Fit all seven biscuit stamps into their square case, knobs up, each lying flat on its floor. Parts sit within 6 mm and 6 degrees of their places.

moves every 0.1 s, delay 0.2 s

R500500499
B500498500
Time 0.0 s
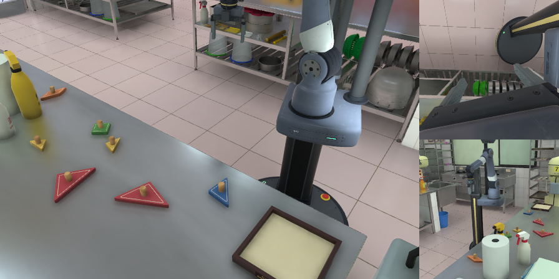C538 R514628583499600501594501467110e571535531

B499492500
B497483500
B496475500
B495467500
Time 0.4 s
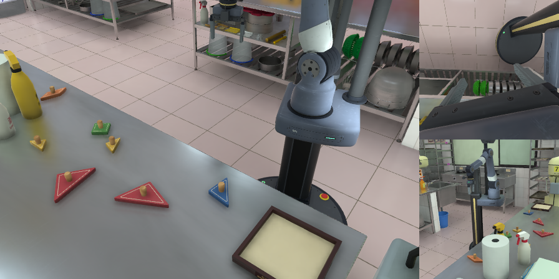C538 R512628584499600501594501467110e570535532

B494460500
B493453501
B492447501
R499500500 B491443500
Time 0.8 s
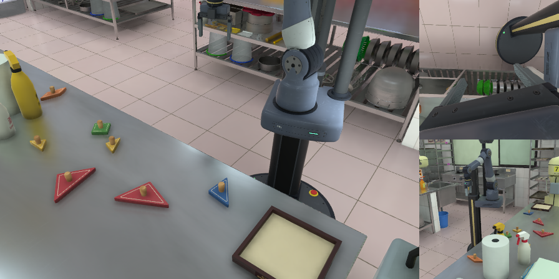C538 R498628592499600500595501467110e558535538

B490438500
B490435501
B490433501
B489432500
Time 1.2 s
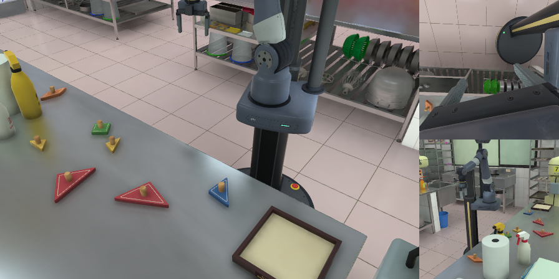C538 R471628605499600500595501468110e529535553

B489431500
B489432501
B490435501
B491438500
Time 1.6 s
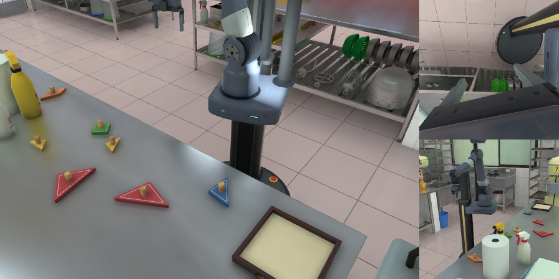C538 R444628620499600500595501468110e501535568

B491440500
B491445500
B492450501
B494458501
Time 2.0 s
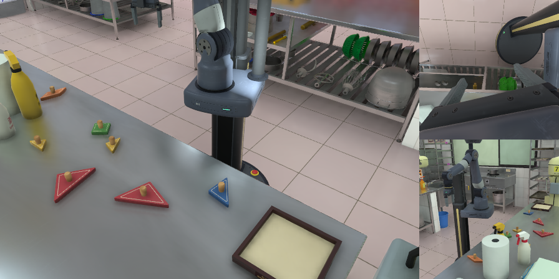C538 R423628630499600500595501468110e483535577

B495465500
B495472500
B496479500
B498487500
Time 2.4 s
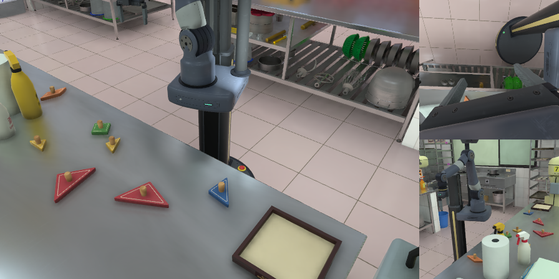C538 R405628639500600500595501468110e463535587

hold
hold
hold
hold
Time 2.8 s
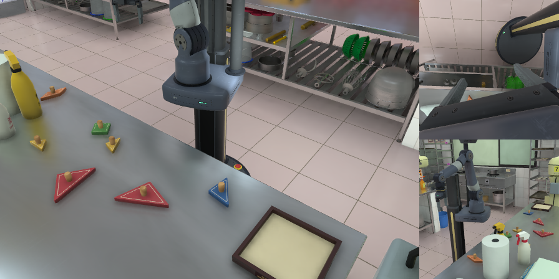C538 R403628641499600500595501468110e460535589

R499500499500500500460
R495502496500499500460
R489506492500499500460
R479512486500498500460
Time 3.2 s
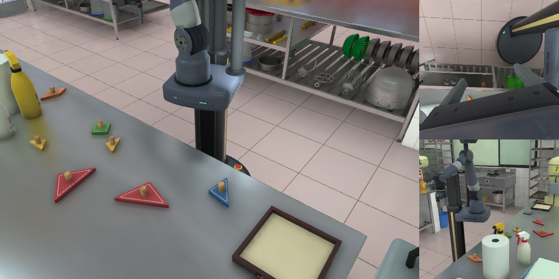C538 R402628640499600500595501468102e459535589

R469517480500498500460
R462521476500498500460
R459523474500497500466
R458523473500497500500
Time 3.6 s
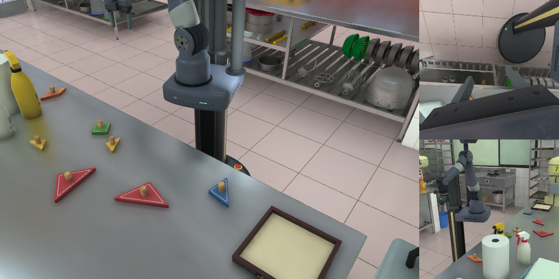C538 R389636632500600500596500471066e451538590

R458523473500497501500
R459523473500498501500
R459523473500498500500
R459523474500497500500
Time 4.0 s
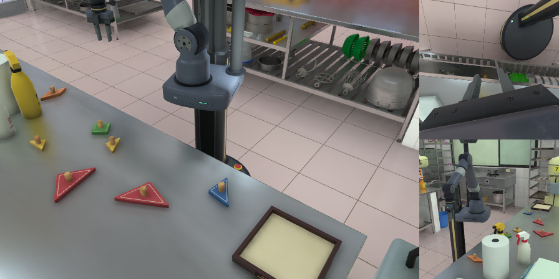C538 R371646620500600500597500475041e437544591

R458523474500497501500
R459523474500497501500
R459523473
R459523474499498500500
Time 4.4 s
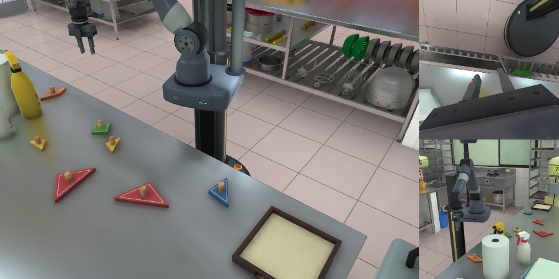C538 R352657609500600501598500480041e421554588

R459523474499497500500
R459523474500497501500
R460522474500497501500
R462521475500497501500
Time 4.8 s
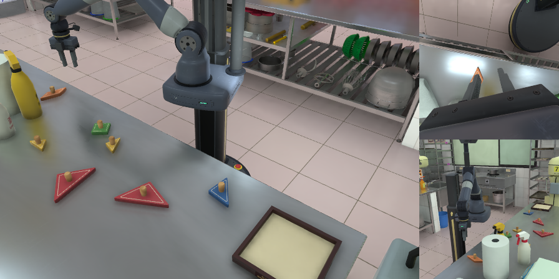C538 R334667597501600500599499483041e407568584

R466519478500498501500
R476513485500498501500
R486508490
R494503496
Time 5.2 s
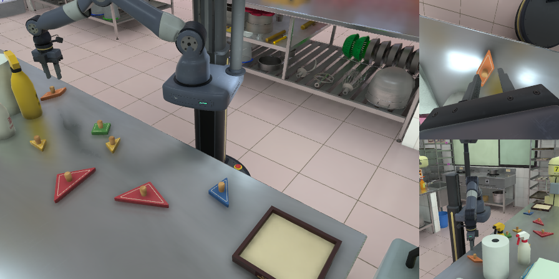C538 R319675587500600500599500487041e396583580

hold
hold
hold
hold
hold
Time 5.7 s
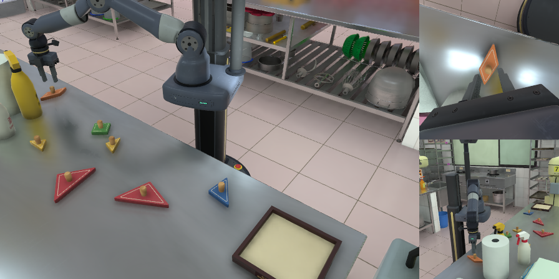C538 R317676586500600500599500487041e395585579

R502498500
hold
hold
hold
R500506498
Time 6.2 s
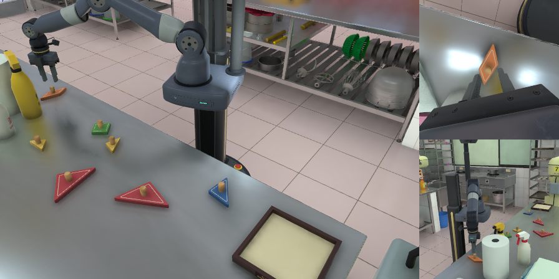C538 R318676586500600500599500487041e396585579

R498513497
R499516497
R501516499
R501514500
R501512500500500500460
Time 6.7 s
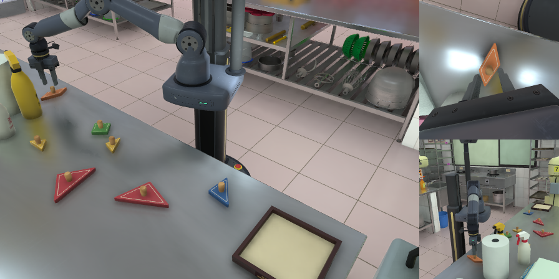C538 R317682586500600500599500487041e394589579

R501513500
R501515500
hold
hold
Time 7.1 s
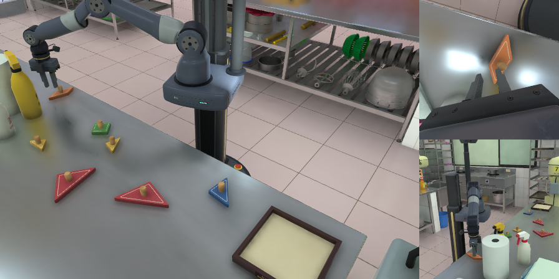C538 R317683586500600500599500487023e393590579

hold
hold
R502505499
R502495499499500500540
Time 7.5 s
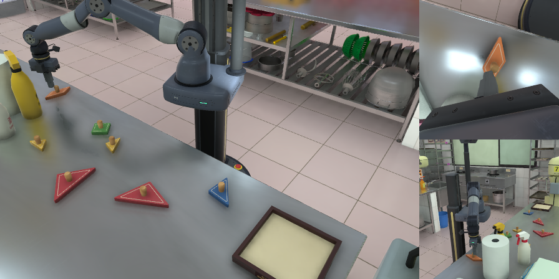C538 R317683586500600501599500487000e393590579

R505488501
R508484503
R511489504
R512496504
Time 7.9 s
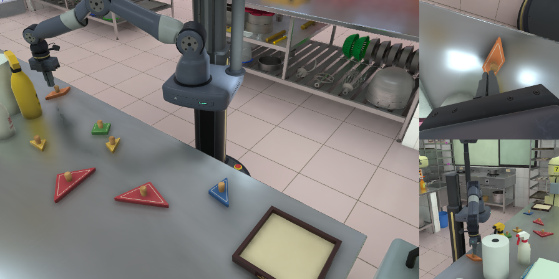C538 R318680586500600500599500487011e395586579

R508499502
R504499501
hold
hold
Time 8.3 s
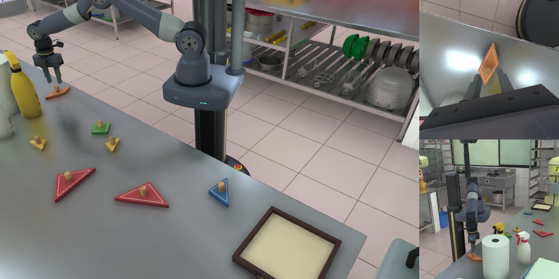C538 R322678587500600500599500487040e397582580

R500507500
R500514500
R501517500
R501517499500500500460
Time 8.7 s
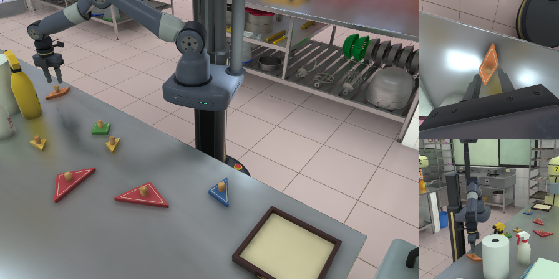C538 R322681588500600500599500487040e396584580

R501512499
R501506500
R501502500
hold
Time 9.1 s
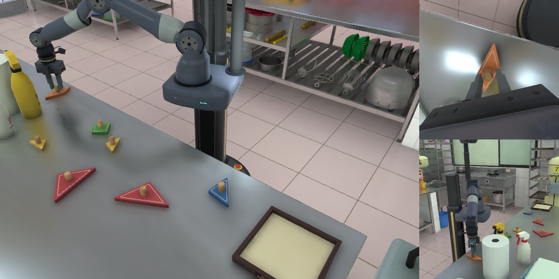C538 R321687587500600500599500487027e395587580

hold
R501492500
R502481499
R506465495500502500500
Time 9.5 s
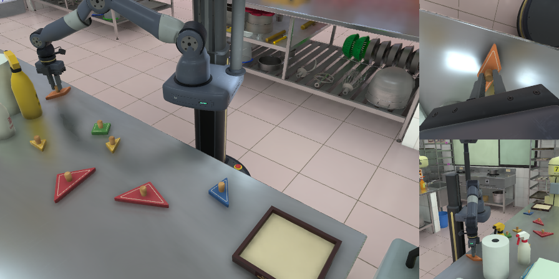C538 R322686588500600500599500487019e395586580

R512457490500503500500
R522465482500505500500
R532481474500507500500
R538491467500508500500
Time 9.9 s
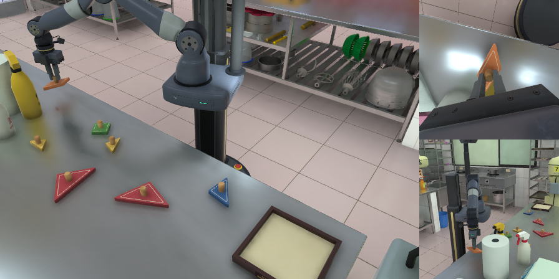C538 R327671583500600500598500482019e402573578

R542496465500508499500
R543499464500508499500
R543499464500508500500
R543499465500508500500
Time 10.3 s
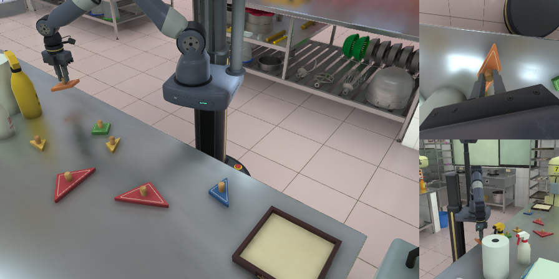C538 R344669568500600500596500470019e412560570

R543499465500508499500
R542499465500507499500
R543499464500508500500
R542499465500508500500
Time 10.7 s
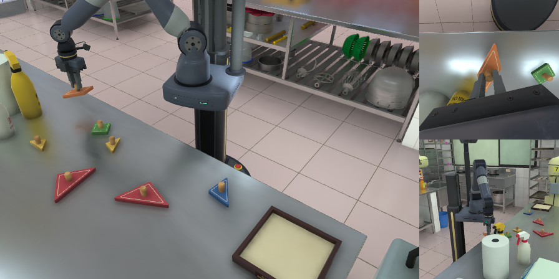C538 R363669553500600500591500459019e423551563

R541499465499507500500
R542500464499508500500
R542500465500508499500
R542499465500508499500
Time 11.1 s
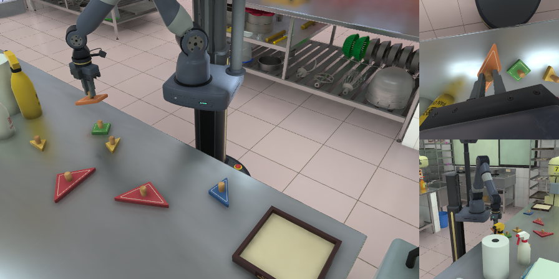C538 R380669539499600500586501450019e431546557

R542499465500508500500
R542500465500508500500
R542500465499507499500
R541499465499507499500
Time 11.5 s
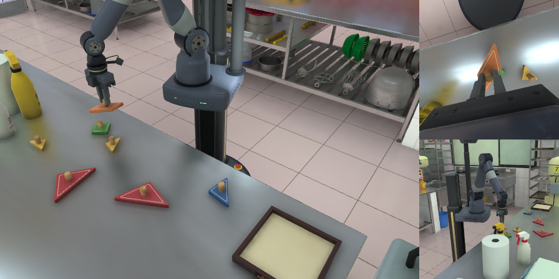C538 R398669524499600501579501439019e441543551

R541499465500508500500
R541500465500508500500
R541500465499508500500
R541499464499508500500
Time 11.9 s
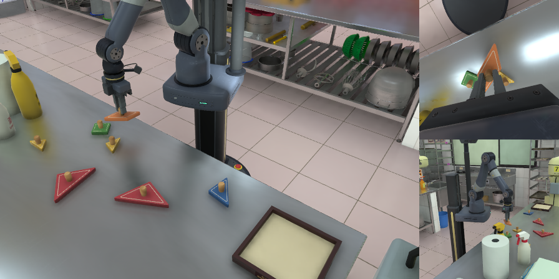C538 R420669506499600501571501429019e452541542

R542499464500508499500
R541500465500508499500
R541500464499508500500
R541500464499507500500
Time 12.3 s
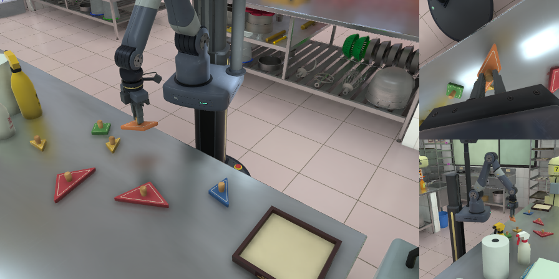C538 R436669493500600501563501422019e458541537

R541499463500507499500
R541499464500508499500
R541500464499508500500
R542500464499508500500
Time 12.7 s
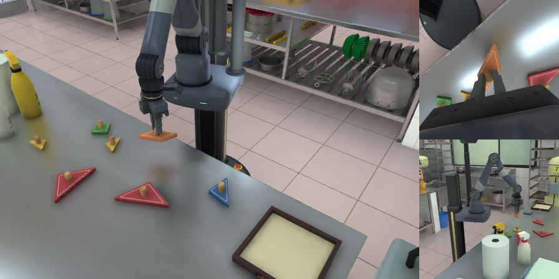C538 R457669476500600501552501414019e469544527

R541499464500508499500
R540499465500508499500
R541500465499508500500
R541500465499508500500
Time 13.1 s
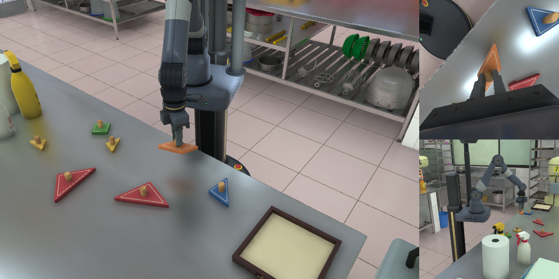C538 R473669462500600501542501409019e475548521

R541500465500507500500
R541500465500507500500
R540499466499508499500
R538499468499508499500
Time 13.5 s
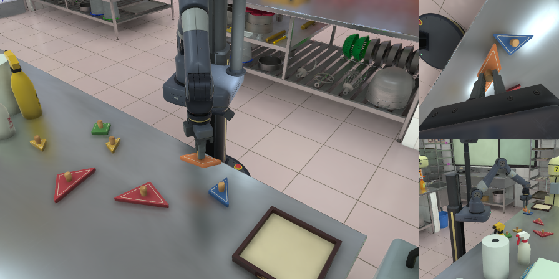C538 R494669444499600501530501405019e487557509

R533499472499507500500
R525499479499506500500
R514499488500505500500
R506499495
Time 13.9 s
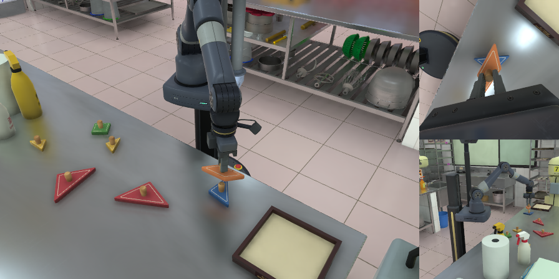C538 R509669432499600500519500402019e494566502

hold
hold
hold
hold
hold
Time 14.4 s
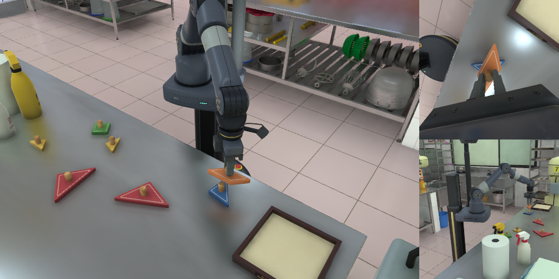C538 R511669430499600500517501401019e495568501

R498499502
hold
hold
hold
B501503500
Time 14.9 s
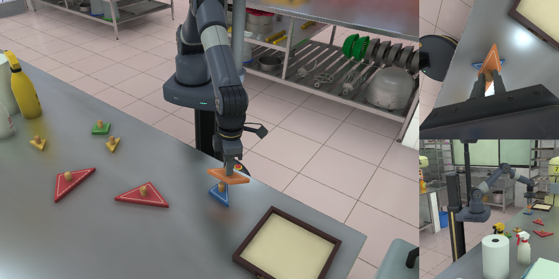C538 R511669430499600500517500401019e495568502

B504511500
R500499501 B508523500
B512535500
R501500500500500500500 B515544500
B518551500
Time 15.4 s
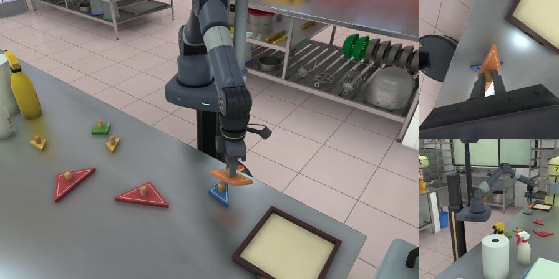C538 R514669428500600500517500401019e499568498

B520556500
B520559500
B520559500
B520557500
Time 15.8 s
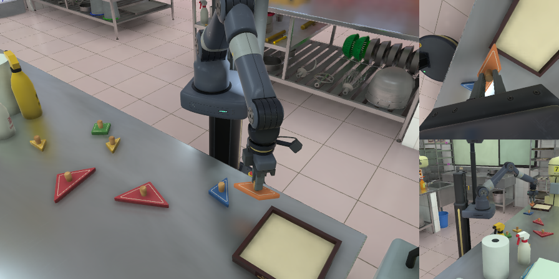C538 R536669411500600500517500401019e523567480

B518552500
B515544499
B512534500
B509523500
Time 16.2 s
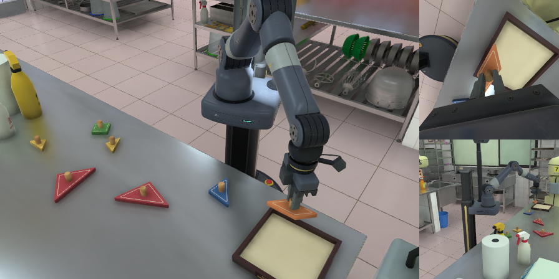C538 R556669395500600500517501401019e542567465

B504511500
hold
hold
hold
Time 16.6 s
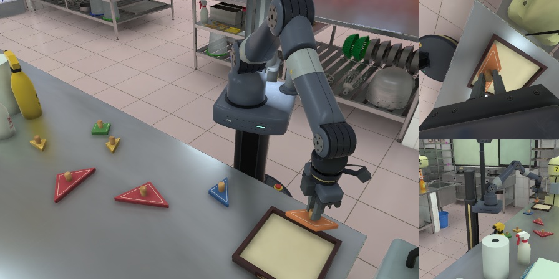C538 R563669390500600500517500401019e547567461

hold
R502509500
R503517500
R504521501
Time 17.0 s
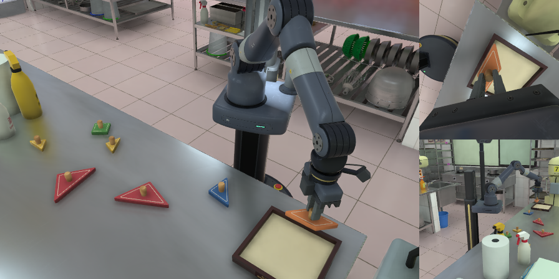C538 R563669390500600500517500401019e547568461

R504520501
R502513501
R500505501
hold
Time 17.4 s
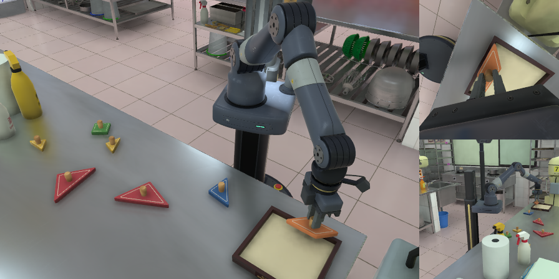C538 R565678390500600501517501401019e549573458

hold
R498499500499500500500
R495500499
R495501499498500500500
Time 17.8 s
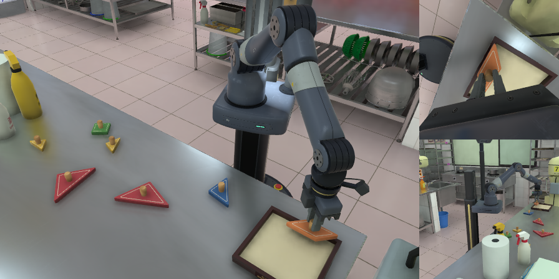C538 R564679390500600500517500401019e549573458

R496503499
R497504500
R498505501
R499506501
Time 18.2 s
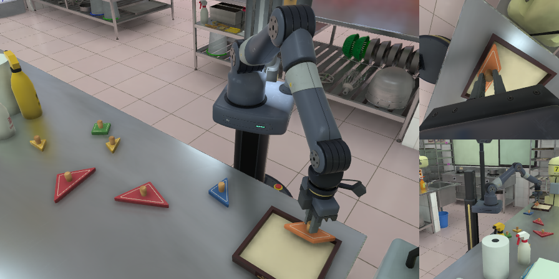C538 R563681389500600498517498401019e548573457

R500507501
R500506501
R500503501
hold
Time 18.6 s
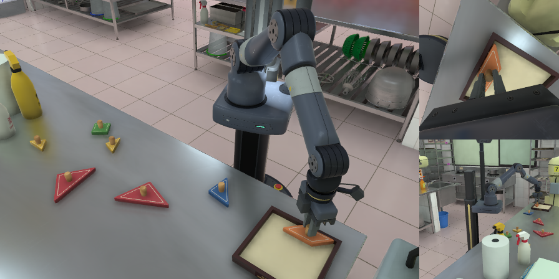C538 R563684389500600498517498401019e548575456

hold
R499496501
R499492501
R499488501
R499488501
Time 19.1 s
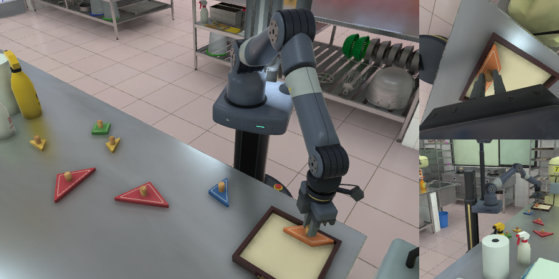C538 R563683389500600498517498401019e548575456

R500491501
R500495501
hold
hold
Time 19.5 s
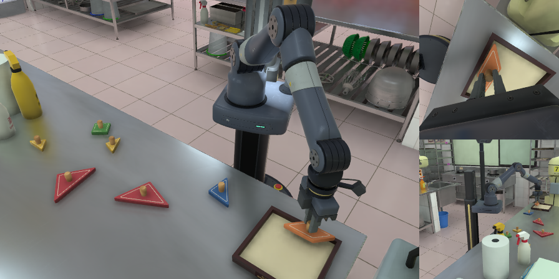C538 R563679389500600498517498401019e548572458

R499500501
R499501501
R499503501
R499504502
R500507502
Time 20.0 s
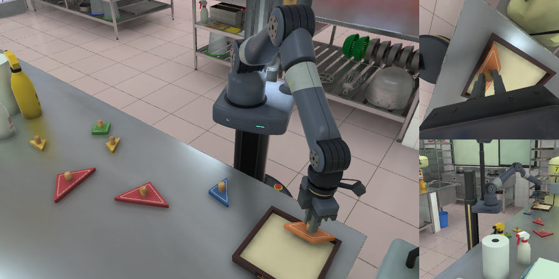C538 R563680389500600498517498401019e548573458

R500508501
R500507501
R499503501
R499501501
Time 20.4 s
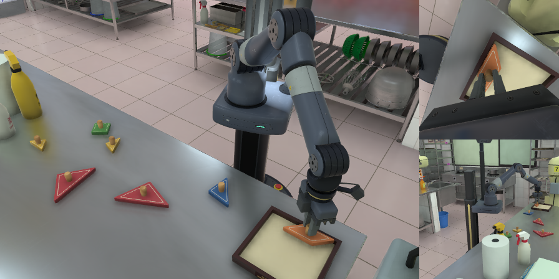C538 R563683389500600498517498401019e548575457

hold
hold
R500499501500501500512
hold
hold
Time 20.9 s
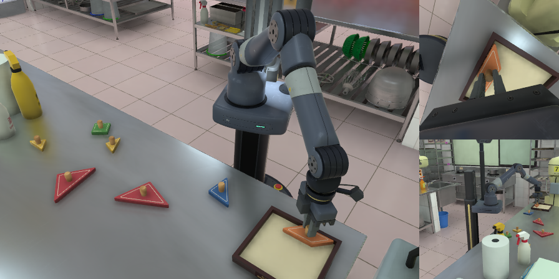C538 R563684389500600498516498401020e548575456

R499499501
R499494501
R499486501
R499480501
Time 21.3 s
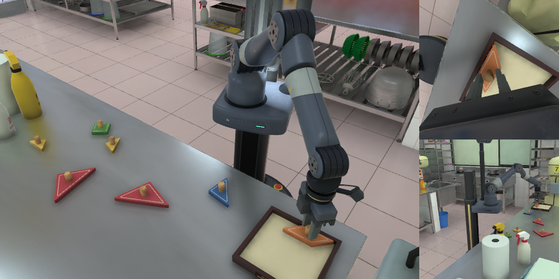C538 R563684389500600498516498401031e548575456

R497480502
R490485504500499499509
R479493507500498499500
R468498511500498500500
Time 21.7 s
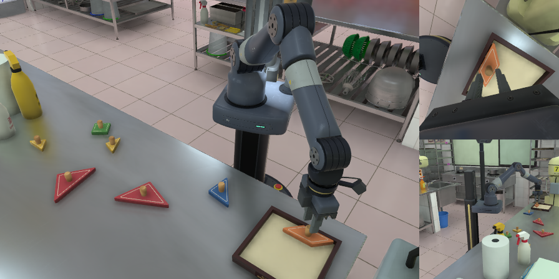C538 R562676389500600498516498401031e546570459

R458499514
R452499516500498500500
R449499517
R449499517500498500500
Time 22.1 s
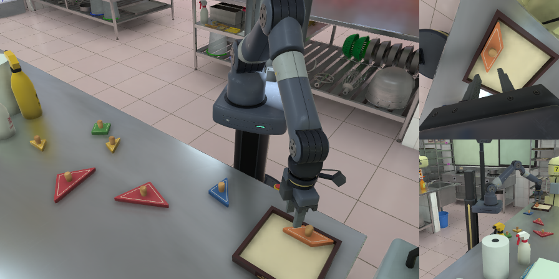C538 R546675394500600498519498402040e537565462

R449499517500498500500
R449499517500498500500
R449499517501498501500
R449499517501498501500
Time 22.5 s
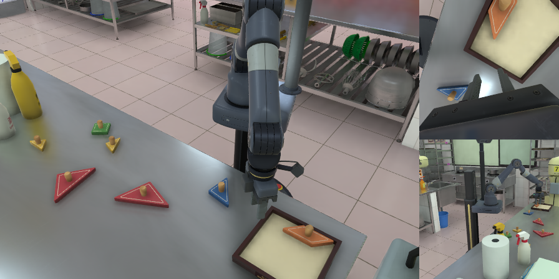C538 R527675400501600498521498402040e529561465

R449499517500498500500
R449499517500498500500
R449499517500498500500
R450499517500498500500
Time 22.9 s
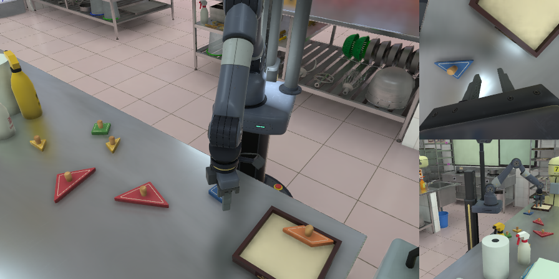C538 R501675407501600499525499403040e514559469

R450499516500498501500
R449500516500498501500
R450500516
R450499517500498500500
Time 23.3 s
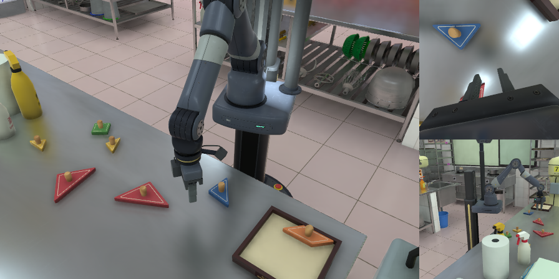C538 R479675414500600499528499404040e503560472

R451499516
R450499516501498501500
R449500517501498501500
R450500516500498500500
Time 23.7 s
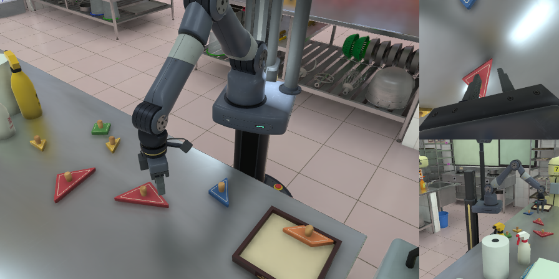C538 R456675421500600499530499405040e491563475

R450499516500498500500
R450499516500498501500
R450500517500498501500
R451500516500498500500
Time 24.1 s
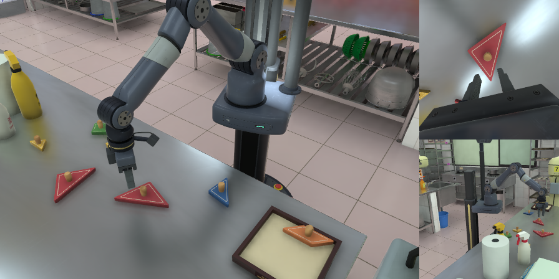C538 R436675427501600500533499406040e482568478

R449499516500498500500
R451499516
R451500516500498501500
R452502516
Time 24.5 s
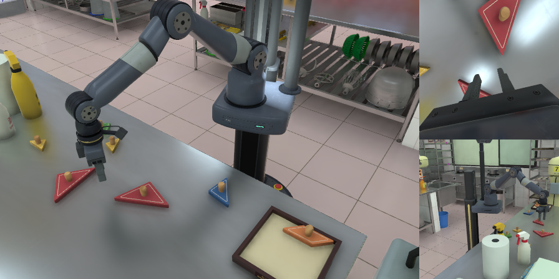C538 R411675434501600500536500407040e468580482

R456504515500498501500
R464506512
R476507507500499500500
R488505504500499500500
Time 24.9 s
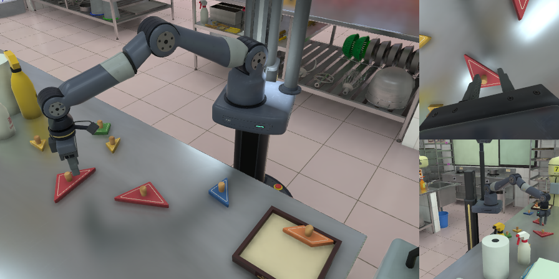C538 R390677441500600500539500408040e457595485

hold
R500499501
hold
hold
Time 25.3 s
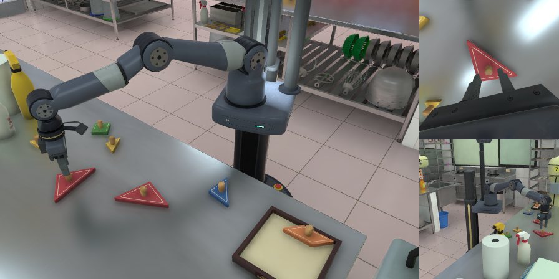C538 R385679442500600500540500408040e455601485

hold
hold
R502498500
hold
R502499500
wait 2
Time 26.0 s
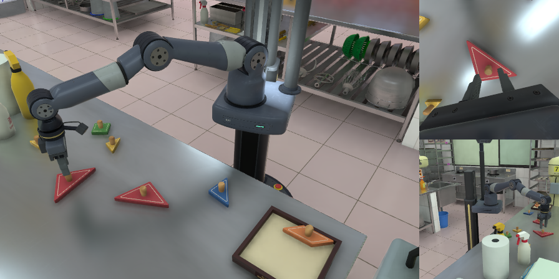C538 R386679442500600500540500408040e456600485

R500506502
R499513502
R499516502
R500514501500500500460
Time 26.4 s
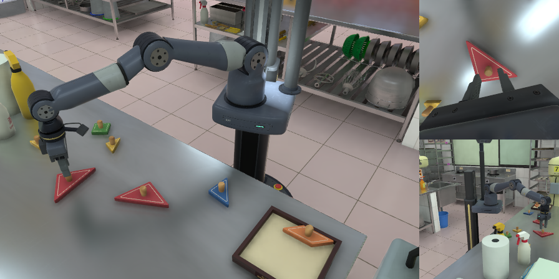C538 R385682442500600500540500408040e455602485

R501511501
R501506501
hold
hold
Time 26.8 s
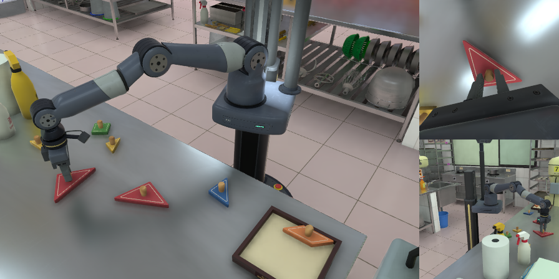C538 R385687442500600500540500408021e455605485

hold
R502491500
R505480499
R515466494
R526458490
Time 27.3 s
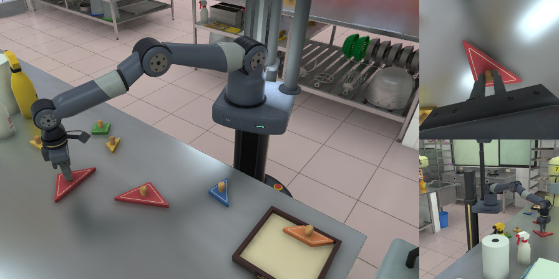C538 R386685442500600500540500408019e455602485

R537465485500501501500
R545480482500502500500
R550491480
R550496480
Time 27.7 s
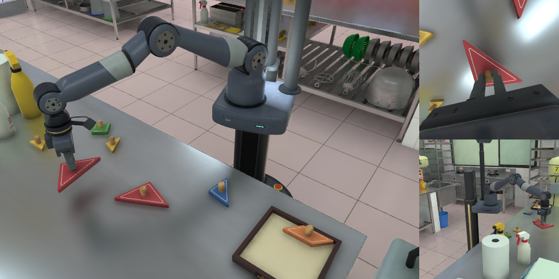C538 R398671437499600500539500408019e465582483

R549499480500501500500
R549499480
R550499480500501500500
R549499480
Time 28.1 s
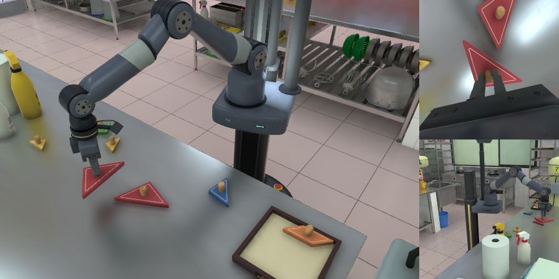C538 R420669428499600500537500407019e477572479

R549499480500501499500
R548499480
R549498480500501500500
R548499481
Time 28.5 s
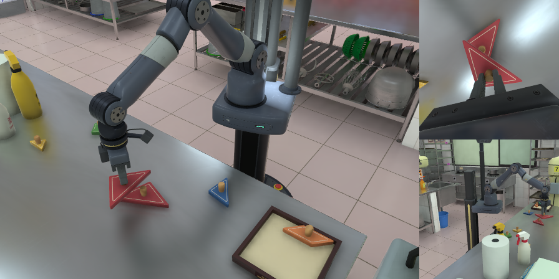C538 R442669419500600500536500407019e488566475

R548499481500501500500
R549499480
R548499480499501499500
R549499480499501499500
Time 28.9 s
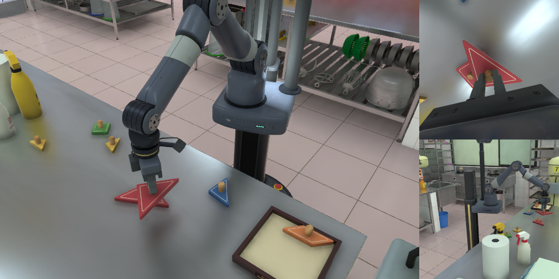C538 R463669410499600501535501406019e499563471

R549499480500502500500
R548499481
R548499480
R548499480
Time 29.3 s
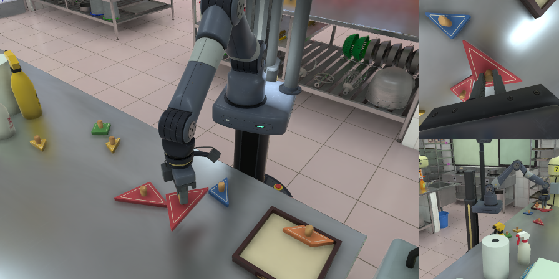C538 R485669401499600500533501406019e510563466

R549499480499501500500
R548499480499502500500
R548499481
R547499481500501499500
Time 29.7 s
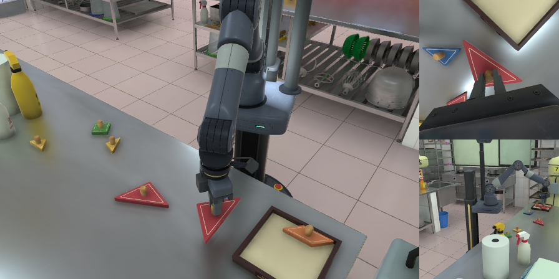C538 R507669392499600500532500405019e521566462

R547499481
R548499480500501500500
R548499481
R549499480
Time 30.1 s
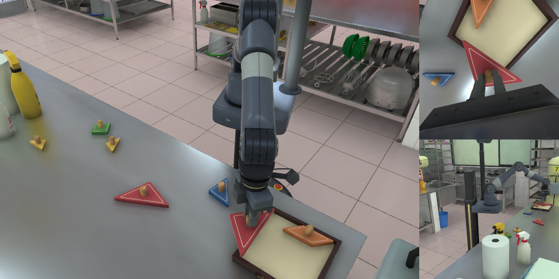C538 R528669383500600500530501405019e531571457

R547499480499501499500
R546500481
R538501484500501500500
R529503488500501500500
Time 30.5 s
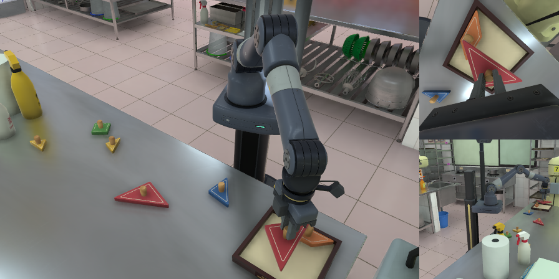C538 R550669374500600500529500404019e542581452

R517511494
R507518498
R501518500
R499513501
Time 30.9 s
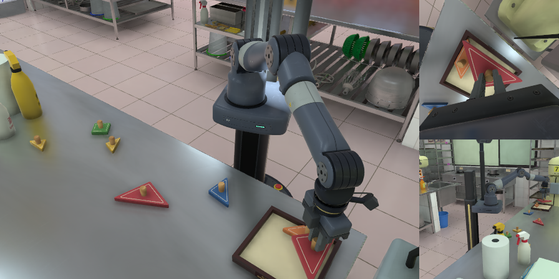C538 R561673369500600501528501404019e547590448

R499507502
R499503501
hold
hold
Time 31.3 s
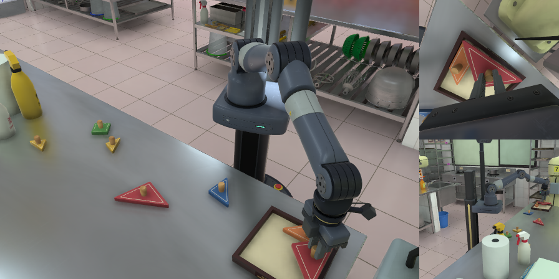C538 R561679369500600500528501404019e547592448

hold
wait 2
R498499502
hold
R499499502
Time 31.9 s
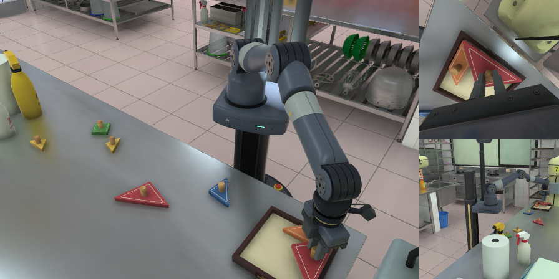C538 R561679369500600500528500404019e547592448

hold
hold
R499500501499501499500
R499501502499502499500
R499503502
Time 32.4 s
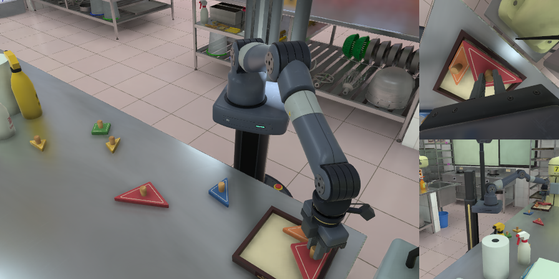C538 R561679369500600500527500404019e546591448

R499505501
R499507501
R499508501
R500506501
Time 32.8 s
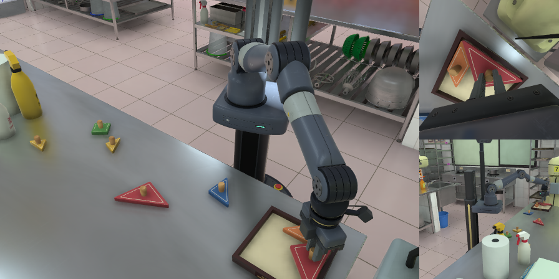C538 R560682370501600500526499404019e546592448

R500503501
hold
hold
R499500501500500499512
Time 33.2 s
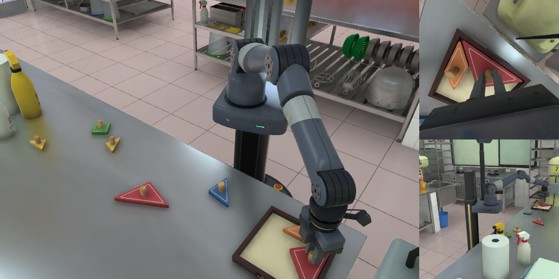C538 R560684370501600500526499404019e546593447

hold
hold
hold
R500497501
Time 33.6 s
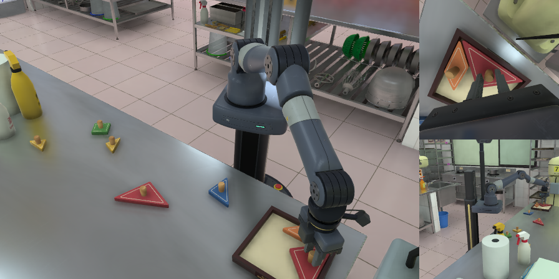C538 R560684370501600500526499404031e546593447

R500490501
R499482501
R498479502
R495482504500499500509
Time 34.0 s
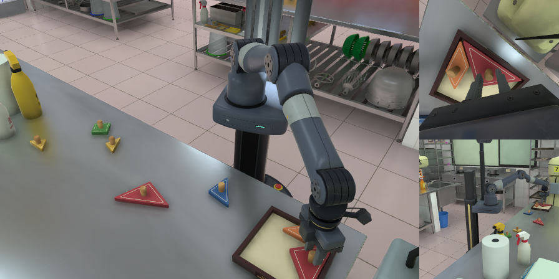C538 R560680369502600500526499404031e546591448

R486488508500498500500
R476496514500497501500
R464499519500496500500
R456499524500496500500
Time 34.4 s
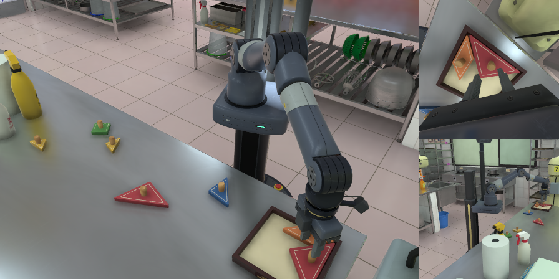C538 R555676373501600500529499404040e543584450

R453498525500497500500
R453498526500496500500
R454499526500496500500
R452499526500496501500
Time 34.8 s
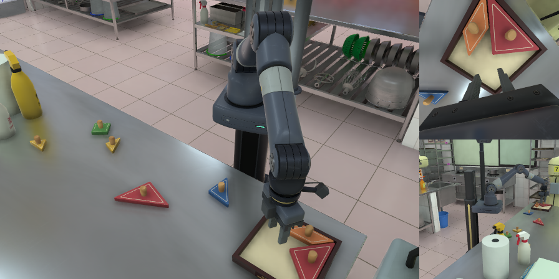C538 R535675383501600500535499406040e533573455

R452499526500496501500
R452499526500496500500
R454499525501496500500
R453499526501496500500
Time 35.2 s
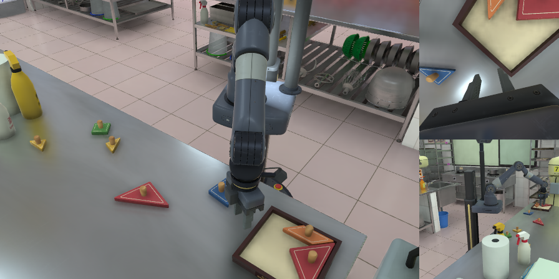C538 R514676393501600499540499409040e522566461

R453499526500496500500
R452499526500496501500
R454499525500496501500
R452499525500497500500
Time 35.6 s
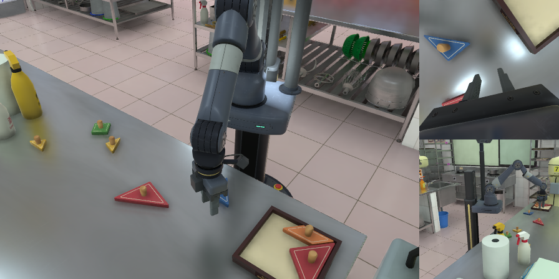C538 R493676404501600500546500411040e511563466

R453499525500497500500
R454499525500496501500
R454499525500496501500
R454500525500496500500
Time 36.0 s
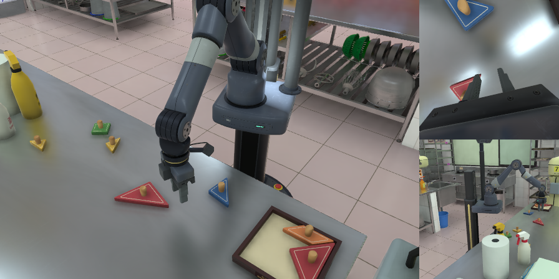C538 R472675415500600500551500414040e500561472

R456503524500496500500
R461505521500496501500
R472506515500497501500
R483506510500498500500
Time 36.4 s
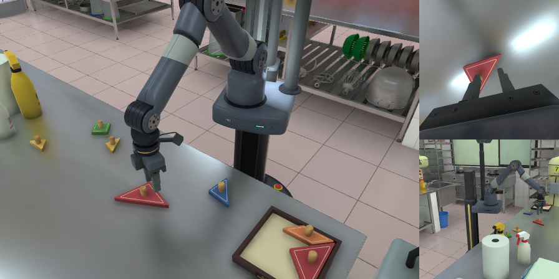C538 R452677424500600500556500417040e490563476

R492504505
hold
hold
hold
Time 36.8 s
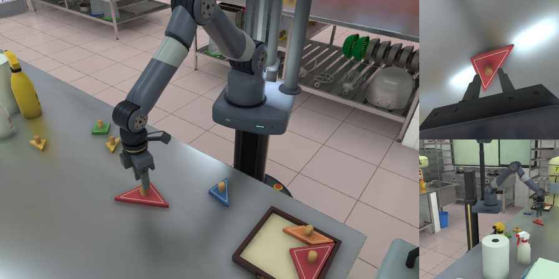C538 R447679427500600500558500418040e487565477

hold
hold
R502499500
hold
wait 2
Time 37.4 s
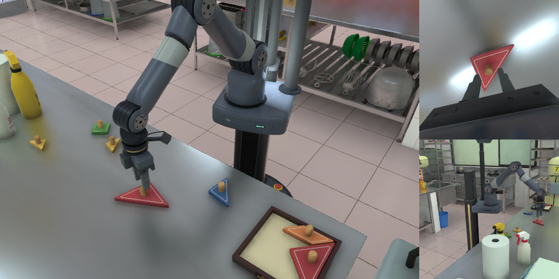C538 R448679427500600500558500418040e487565477

R499506502
R498514502
R498517502
R499516501500500501460
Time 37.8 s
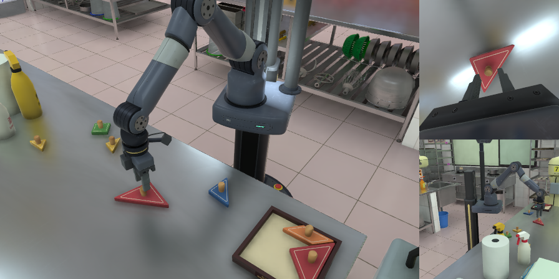C538 R448682427500600500558500418040e486566476

R500511501
R501505501
R500502501
hold
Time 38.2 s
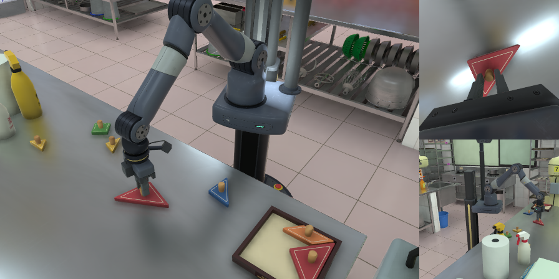C538 R447687427499600500558500418020e485569474

hold
R502492500
R505483498500501500500
R513476492500503500500
R523476485500504500500
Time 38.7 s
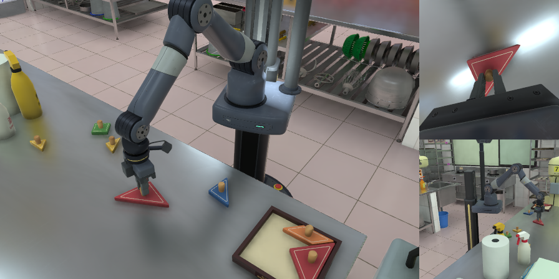C538 R448685427499600500557500418019e486567475

R533484478500505500500
R541494473500506500500
R544499471500506500500
R545499471500506500500
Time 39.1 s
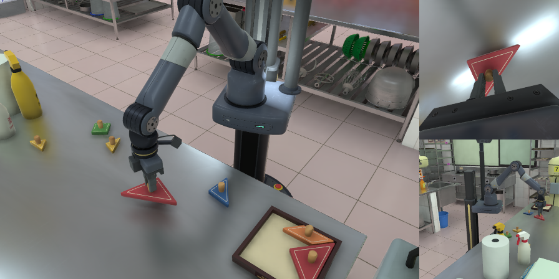C538 R457677421499600500553501415019e493563474

R544499471500506499500
R545500471499506499500
R544500471499506500500
R544499471500506500500
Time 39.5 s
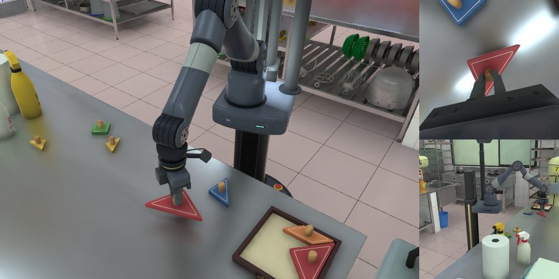C538 R479677406500600501543501410019e506566466

R545499471500506500500
R545499471499506500500
R544499471499506500500
R544499471500506500500
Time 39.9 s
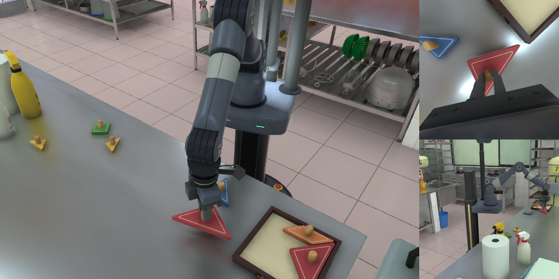C538 R500677393499600501535501406019e516570459

R544499471500506499500
R545499471499506499500
R544499472499506500500
R542499473500505500500
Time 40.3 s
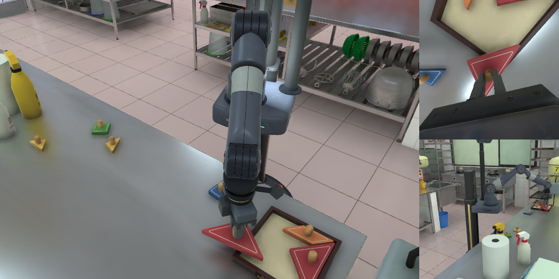C538 R519677379500600501526501403019e527579452

R535501477500505500500
R527502482499505500500
R515502490499503500500
R506502496
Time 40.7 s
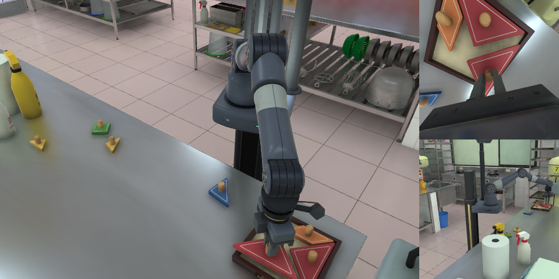C538 R537678368499600501518501402019e535590447

R501502499500501499500
R499502501
hold
hold
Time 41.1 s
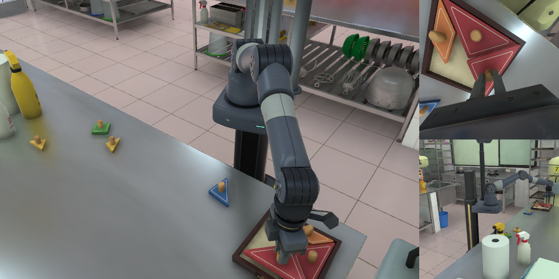C538 R540679366500600501515501401019e536593446

hold
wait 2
R499498502
hold
hold
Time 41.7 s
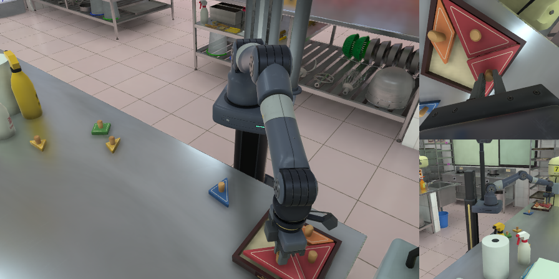C538 R540679366500600501515501401019e536593446

R499499501
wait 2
R498500501
R498501501
R498503501
R499505501
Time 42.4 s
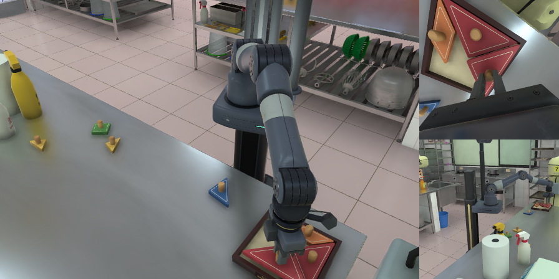C538 R539679366500600501515501401019e535593446

R499507501
R500508501
R500506501
R500503501
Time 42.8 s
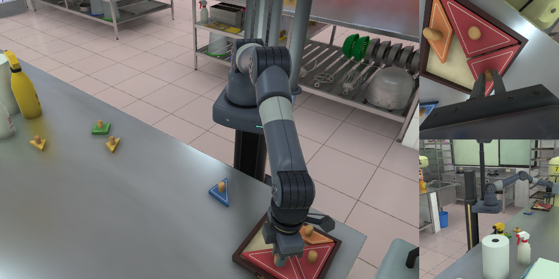C538 R539682366500600501515501401019e535594445

hold
R499500501
hold
hold
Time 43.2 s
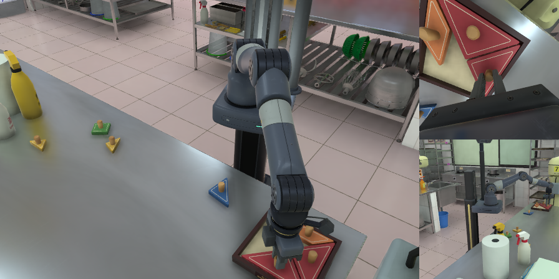C538 R539684366500600500515500401019e535595445

R499500501500500501512
hold
hold
hold
R500494502
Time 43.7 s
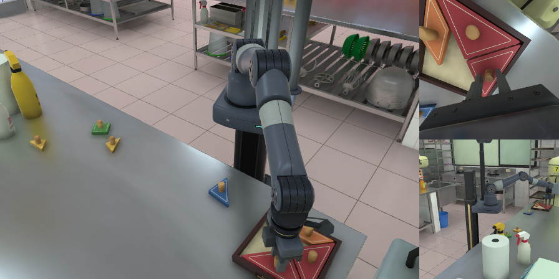C538 R539684366500600500515500401031e535596445

R500486501
R499480502
R498480503
R495485509500498500509
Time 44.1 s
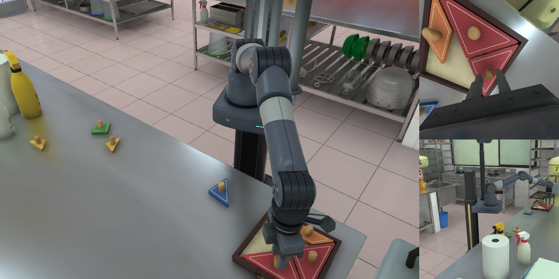C538 R539679366499600500515500401031e535593446

R491493519500495500500
R487497529500493500500
R482499538500493500500
R479499544500493499500
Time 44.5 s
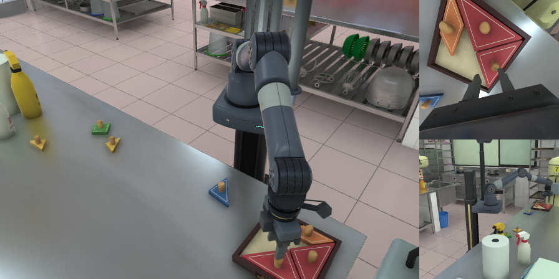C538 R536676371499600500520500402040e534586449

R478498545500492499500
R478498546500492500500
R479499546500492500500
R479499546501492500500
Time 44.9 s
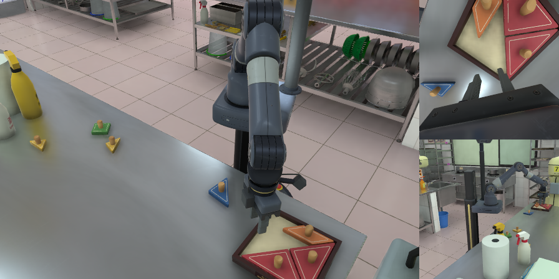C538 R527675390500600500531500405040e530570458

R479499545501492500500
R478499546500492500500
R479499546500493500500
R480501544500493500500
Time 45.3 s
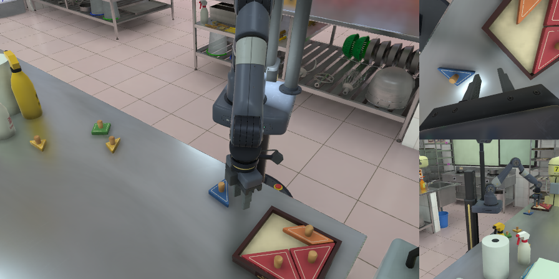C538 R516675412500600500544500410040e523556470

R481504540501492500500
R484506533501493500500
R490507521500495500500
R495505511500497501500
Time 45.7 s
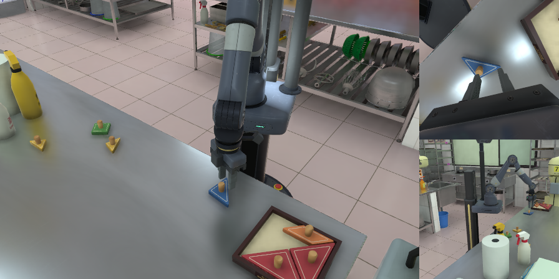C538 R508677429500600500554500416040e519550478

R498502505
hold
hold
hold
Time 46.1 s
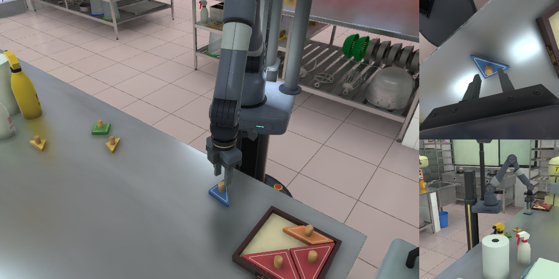C538 R507679432499600500556500417040e518550478

hold
hold
R500500500
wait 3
R498507502
R497514502
R498517502
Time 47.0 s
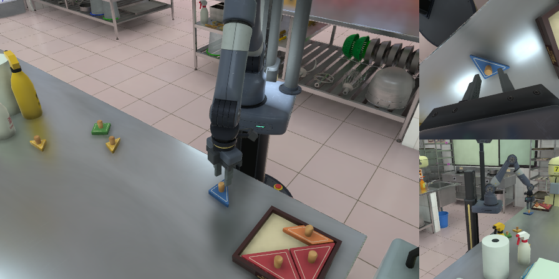C538 R507680432499600500556500417040e518551477

R499516501500500500460
R499512501
R499506501
hold
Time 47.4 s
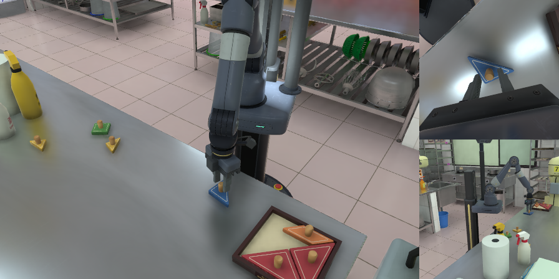C538 R506686432499600500556501417034e517554473

hold
hold
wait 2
R501491500
R502481499500502500500
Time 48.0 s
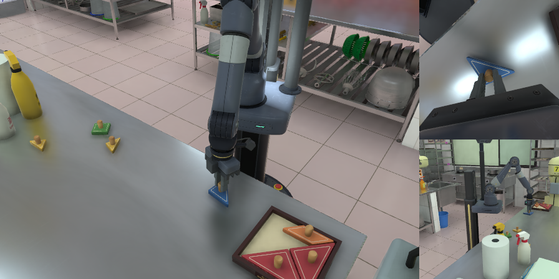C538 R506687432499600500556501417019e516555472

R505476497500508500500
R509476493500513500500
R513485489500516500500
R516495487500517500500
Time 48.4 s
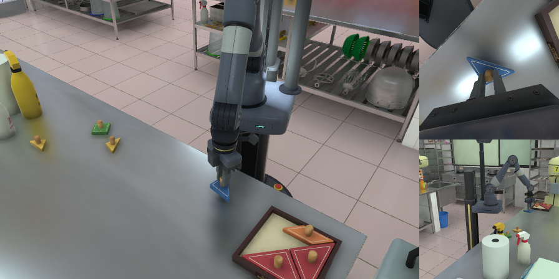C538 R508678430499600500546501411019e519551477

R517500486500517500500
R517500486500517500500
R518499486499518500500
R518500486499518500500
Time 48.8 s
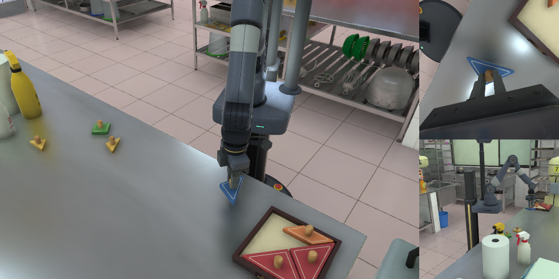C538 R516677424499600501522501402019e523552475

R518500486500517499500
R517499486500517499500
R518499486499517500500
R518500486500518500500
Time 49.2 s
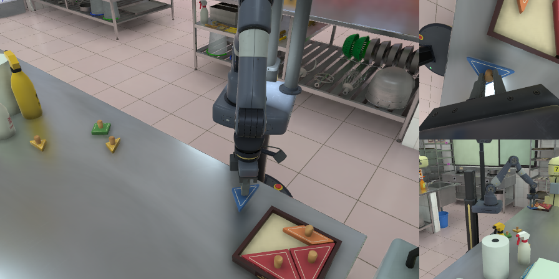C538 R524677417500600501495501400019e527554472

R518499486500518500500
R517499486499517500500
R517499486500517500500
R517499486500517500500
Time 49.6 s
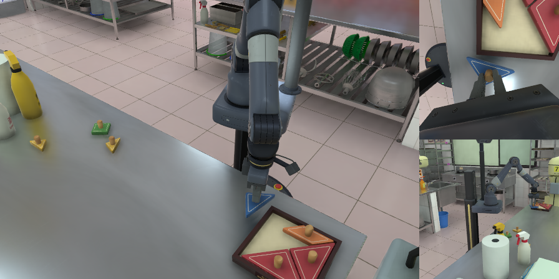C538 R532677411500600500468500405019e532557469

R518500486500518500500
R518500486499518500500
R516500487499517500500
R514501489500517500500
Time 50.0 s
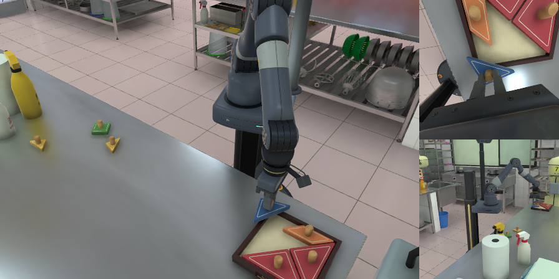C538 R540677404500600500444500417019e536561465

R510502492500514500500
R506503495500510500500
R503502498
R501502501
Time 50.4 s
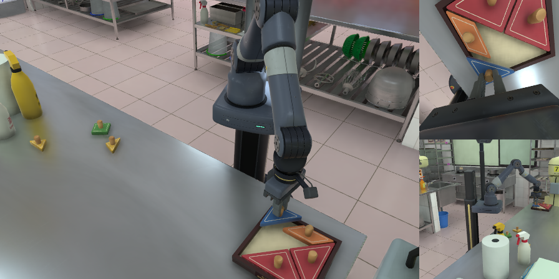C538 R545678400500600501428500431019e538564463

hold
hold
R499499501500501500500
hold
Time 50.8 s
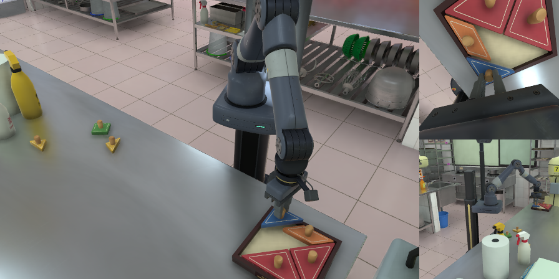C538 R546679400500600500427500431019e539564462

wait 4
R499498502
hold
hold
hold
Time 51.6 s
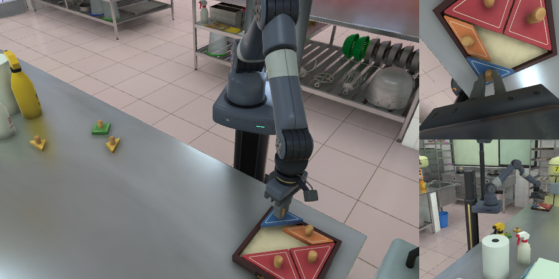C538 R545679400500600501427500432019e539564462

R498501501
R497503501
R498504501
R499505501
R499508501
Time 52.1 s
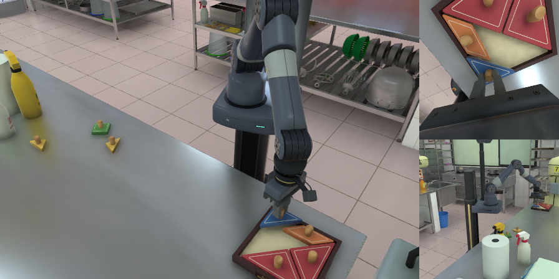C538 R545680400500600501427500432019e538565462

R499509501
R499506501
R500503501
R500501501
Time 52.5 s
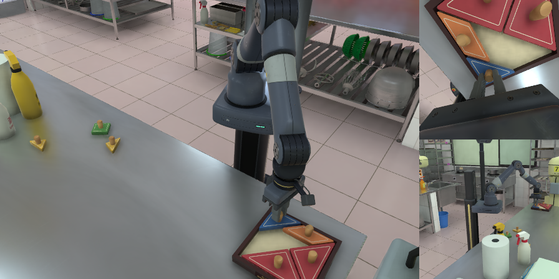C538 R545684400500600501427500432019e538567460

hold
hold
R499500501500500500512
hold
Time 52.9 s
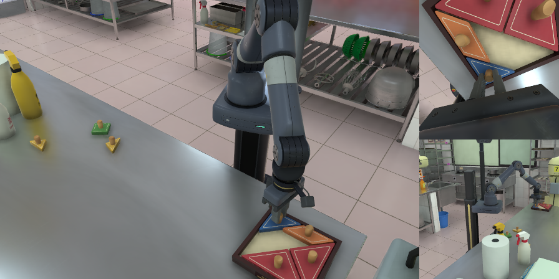C538 R545684400500600501427500432019e538567460

hold
R500499501
R500494501
R500486501
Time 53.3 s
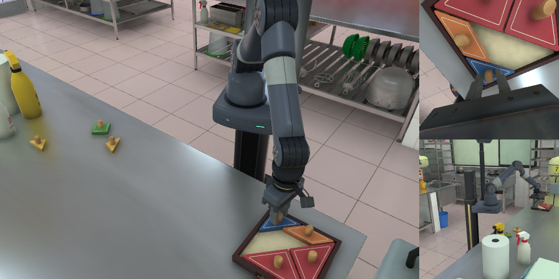C538 R545685400500600501427500432031e538567460

R499480502
R497480503
R491485507500498500509
R482493514500496500500
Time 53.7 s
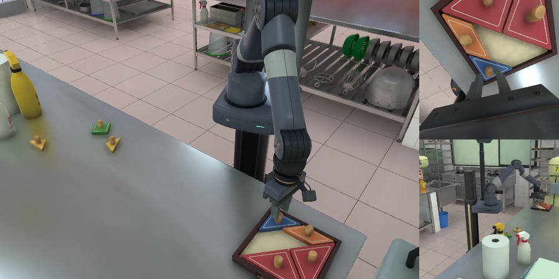C538 R544678400500600501427500432031e538563463

R472498522500496500500
R463499530500495500500
R458499533500495500500
R456499535500495500500
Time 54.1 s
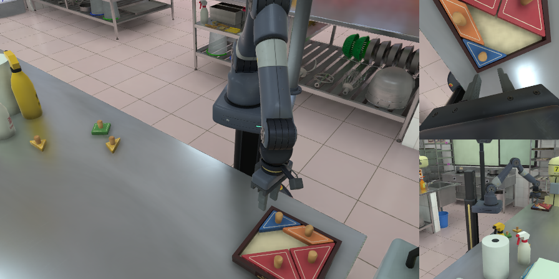C538 R533676409500600501432500427040e532557468

R456499534500494500500
R455499535500494500500
R456499534500495500500
R456499535500495500500
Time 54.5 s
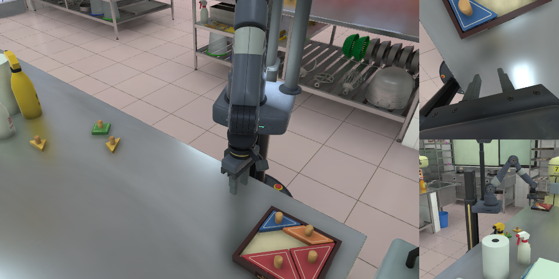C538 R513676423500600500438500421040e522552476

R457499535500494500500
R457499534500494500500
R456500534500495501500
R456500534500495501500
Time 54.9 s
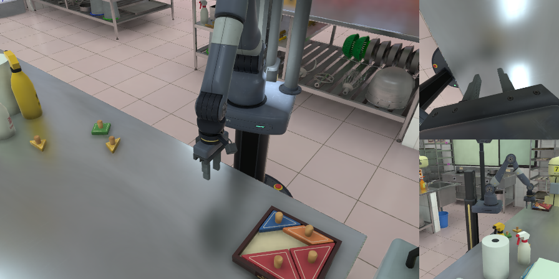C538 R496676437501600500444500417040e514549482

R457499534501494500500
R456499535501494500500
R457500534500495500500
R456500534500495501500
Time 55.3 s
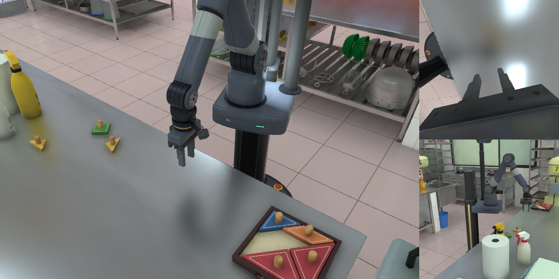C538 R474676453500600500452500412040e501547491

R456500534500494501500
R456500534500494500500
R456500534500495500500
R457499533501495501500
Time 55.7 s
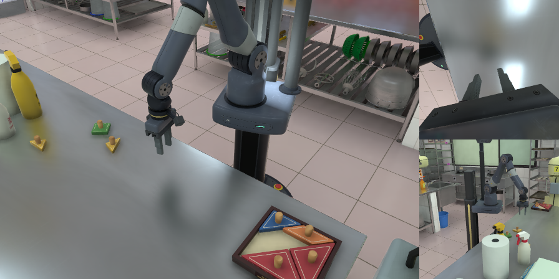C538 R454676468501600500460500408040e491548499

R456499534501494501500
R456500534500494500500
R457500533500495500500
R457500534500495501500
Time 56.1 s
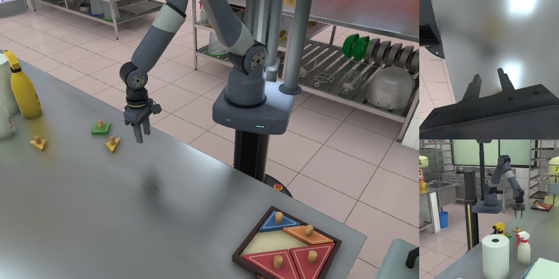C538 R435676483500600500468500405040e481551506

R456500534500494501500
R456500534500494500500
R457499533501495500500
R456499534501495501500
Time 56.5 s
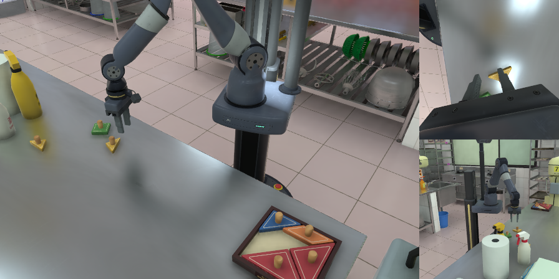C538 R418676496500600500475500403040e474554512

R458501532500494501500
R461504530500494501500
R470505524500496500500
R480506517500497500500
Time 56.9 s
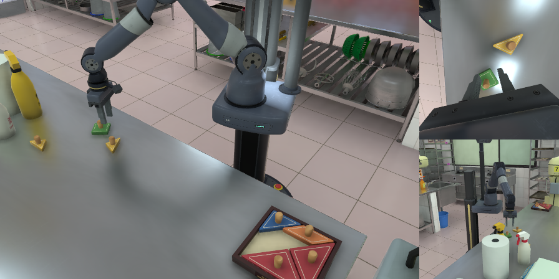C538 R397677512500600500484500401040e461564521

R489504509500497501500
hold
R500500500
hold
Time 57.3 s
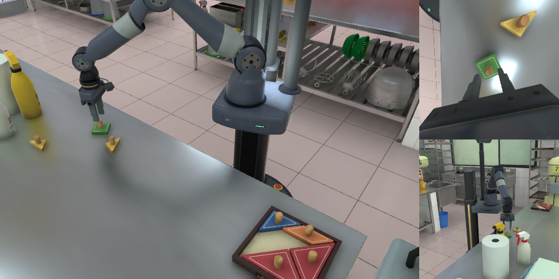C538 R390679516500600500488500401040e458569524

hold
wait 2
R502499499
R502499498
hold
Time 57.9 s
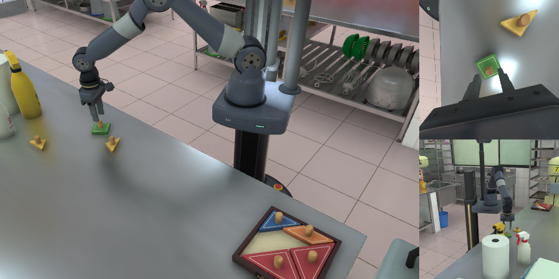C538 R391679516500600500488500401040e458569523

hold
hold
R500506502
R499513503
R499517502
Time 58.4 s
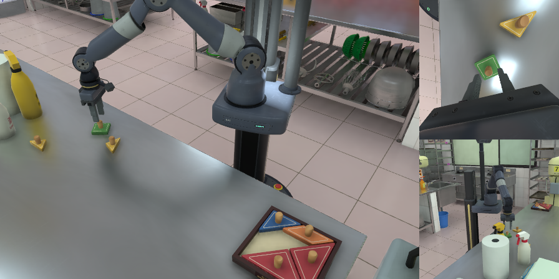C538 R391679516500600500488500401040e457569523

R499516501500500500460
R500511500
R501505500
R501502500
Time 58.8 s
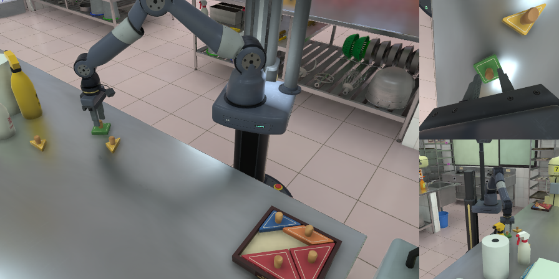C538 R390686517500600500488500401030e454573523

hold
hold
R501492500
R502481499
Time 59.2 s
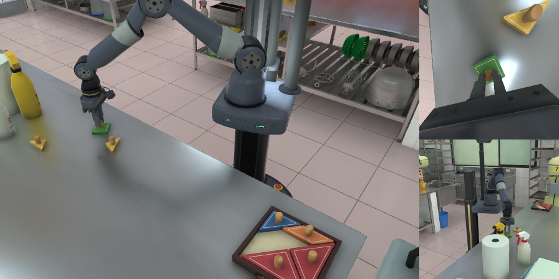C538 R390687517500600500488500401019e454574523

R506465495
R512456490
R522462481
R532476473500499500500
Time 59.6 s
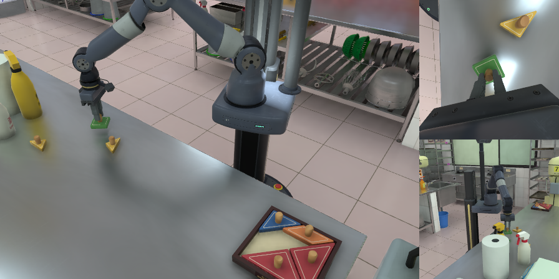C538 R392673514499600500488500401019e461565523

R538488466
R540496464
R541500464500499499500
R541500464
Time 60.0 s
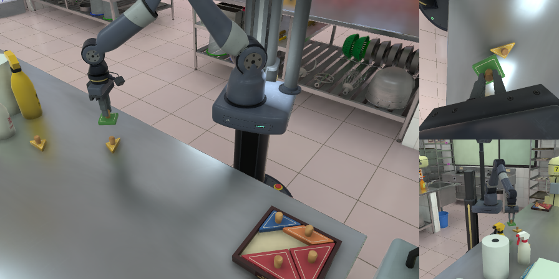C538 R408667500499600500489500401019e472555517

R541499464500499500500
R541499464
R542499463
R541499464499499499500
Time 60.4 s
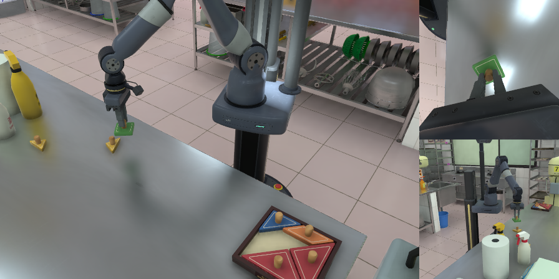C538 R427667484499600501491501400019e482549509

R541500464
R541500463500499500500
R541499463
R541499464500499500500
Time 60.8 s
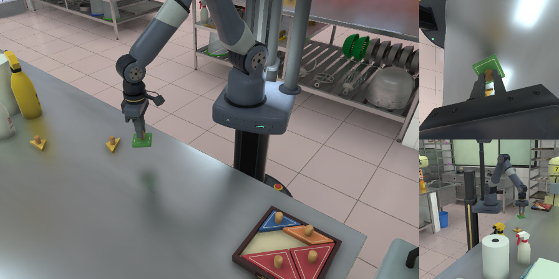C538 R445667468500600501492501400019e491546502

R541499464
R541500463
R540500463499499499500
R540500464
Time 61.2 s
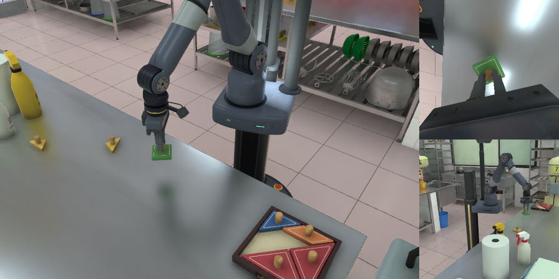C538 R463667452499600501493501400019e500546495

R540499464500499500500
R541499464500499500500
R540499464499499500500
R541500464
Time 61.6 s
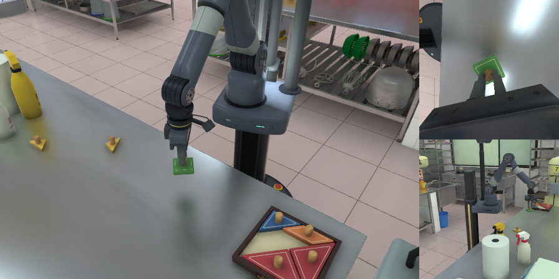C538 R481667436499600501494501400019e508547487

R541500463500499499500
R540499463500499499500
R540500463499499500500
R540500464499499500500
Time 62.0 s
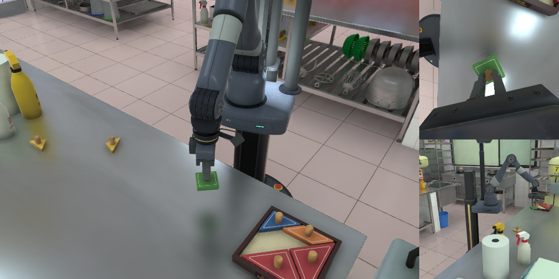C538 R500667419500600501496501400019e516551478

R541499464
R541499464500499500500
R540500465
R540500464499499499500
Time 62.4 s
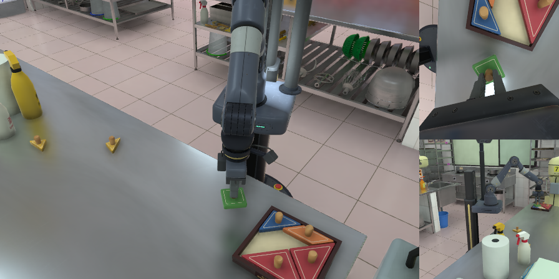C538 R518667403499600501497501400019e525557469

R537499467499499499500
R533499471
R523502479500499500500
R514506488
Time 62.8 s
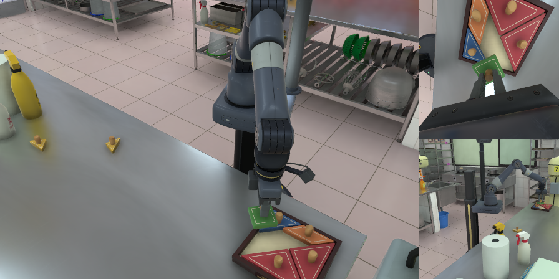C538 R535667388500600501498501400019e533566461

R506516495
R501523500
R499521501
R499515502
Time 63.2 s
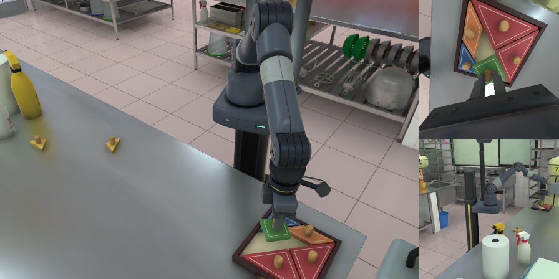C538 R539674385500600501499501400019e535572457

R499507501
R499503501
hold
hold
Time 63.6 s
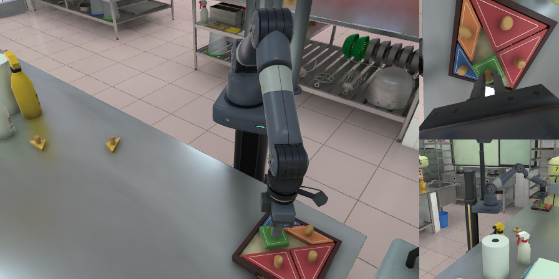C538 R539679384500600501499501400019e535574455

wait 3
R499498503
hold
R498499502
hold
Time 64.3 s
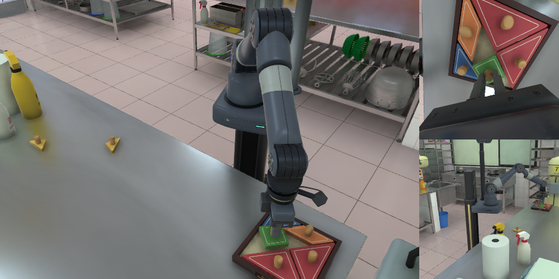C538 R539679385500600501499501400019e535574455

hold
R500500502
R500502502
R499504501
R499505501
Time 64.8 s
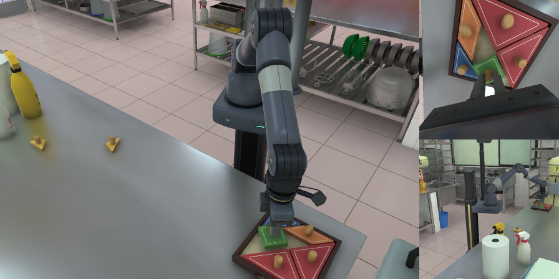C538 R539679385500600501499501400019e535574455

R499507501
R500508501
R500506501
R500503501
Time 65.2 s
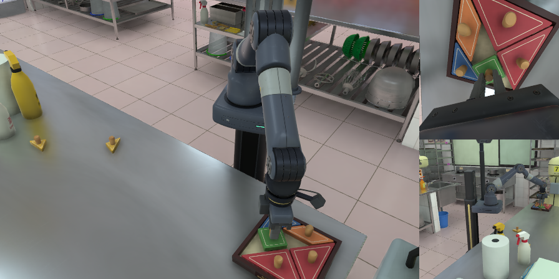C538 R538682385500600501499501400019e535576454

hold
hold
R499500502500500500512
hold
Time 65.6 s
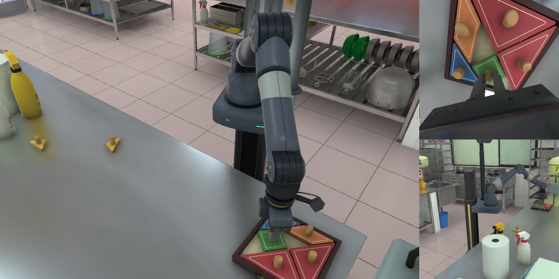C538 R539684385500600500499500400019e535576454

hold
hold
R500494501
R500486501
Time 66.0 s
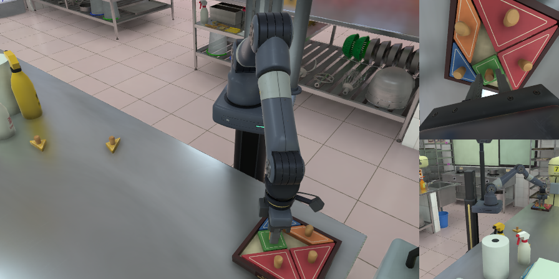C538 R538684385500600501499501400031e535576454

R499480501
R497479502
R490484505500499500509
R480492511500497500500
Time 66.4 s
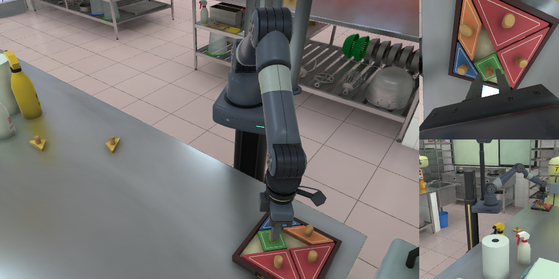C538 R538677385500600500499500400031e535572456

R468498517500496500500
R457499521500496500500
R452499524500496500500
R450499525499496500500
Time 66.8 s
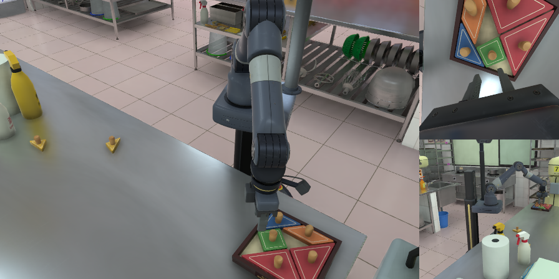C538 R528675390500600501504501400040e531569459

R449499525500495500500
R449499525500495500500
R449499525500496500500
R451499525500496500500
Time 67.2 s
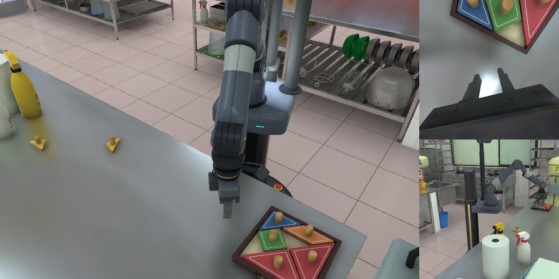C538 R505675400500600500511500401040e519563464

R451499524500496500500
R450499524500496500500
R450499524500495500500
R450499525500495501500
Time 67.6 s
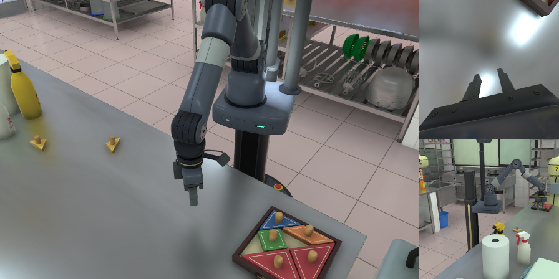C538 R483675411500600500517500401040e508561469

R451499525500496501500
R450499525500496500500
R450500524500495500500
R450500524500495501500
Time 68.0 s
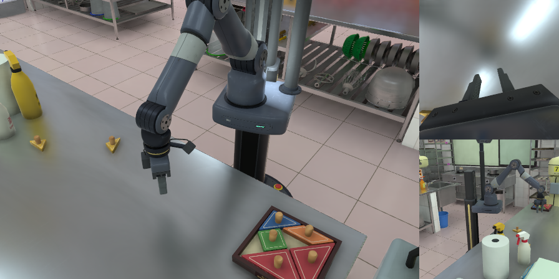C538 R458675422500600500525500403040e493561476

R451499524500496501500
R451499525500496500500
R451499524500496500500
R451500524501496500500
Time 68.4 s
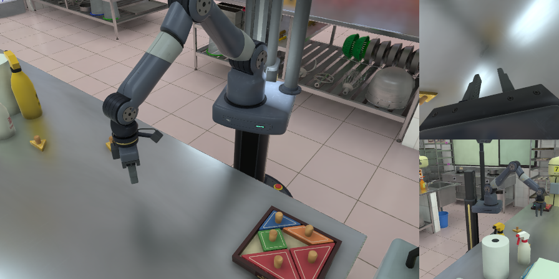C538 R435675433500600500532500405040e482565481

R451500524500496501500
R451500524500495501500
R451499524500495500500
R450499524500496500500
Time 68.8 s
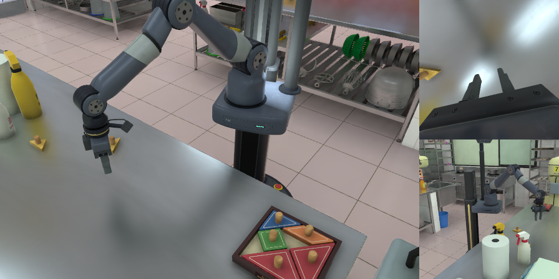C538 R413675443500600500538500407040e471572486

R452500523500496501500
R457500521500495501500
R465499518500496500500
R477499512500497500500
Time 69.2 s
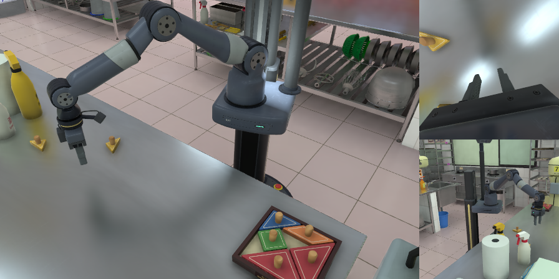C538 R392675453500600500544500410040e459583491

R487499507
hold
hold
hold
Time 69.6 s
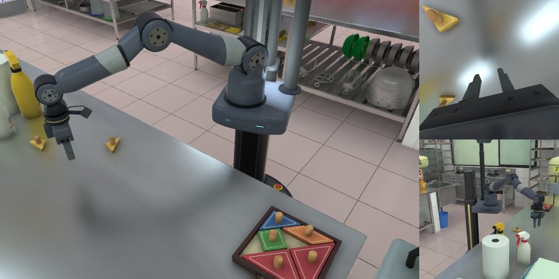C538 R385675456500600500547500412040e456589493

hold
hold
R502499499
hold
hold
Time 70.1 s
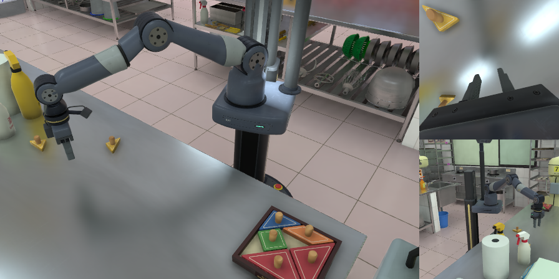C538 R385675456500600500547500412040e456588493

hold
B499497500
B496488500
B491475500
B487462500
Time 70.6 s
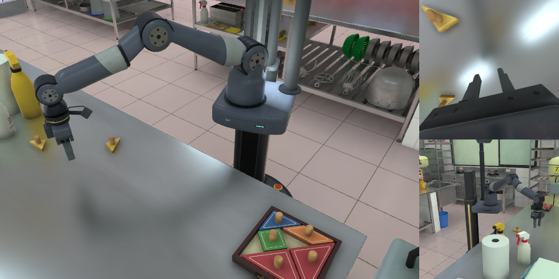C538 R385675456500600500547500412040e454588494

R499500502 B483453499
B481446499
B480443499
B480443499
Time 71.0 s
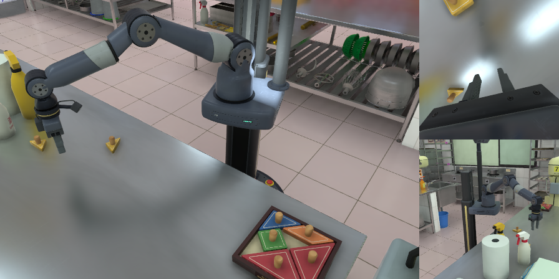C538 R370675468500600500547500412040e438588507

B481446499
B484454500
B487461500
B490472500
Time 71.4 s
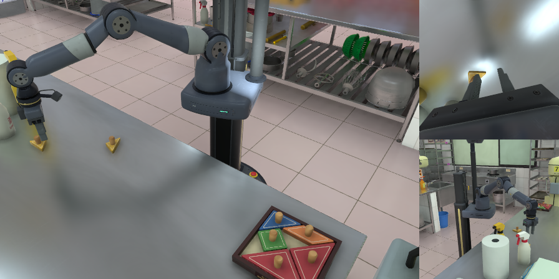C538 R349675485500600500546500411040e418588522

B495486500
hold
hold
hold
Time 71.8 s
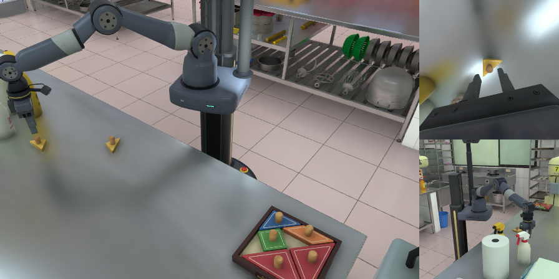C538 R340675491500600500546500411040e412588527

hold
hold
hold
hold
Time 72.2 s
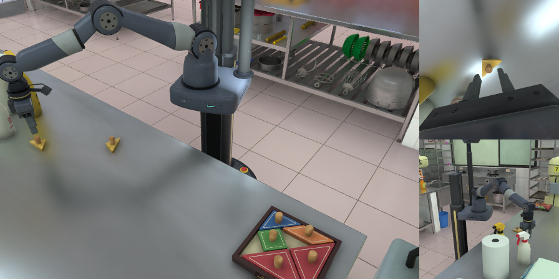C538 R341675491500600500546500411040e412588527

R499507501
R498516501
R499519501
R501516501
R501514501
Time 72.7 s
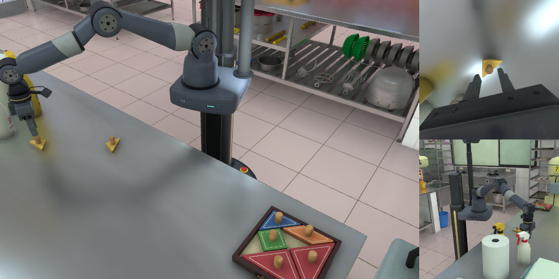C538 R340680491500600500547500411040e410592527

R501512500500500500460
R501508500
R501505501
hold
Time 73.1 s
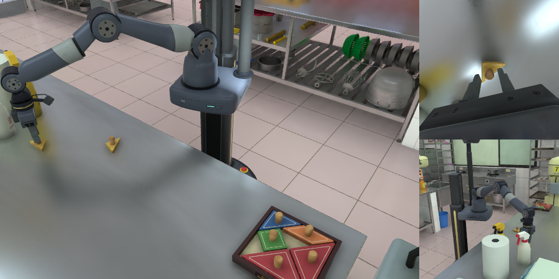C538 R340685491500600500547500411037e409595526

hold
hold
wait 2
R502491499500501500500
R505480498500502500500
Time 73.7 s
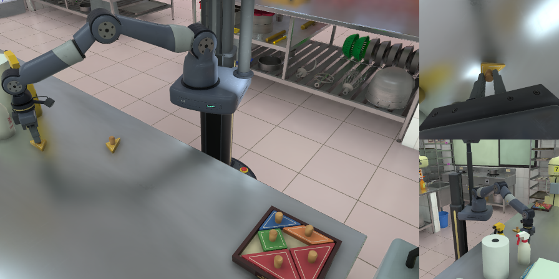C538 R340687491500600500547500411019e409595526

R514466493500506500500
R524458488500510500500
R534465482500512500500
R541480478500512500500
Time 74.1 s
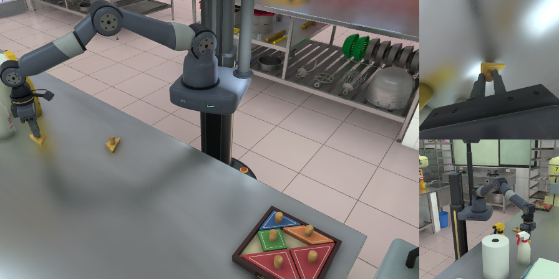C538 R346674488500600500538500408019e414584526

R544491476500513500500
R546496476500513500500
R546499476500513500500
R545499476500513500500
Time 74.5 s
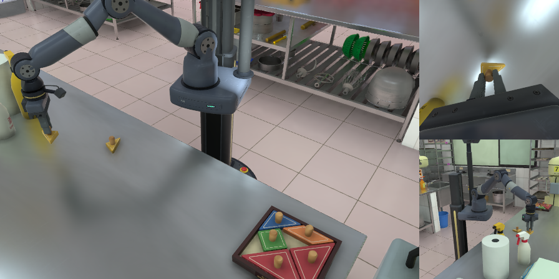C538 R364669477500600500520500402019e426572522

R545499475500513500500
R545499476500513499500
R545499476500513499500
R544499476500513500500
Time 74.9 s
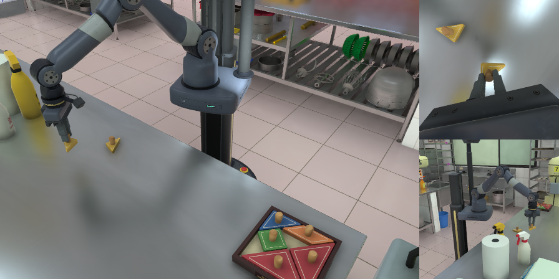C538 R382669468500600500502500400019e433567518

R546499476500513500500
R546500476500513500500
R544499476499513500500
R544499476499513500500
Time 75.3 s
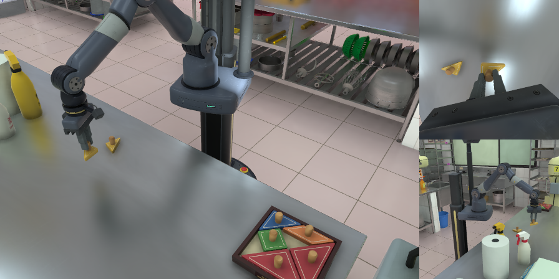C538 R405669456500600501480501402019e446562511

R544499477500513500500
R544499476500513500500
R544499476500513500500
R544499476500513500500
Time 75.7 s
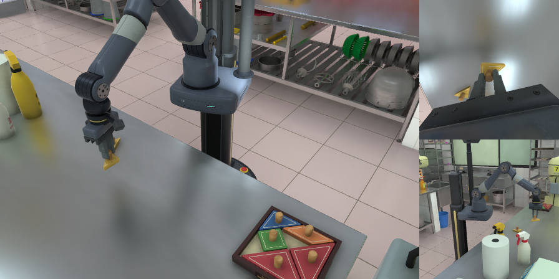C538 R424669445500600500460500408019e456561506

R545499476500513500500
R544500477500513499500
R543500477499513499500
R543499476499513500500
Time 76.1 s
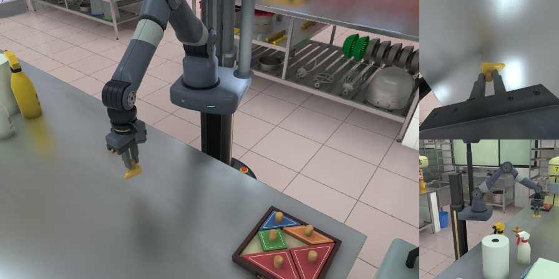C538 R444669434500600501443501418019e466563500

R544499476500513500500
R544500477500513500500
R545499476499513500500
R544499476499513500500
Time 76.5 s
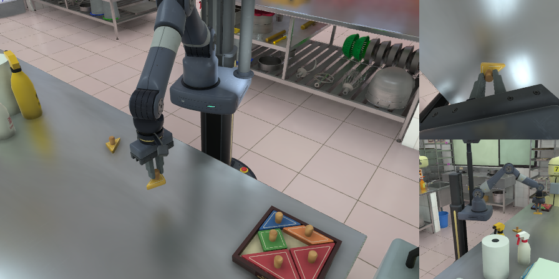C538 R464669423500600501428500431019e475567495

R540499478500513500500
R536499481500513500500
R526499486500510500500
R516499492500507500500
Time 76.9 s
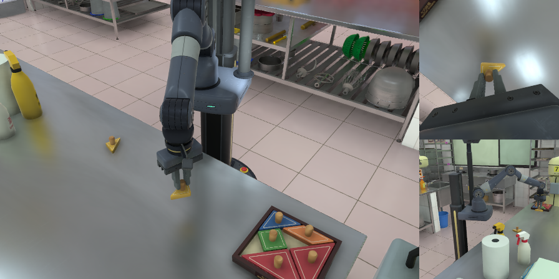C538 R482669413500600500415500447019e485574489

R506499497499504499500
hold
R499499501
hold
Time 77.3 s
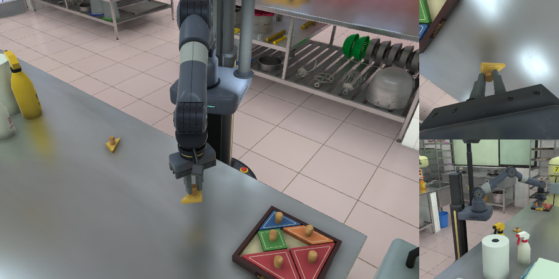C538 R487669411500600500412500453019e487576488

hold
hold
R499499502
R498499502
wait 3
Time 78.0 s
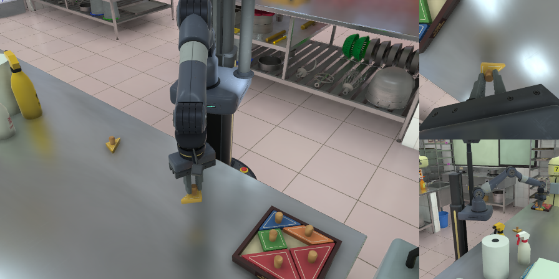C538 R486669411500600500412500453019e486576488

B501503500
B505513500
B509526500
B513539501
B517548501
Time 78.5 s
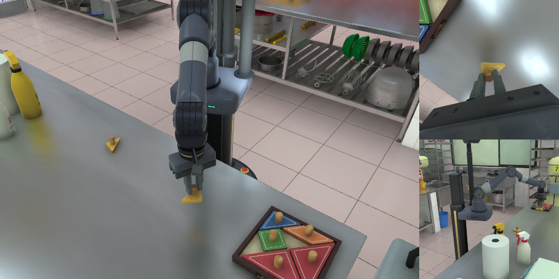C538 R489669409501600500412501453019e491576484

B519554501
B519555501
B519554501
B517549501
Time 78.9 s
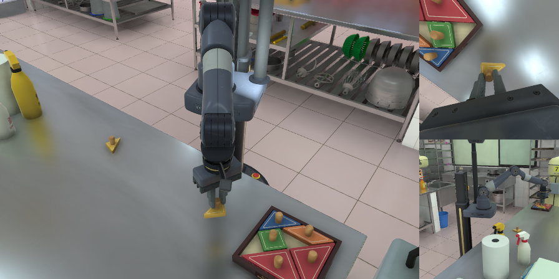C538 R505669396501600500412500452019e505576474

B514539501
B510528500
B505515500
hold
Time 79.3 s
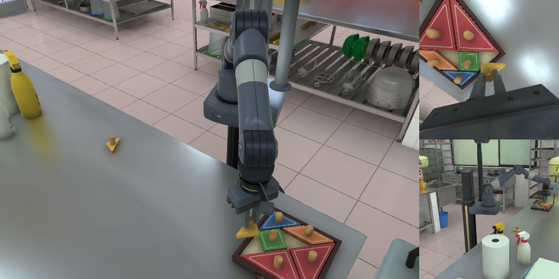C538 R525669381500600500412500452019e526576458

hold
hold
hold
hold
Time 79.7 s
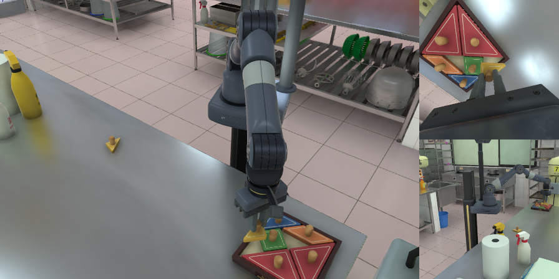C538 R526669380501600500412500452019e526576458

hold
hold
R499508501
R498517501
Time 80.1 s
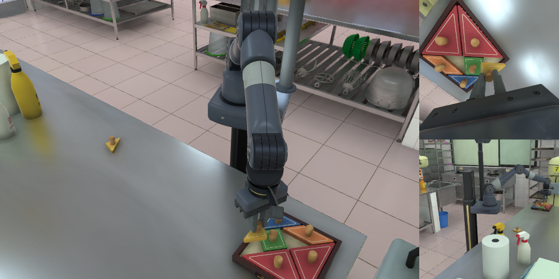C538 R527669380500600500412500452019e527576457

R497521501
R497519501
R499512502
R500504501
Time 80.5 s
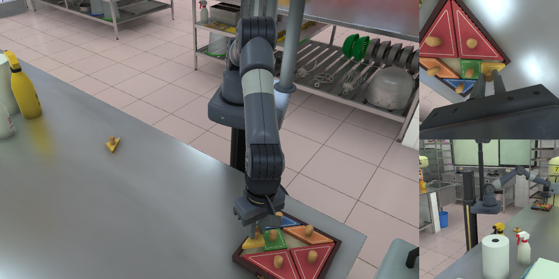C538 R526676380500600500412500452019e526579456

R500500501
hold
R499499501
hold
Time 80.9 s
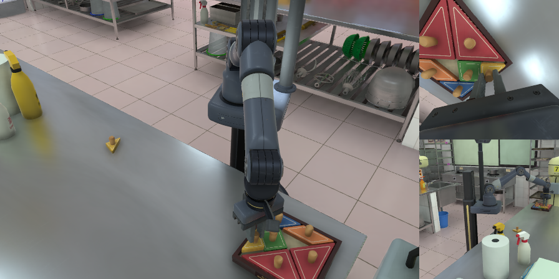C538 R526679380500600500412500452019e526581455

R499499501500501500500
R499500501
R498501502
R498503502
R499505501
R500508501500501500500
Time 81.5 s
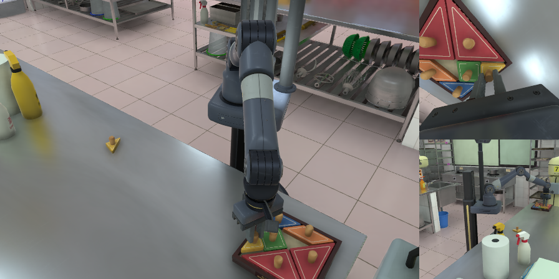C538 R526680380500600500412500453019e526581455

R500509501
R499506501
R499502501
hold
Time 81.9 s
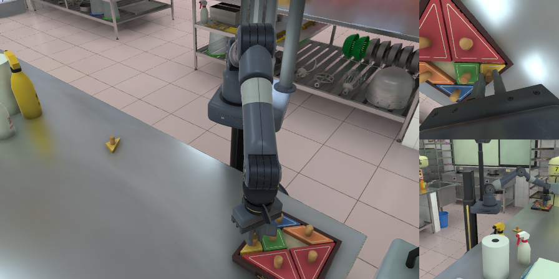C538 R526683380500600500411500454019e526583454

R500500501
hold
hold
R500500501500500500512
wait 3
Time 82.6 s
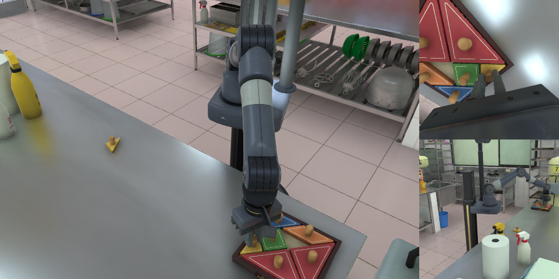C538 R526684380500600500411500454019e526583453

hold
hold
hold
hold
R499494502
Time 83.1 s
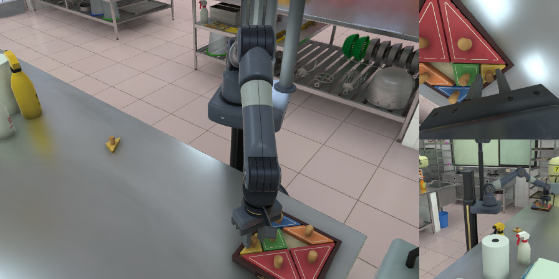C538 R526684380500600500411500454031e526583453

R499485501
R497480503499498500500
R493480508500496500500
R484485517500494500509
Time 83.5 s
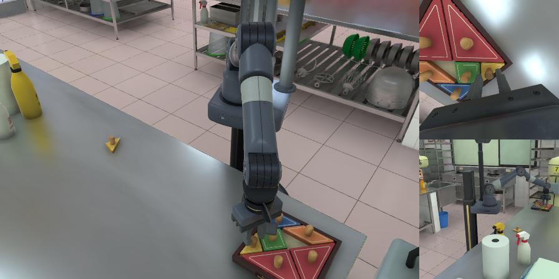C538 R525679380500600500412500453031e526580455

R474492525500491499500
R466498533500489499500
R462500537500489500500
R461499538500489500500
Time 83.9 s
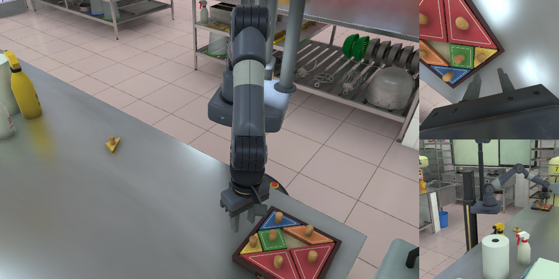C538 R515676390501600500419501442040e520571461

R460499539500489500500
R461499539500489500500
R460499539500489500500
R460499539500489500500
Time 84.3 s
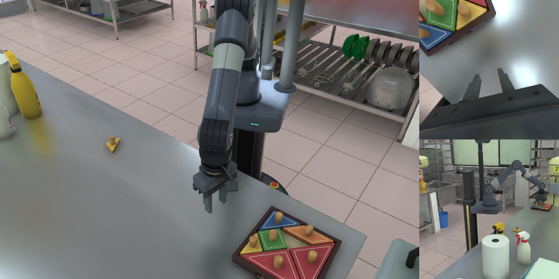C538 R499676405501600499428500431040e513564467

R461499539501489501500
R461499538501489501500
R460499539500489500500
R461499538500489500500
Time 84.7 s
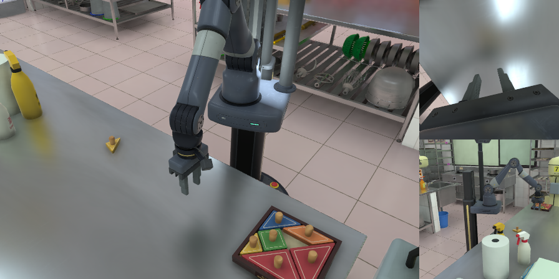C538 R479676423500600500443500418040e502556478

R461499538500489500500
R461499538500489500500
R461500538500489500500
R461500538500489500500
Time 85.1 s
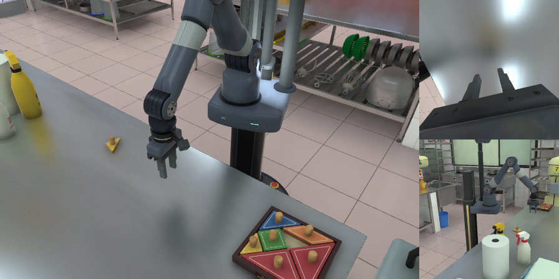C538 R464675438501600500456500410040e495554484

R461499538501489500500
R461499538501488501500
R461500537500488501500
R462500538500489500500
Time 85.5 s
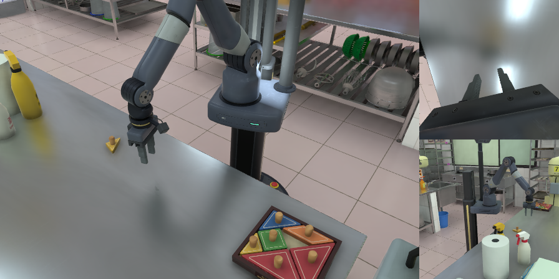C538 R444675457501600500474501403040e484553495

R461499538500489500500
R461499538500489500500
R460500538500489500500
R463502536500489501500
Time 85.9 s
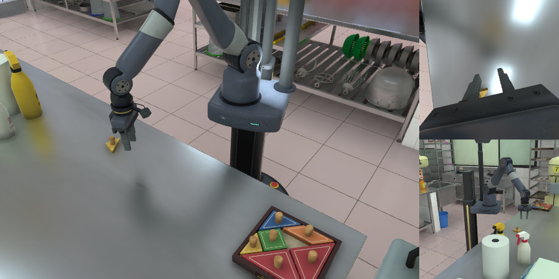C538 R426675473501600500491500400040e474555503

R465504534500489501500
R472506528500490500500
R482506518500493500500
R491505510501495501500
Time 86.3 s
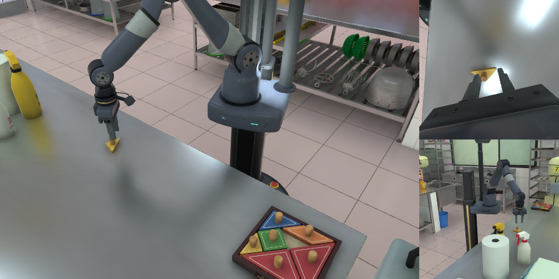C538 R411677488501600500507500400040e466559510

R497502503
hold
R501499500
hold
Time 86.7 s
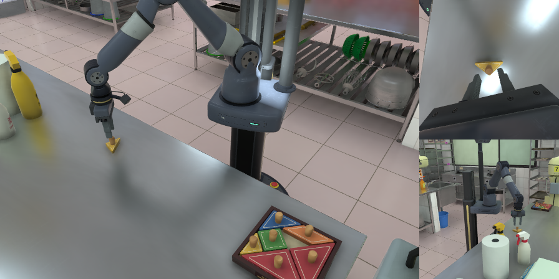C538 R408679490500600501511501401040e464561511

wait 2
R501499499
hold
R501500500
hold
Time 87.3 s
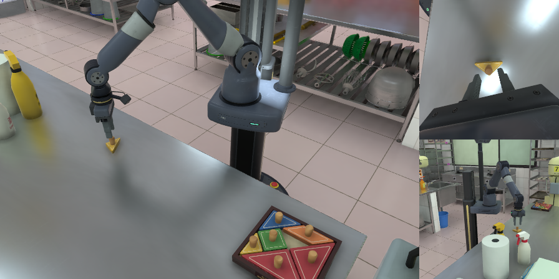C538 R408679490500600501511501401040e464560511

hold
R501506501
R500513502
R500517502
R500517501500500500460
R501512501
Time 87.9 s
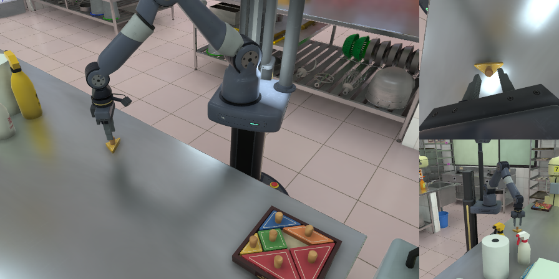C538 R408682490500600501511501401040e462563510

R501505501
R501502500
hold
hold
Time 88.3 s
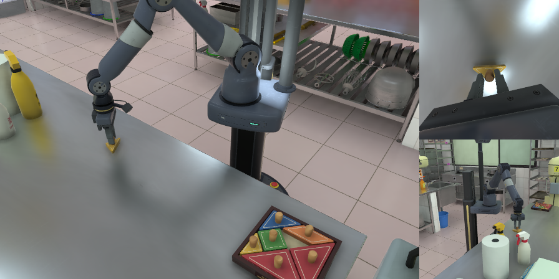C538 R408687491500600501511501401020e460565510

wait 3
R501491500
R501480499
R505465496499498500500
R512457492500496500500
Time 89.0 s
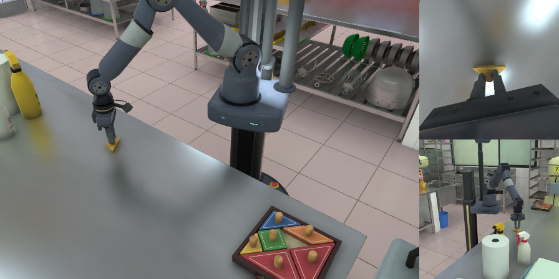C538 R408684490500600501511501401019e462563511

R523463484500494500500
R533476477500492500500
R539488472500491500500
R541496469500492499500
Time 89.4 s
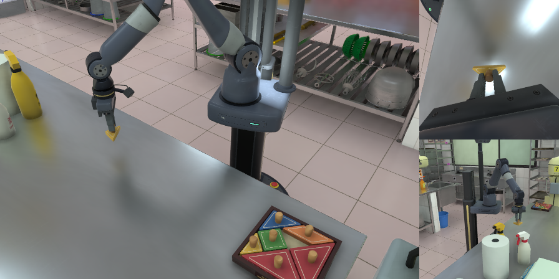C538 R415669485500600500518500402019e474552510

R542500468500492499500
R543500468500491500500
R543499469500491500500
R543499469499492499500
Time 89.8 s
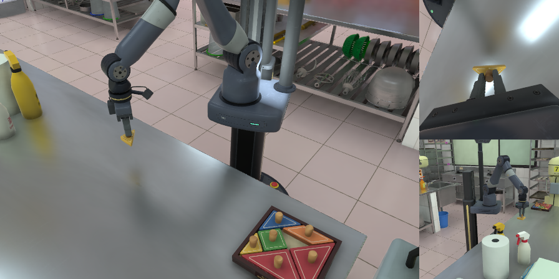C538 R431667473500600501529501404019e481549506

R543500468499491499500
R542500469500491500500
R541500470500492500500
R542499469499492499500
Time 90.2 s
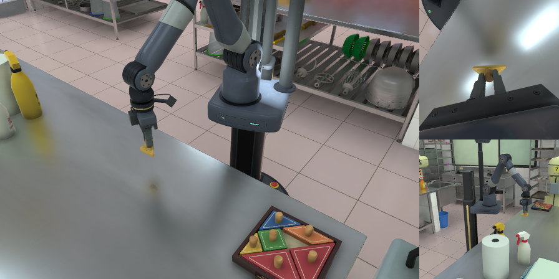C538 R453667457500600501544501410019e493547498

R542499469499491499500
R541499469500491500500
R542500469500491500500
R542500469500492500500
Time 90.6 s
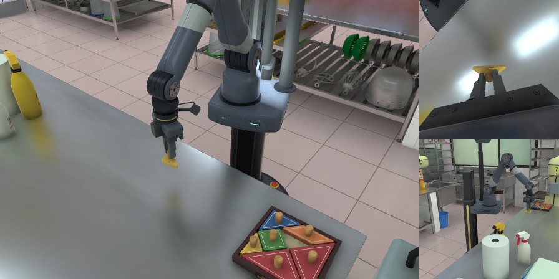C538 R469667445500600501554500416019e500546493

R542500469500492499500
R542499468499491499500
R541499469499491500500
R542500469500491500500
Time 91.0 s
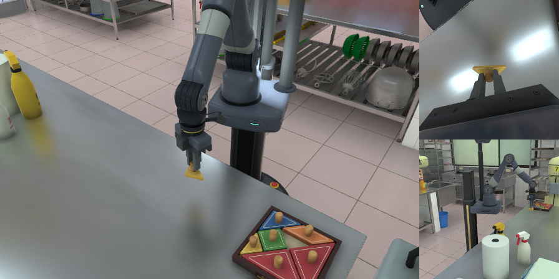C538 R490667430500600501566501424019e510549485

R541500469500492499500
R541499469499492499500
R542499469499491500500
R541500470500491500500
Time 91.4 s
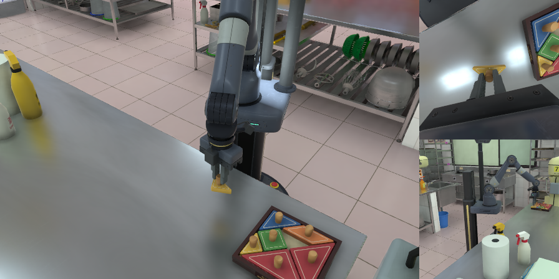C538 R509667416500600501575501434019e519553477

R542500469500491499500
R542499469500491499500
R542499469499492500500
R540499470499492500500
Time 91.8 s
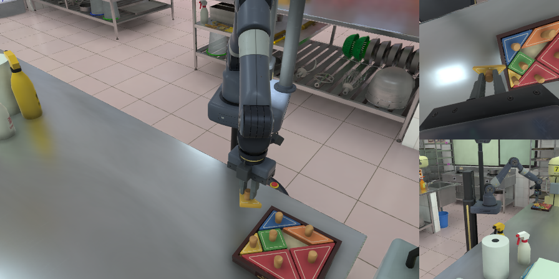C538 R528667402500600501583501445019e528561469

R538499471500491499500
R534500475500492499500
R525503482499494500500
R515506490499495500500
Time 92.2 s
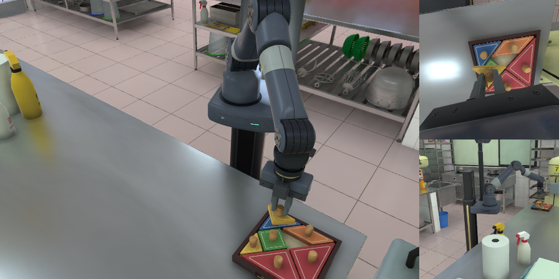C538 R546667388500600501590501456019e537571461

R505515496
R501523500
R499522501
R499515501
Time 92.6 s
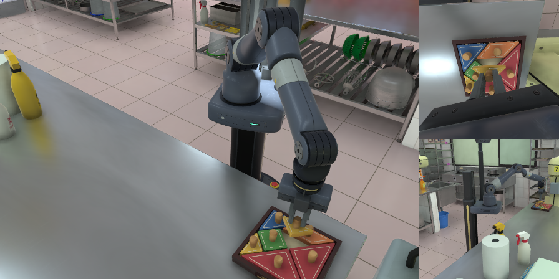C538 R552673384500600501592501461019e540577458

R499507501
R500503501
hold
hold
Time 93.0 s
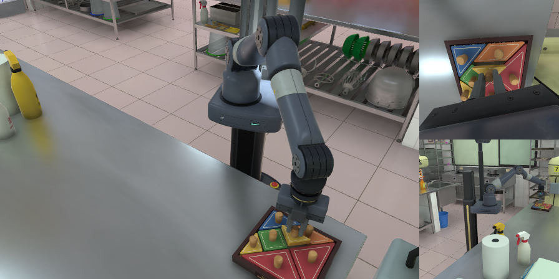C538 R552679384500600501592501461019e540579457

hold
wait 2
R498499502
hold
R498498502
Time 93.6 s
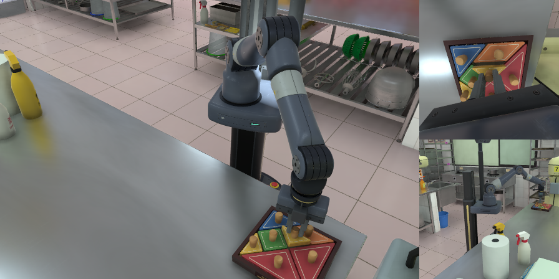C538 R552679384500600501592501461019e540579457

hold
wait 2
R501500502
R503502503
R502504503
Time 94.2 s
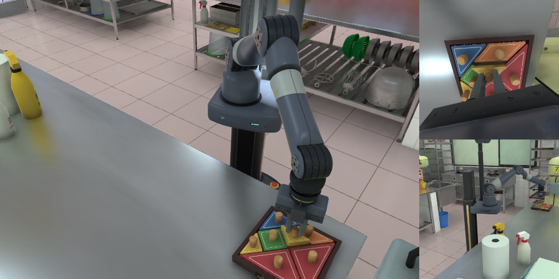C538 R551679384500600501592501461019e540579457

R501505502
R500507502
R500508502
R499506501
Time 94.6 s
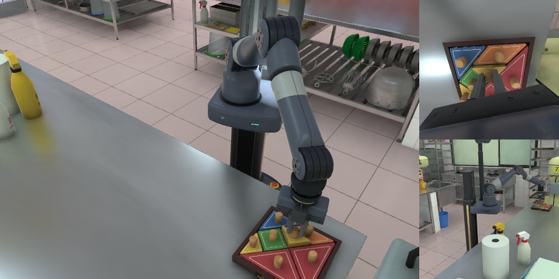C538 R552681385500600501592501461019e540580456

R499503501
R499501501
hold
hold
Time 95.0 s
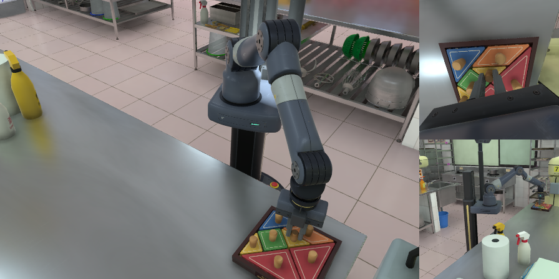C538 R552684385500600501592501461019e540581456

R500499501500500500512
hold
hold
hold
R499496501
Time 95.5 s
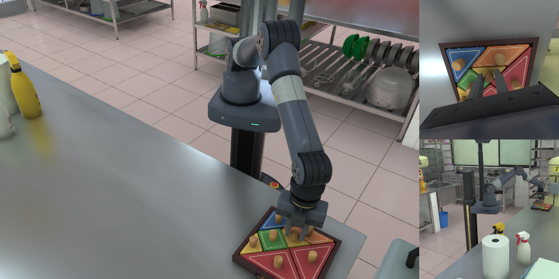C538 R553684385500600501592501461031e540581456

R499492501
R499483501500500500529
R499472501
R499463504
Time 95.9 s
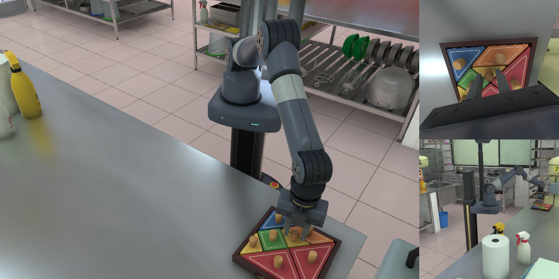C538 R552682385500600501592501461032e540579457

R499459509
R498459517
R497462525
R496469527
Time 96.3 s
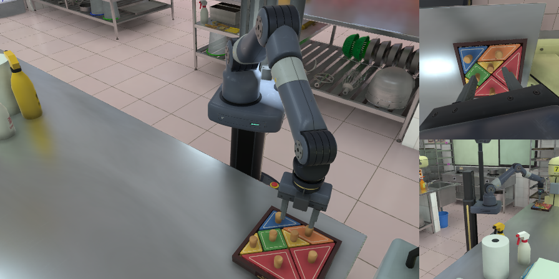C538 R552668387500600501592501461060e539572461

R497479521
R498489512
R499495505
R499498502
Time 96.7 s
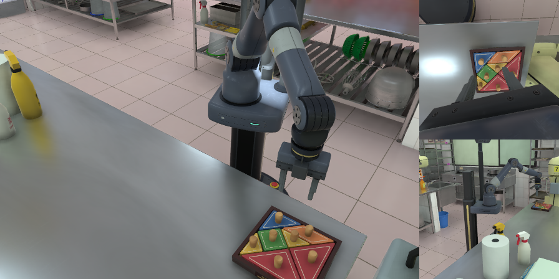C538 R551655397500600501592501461060e538559472

hold
hold
hold
hold
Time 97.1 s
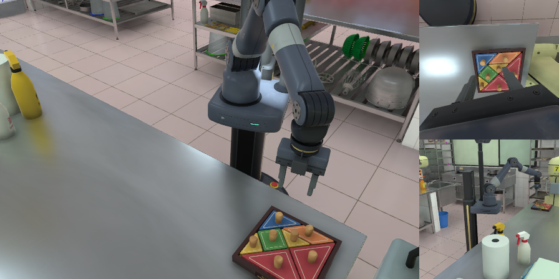C538 R551654397500600501592501461060e538559472

hold
hold
hold
hold
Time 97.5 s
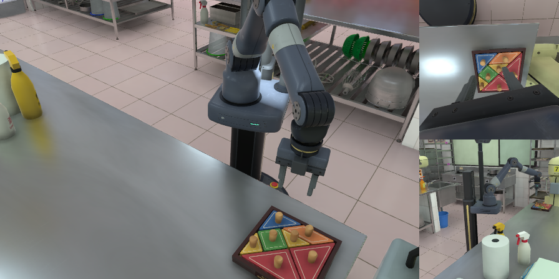C538 R551654397499600501592501461060e538559472

hold
hold
hold
hold
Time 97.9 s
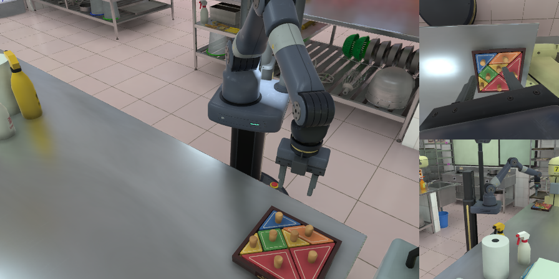C538 R551654397499600501592501461060e538559472

done
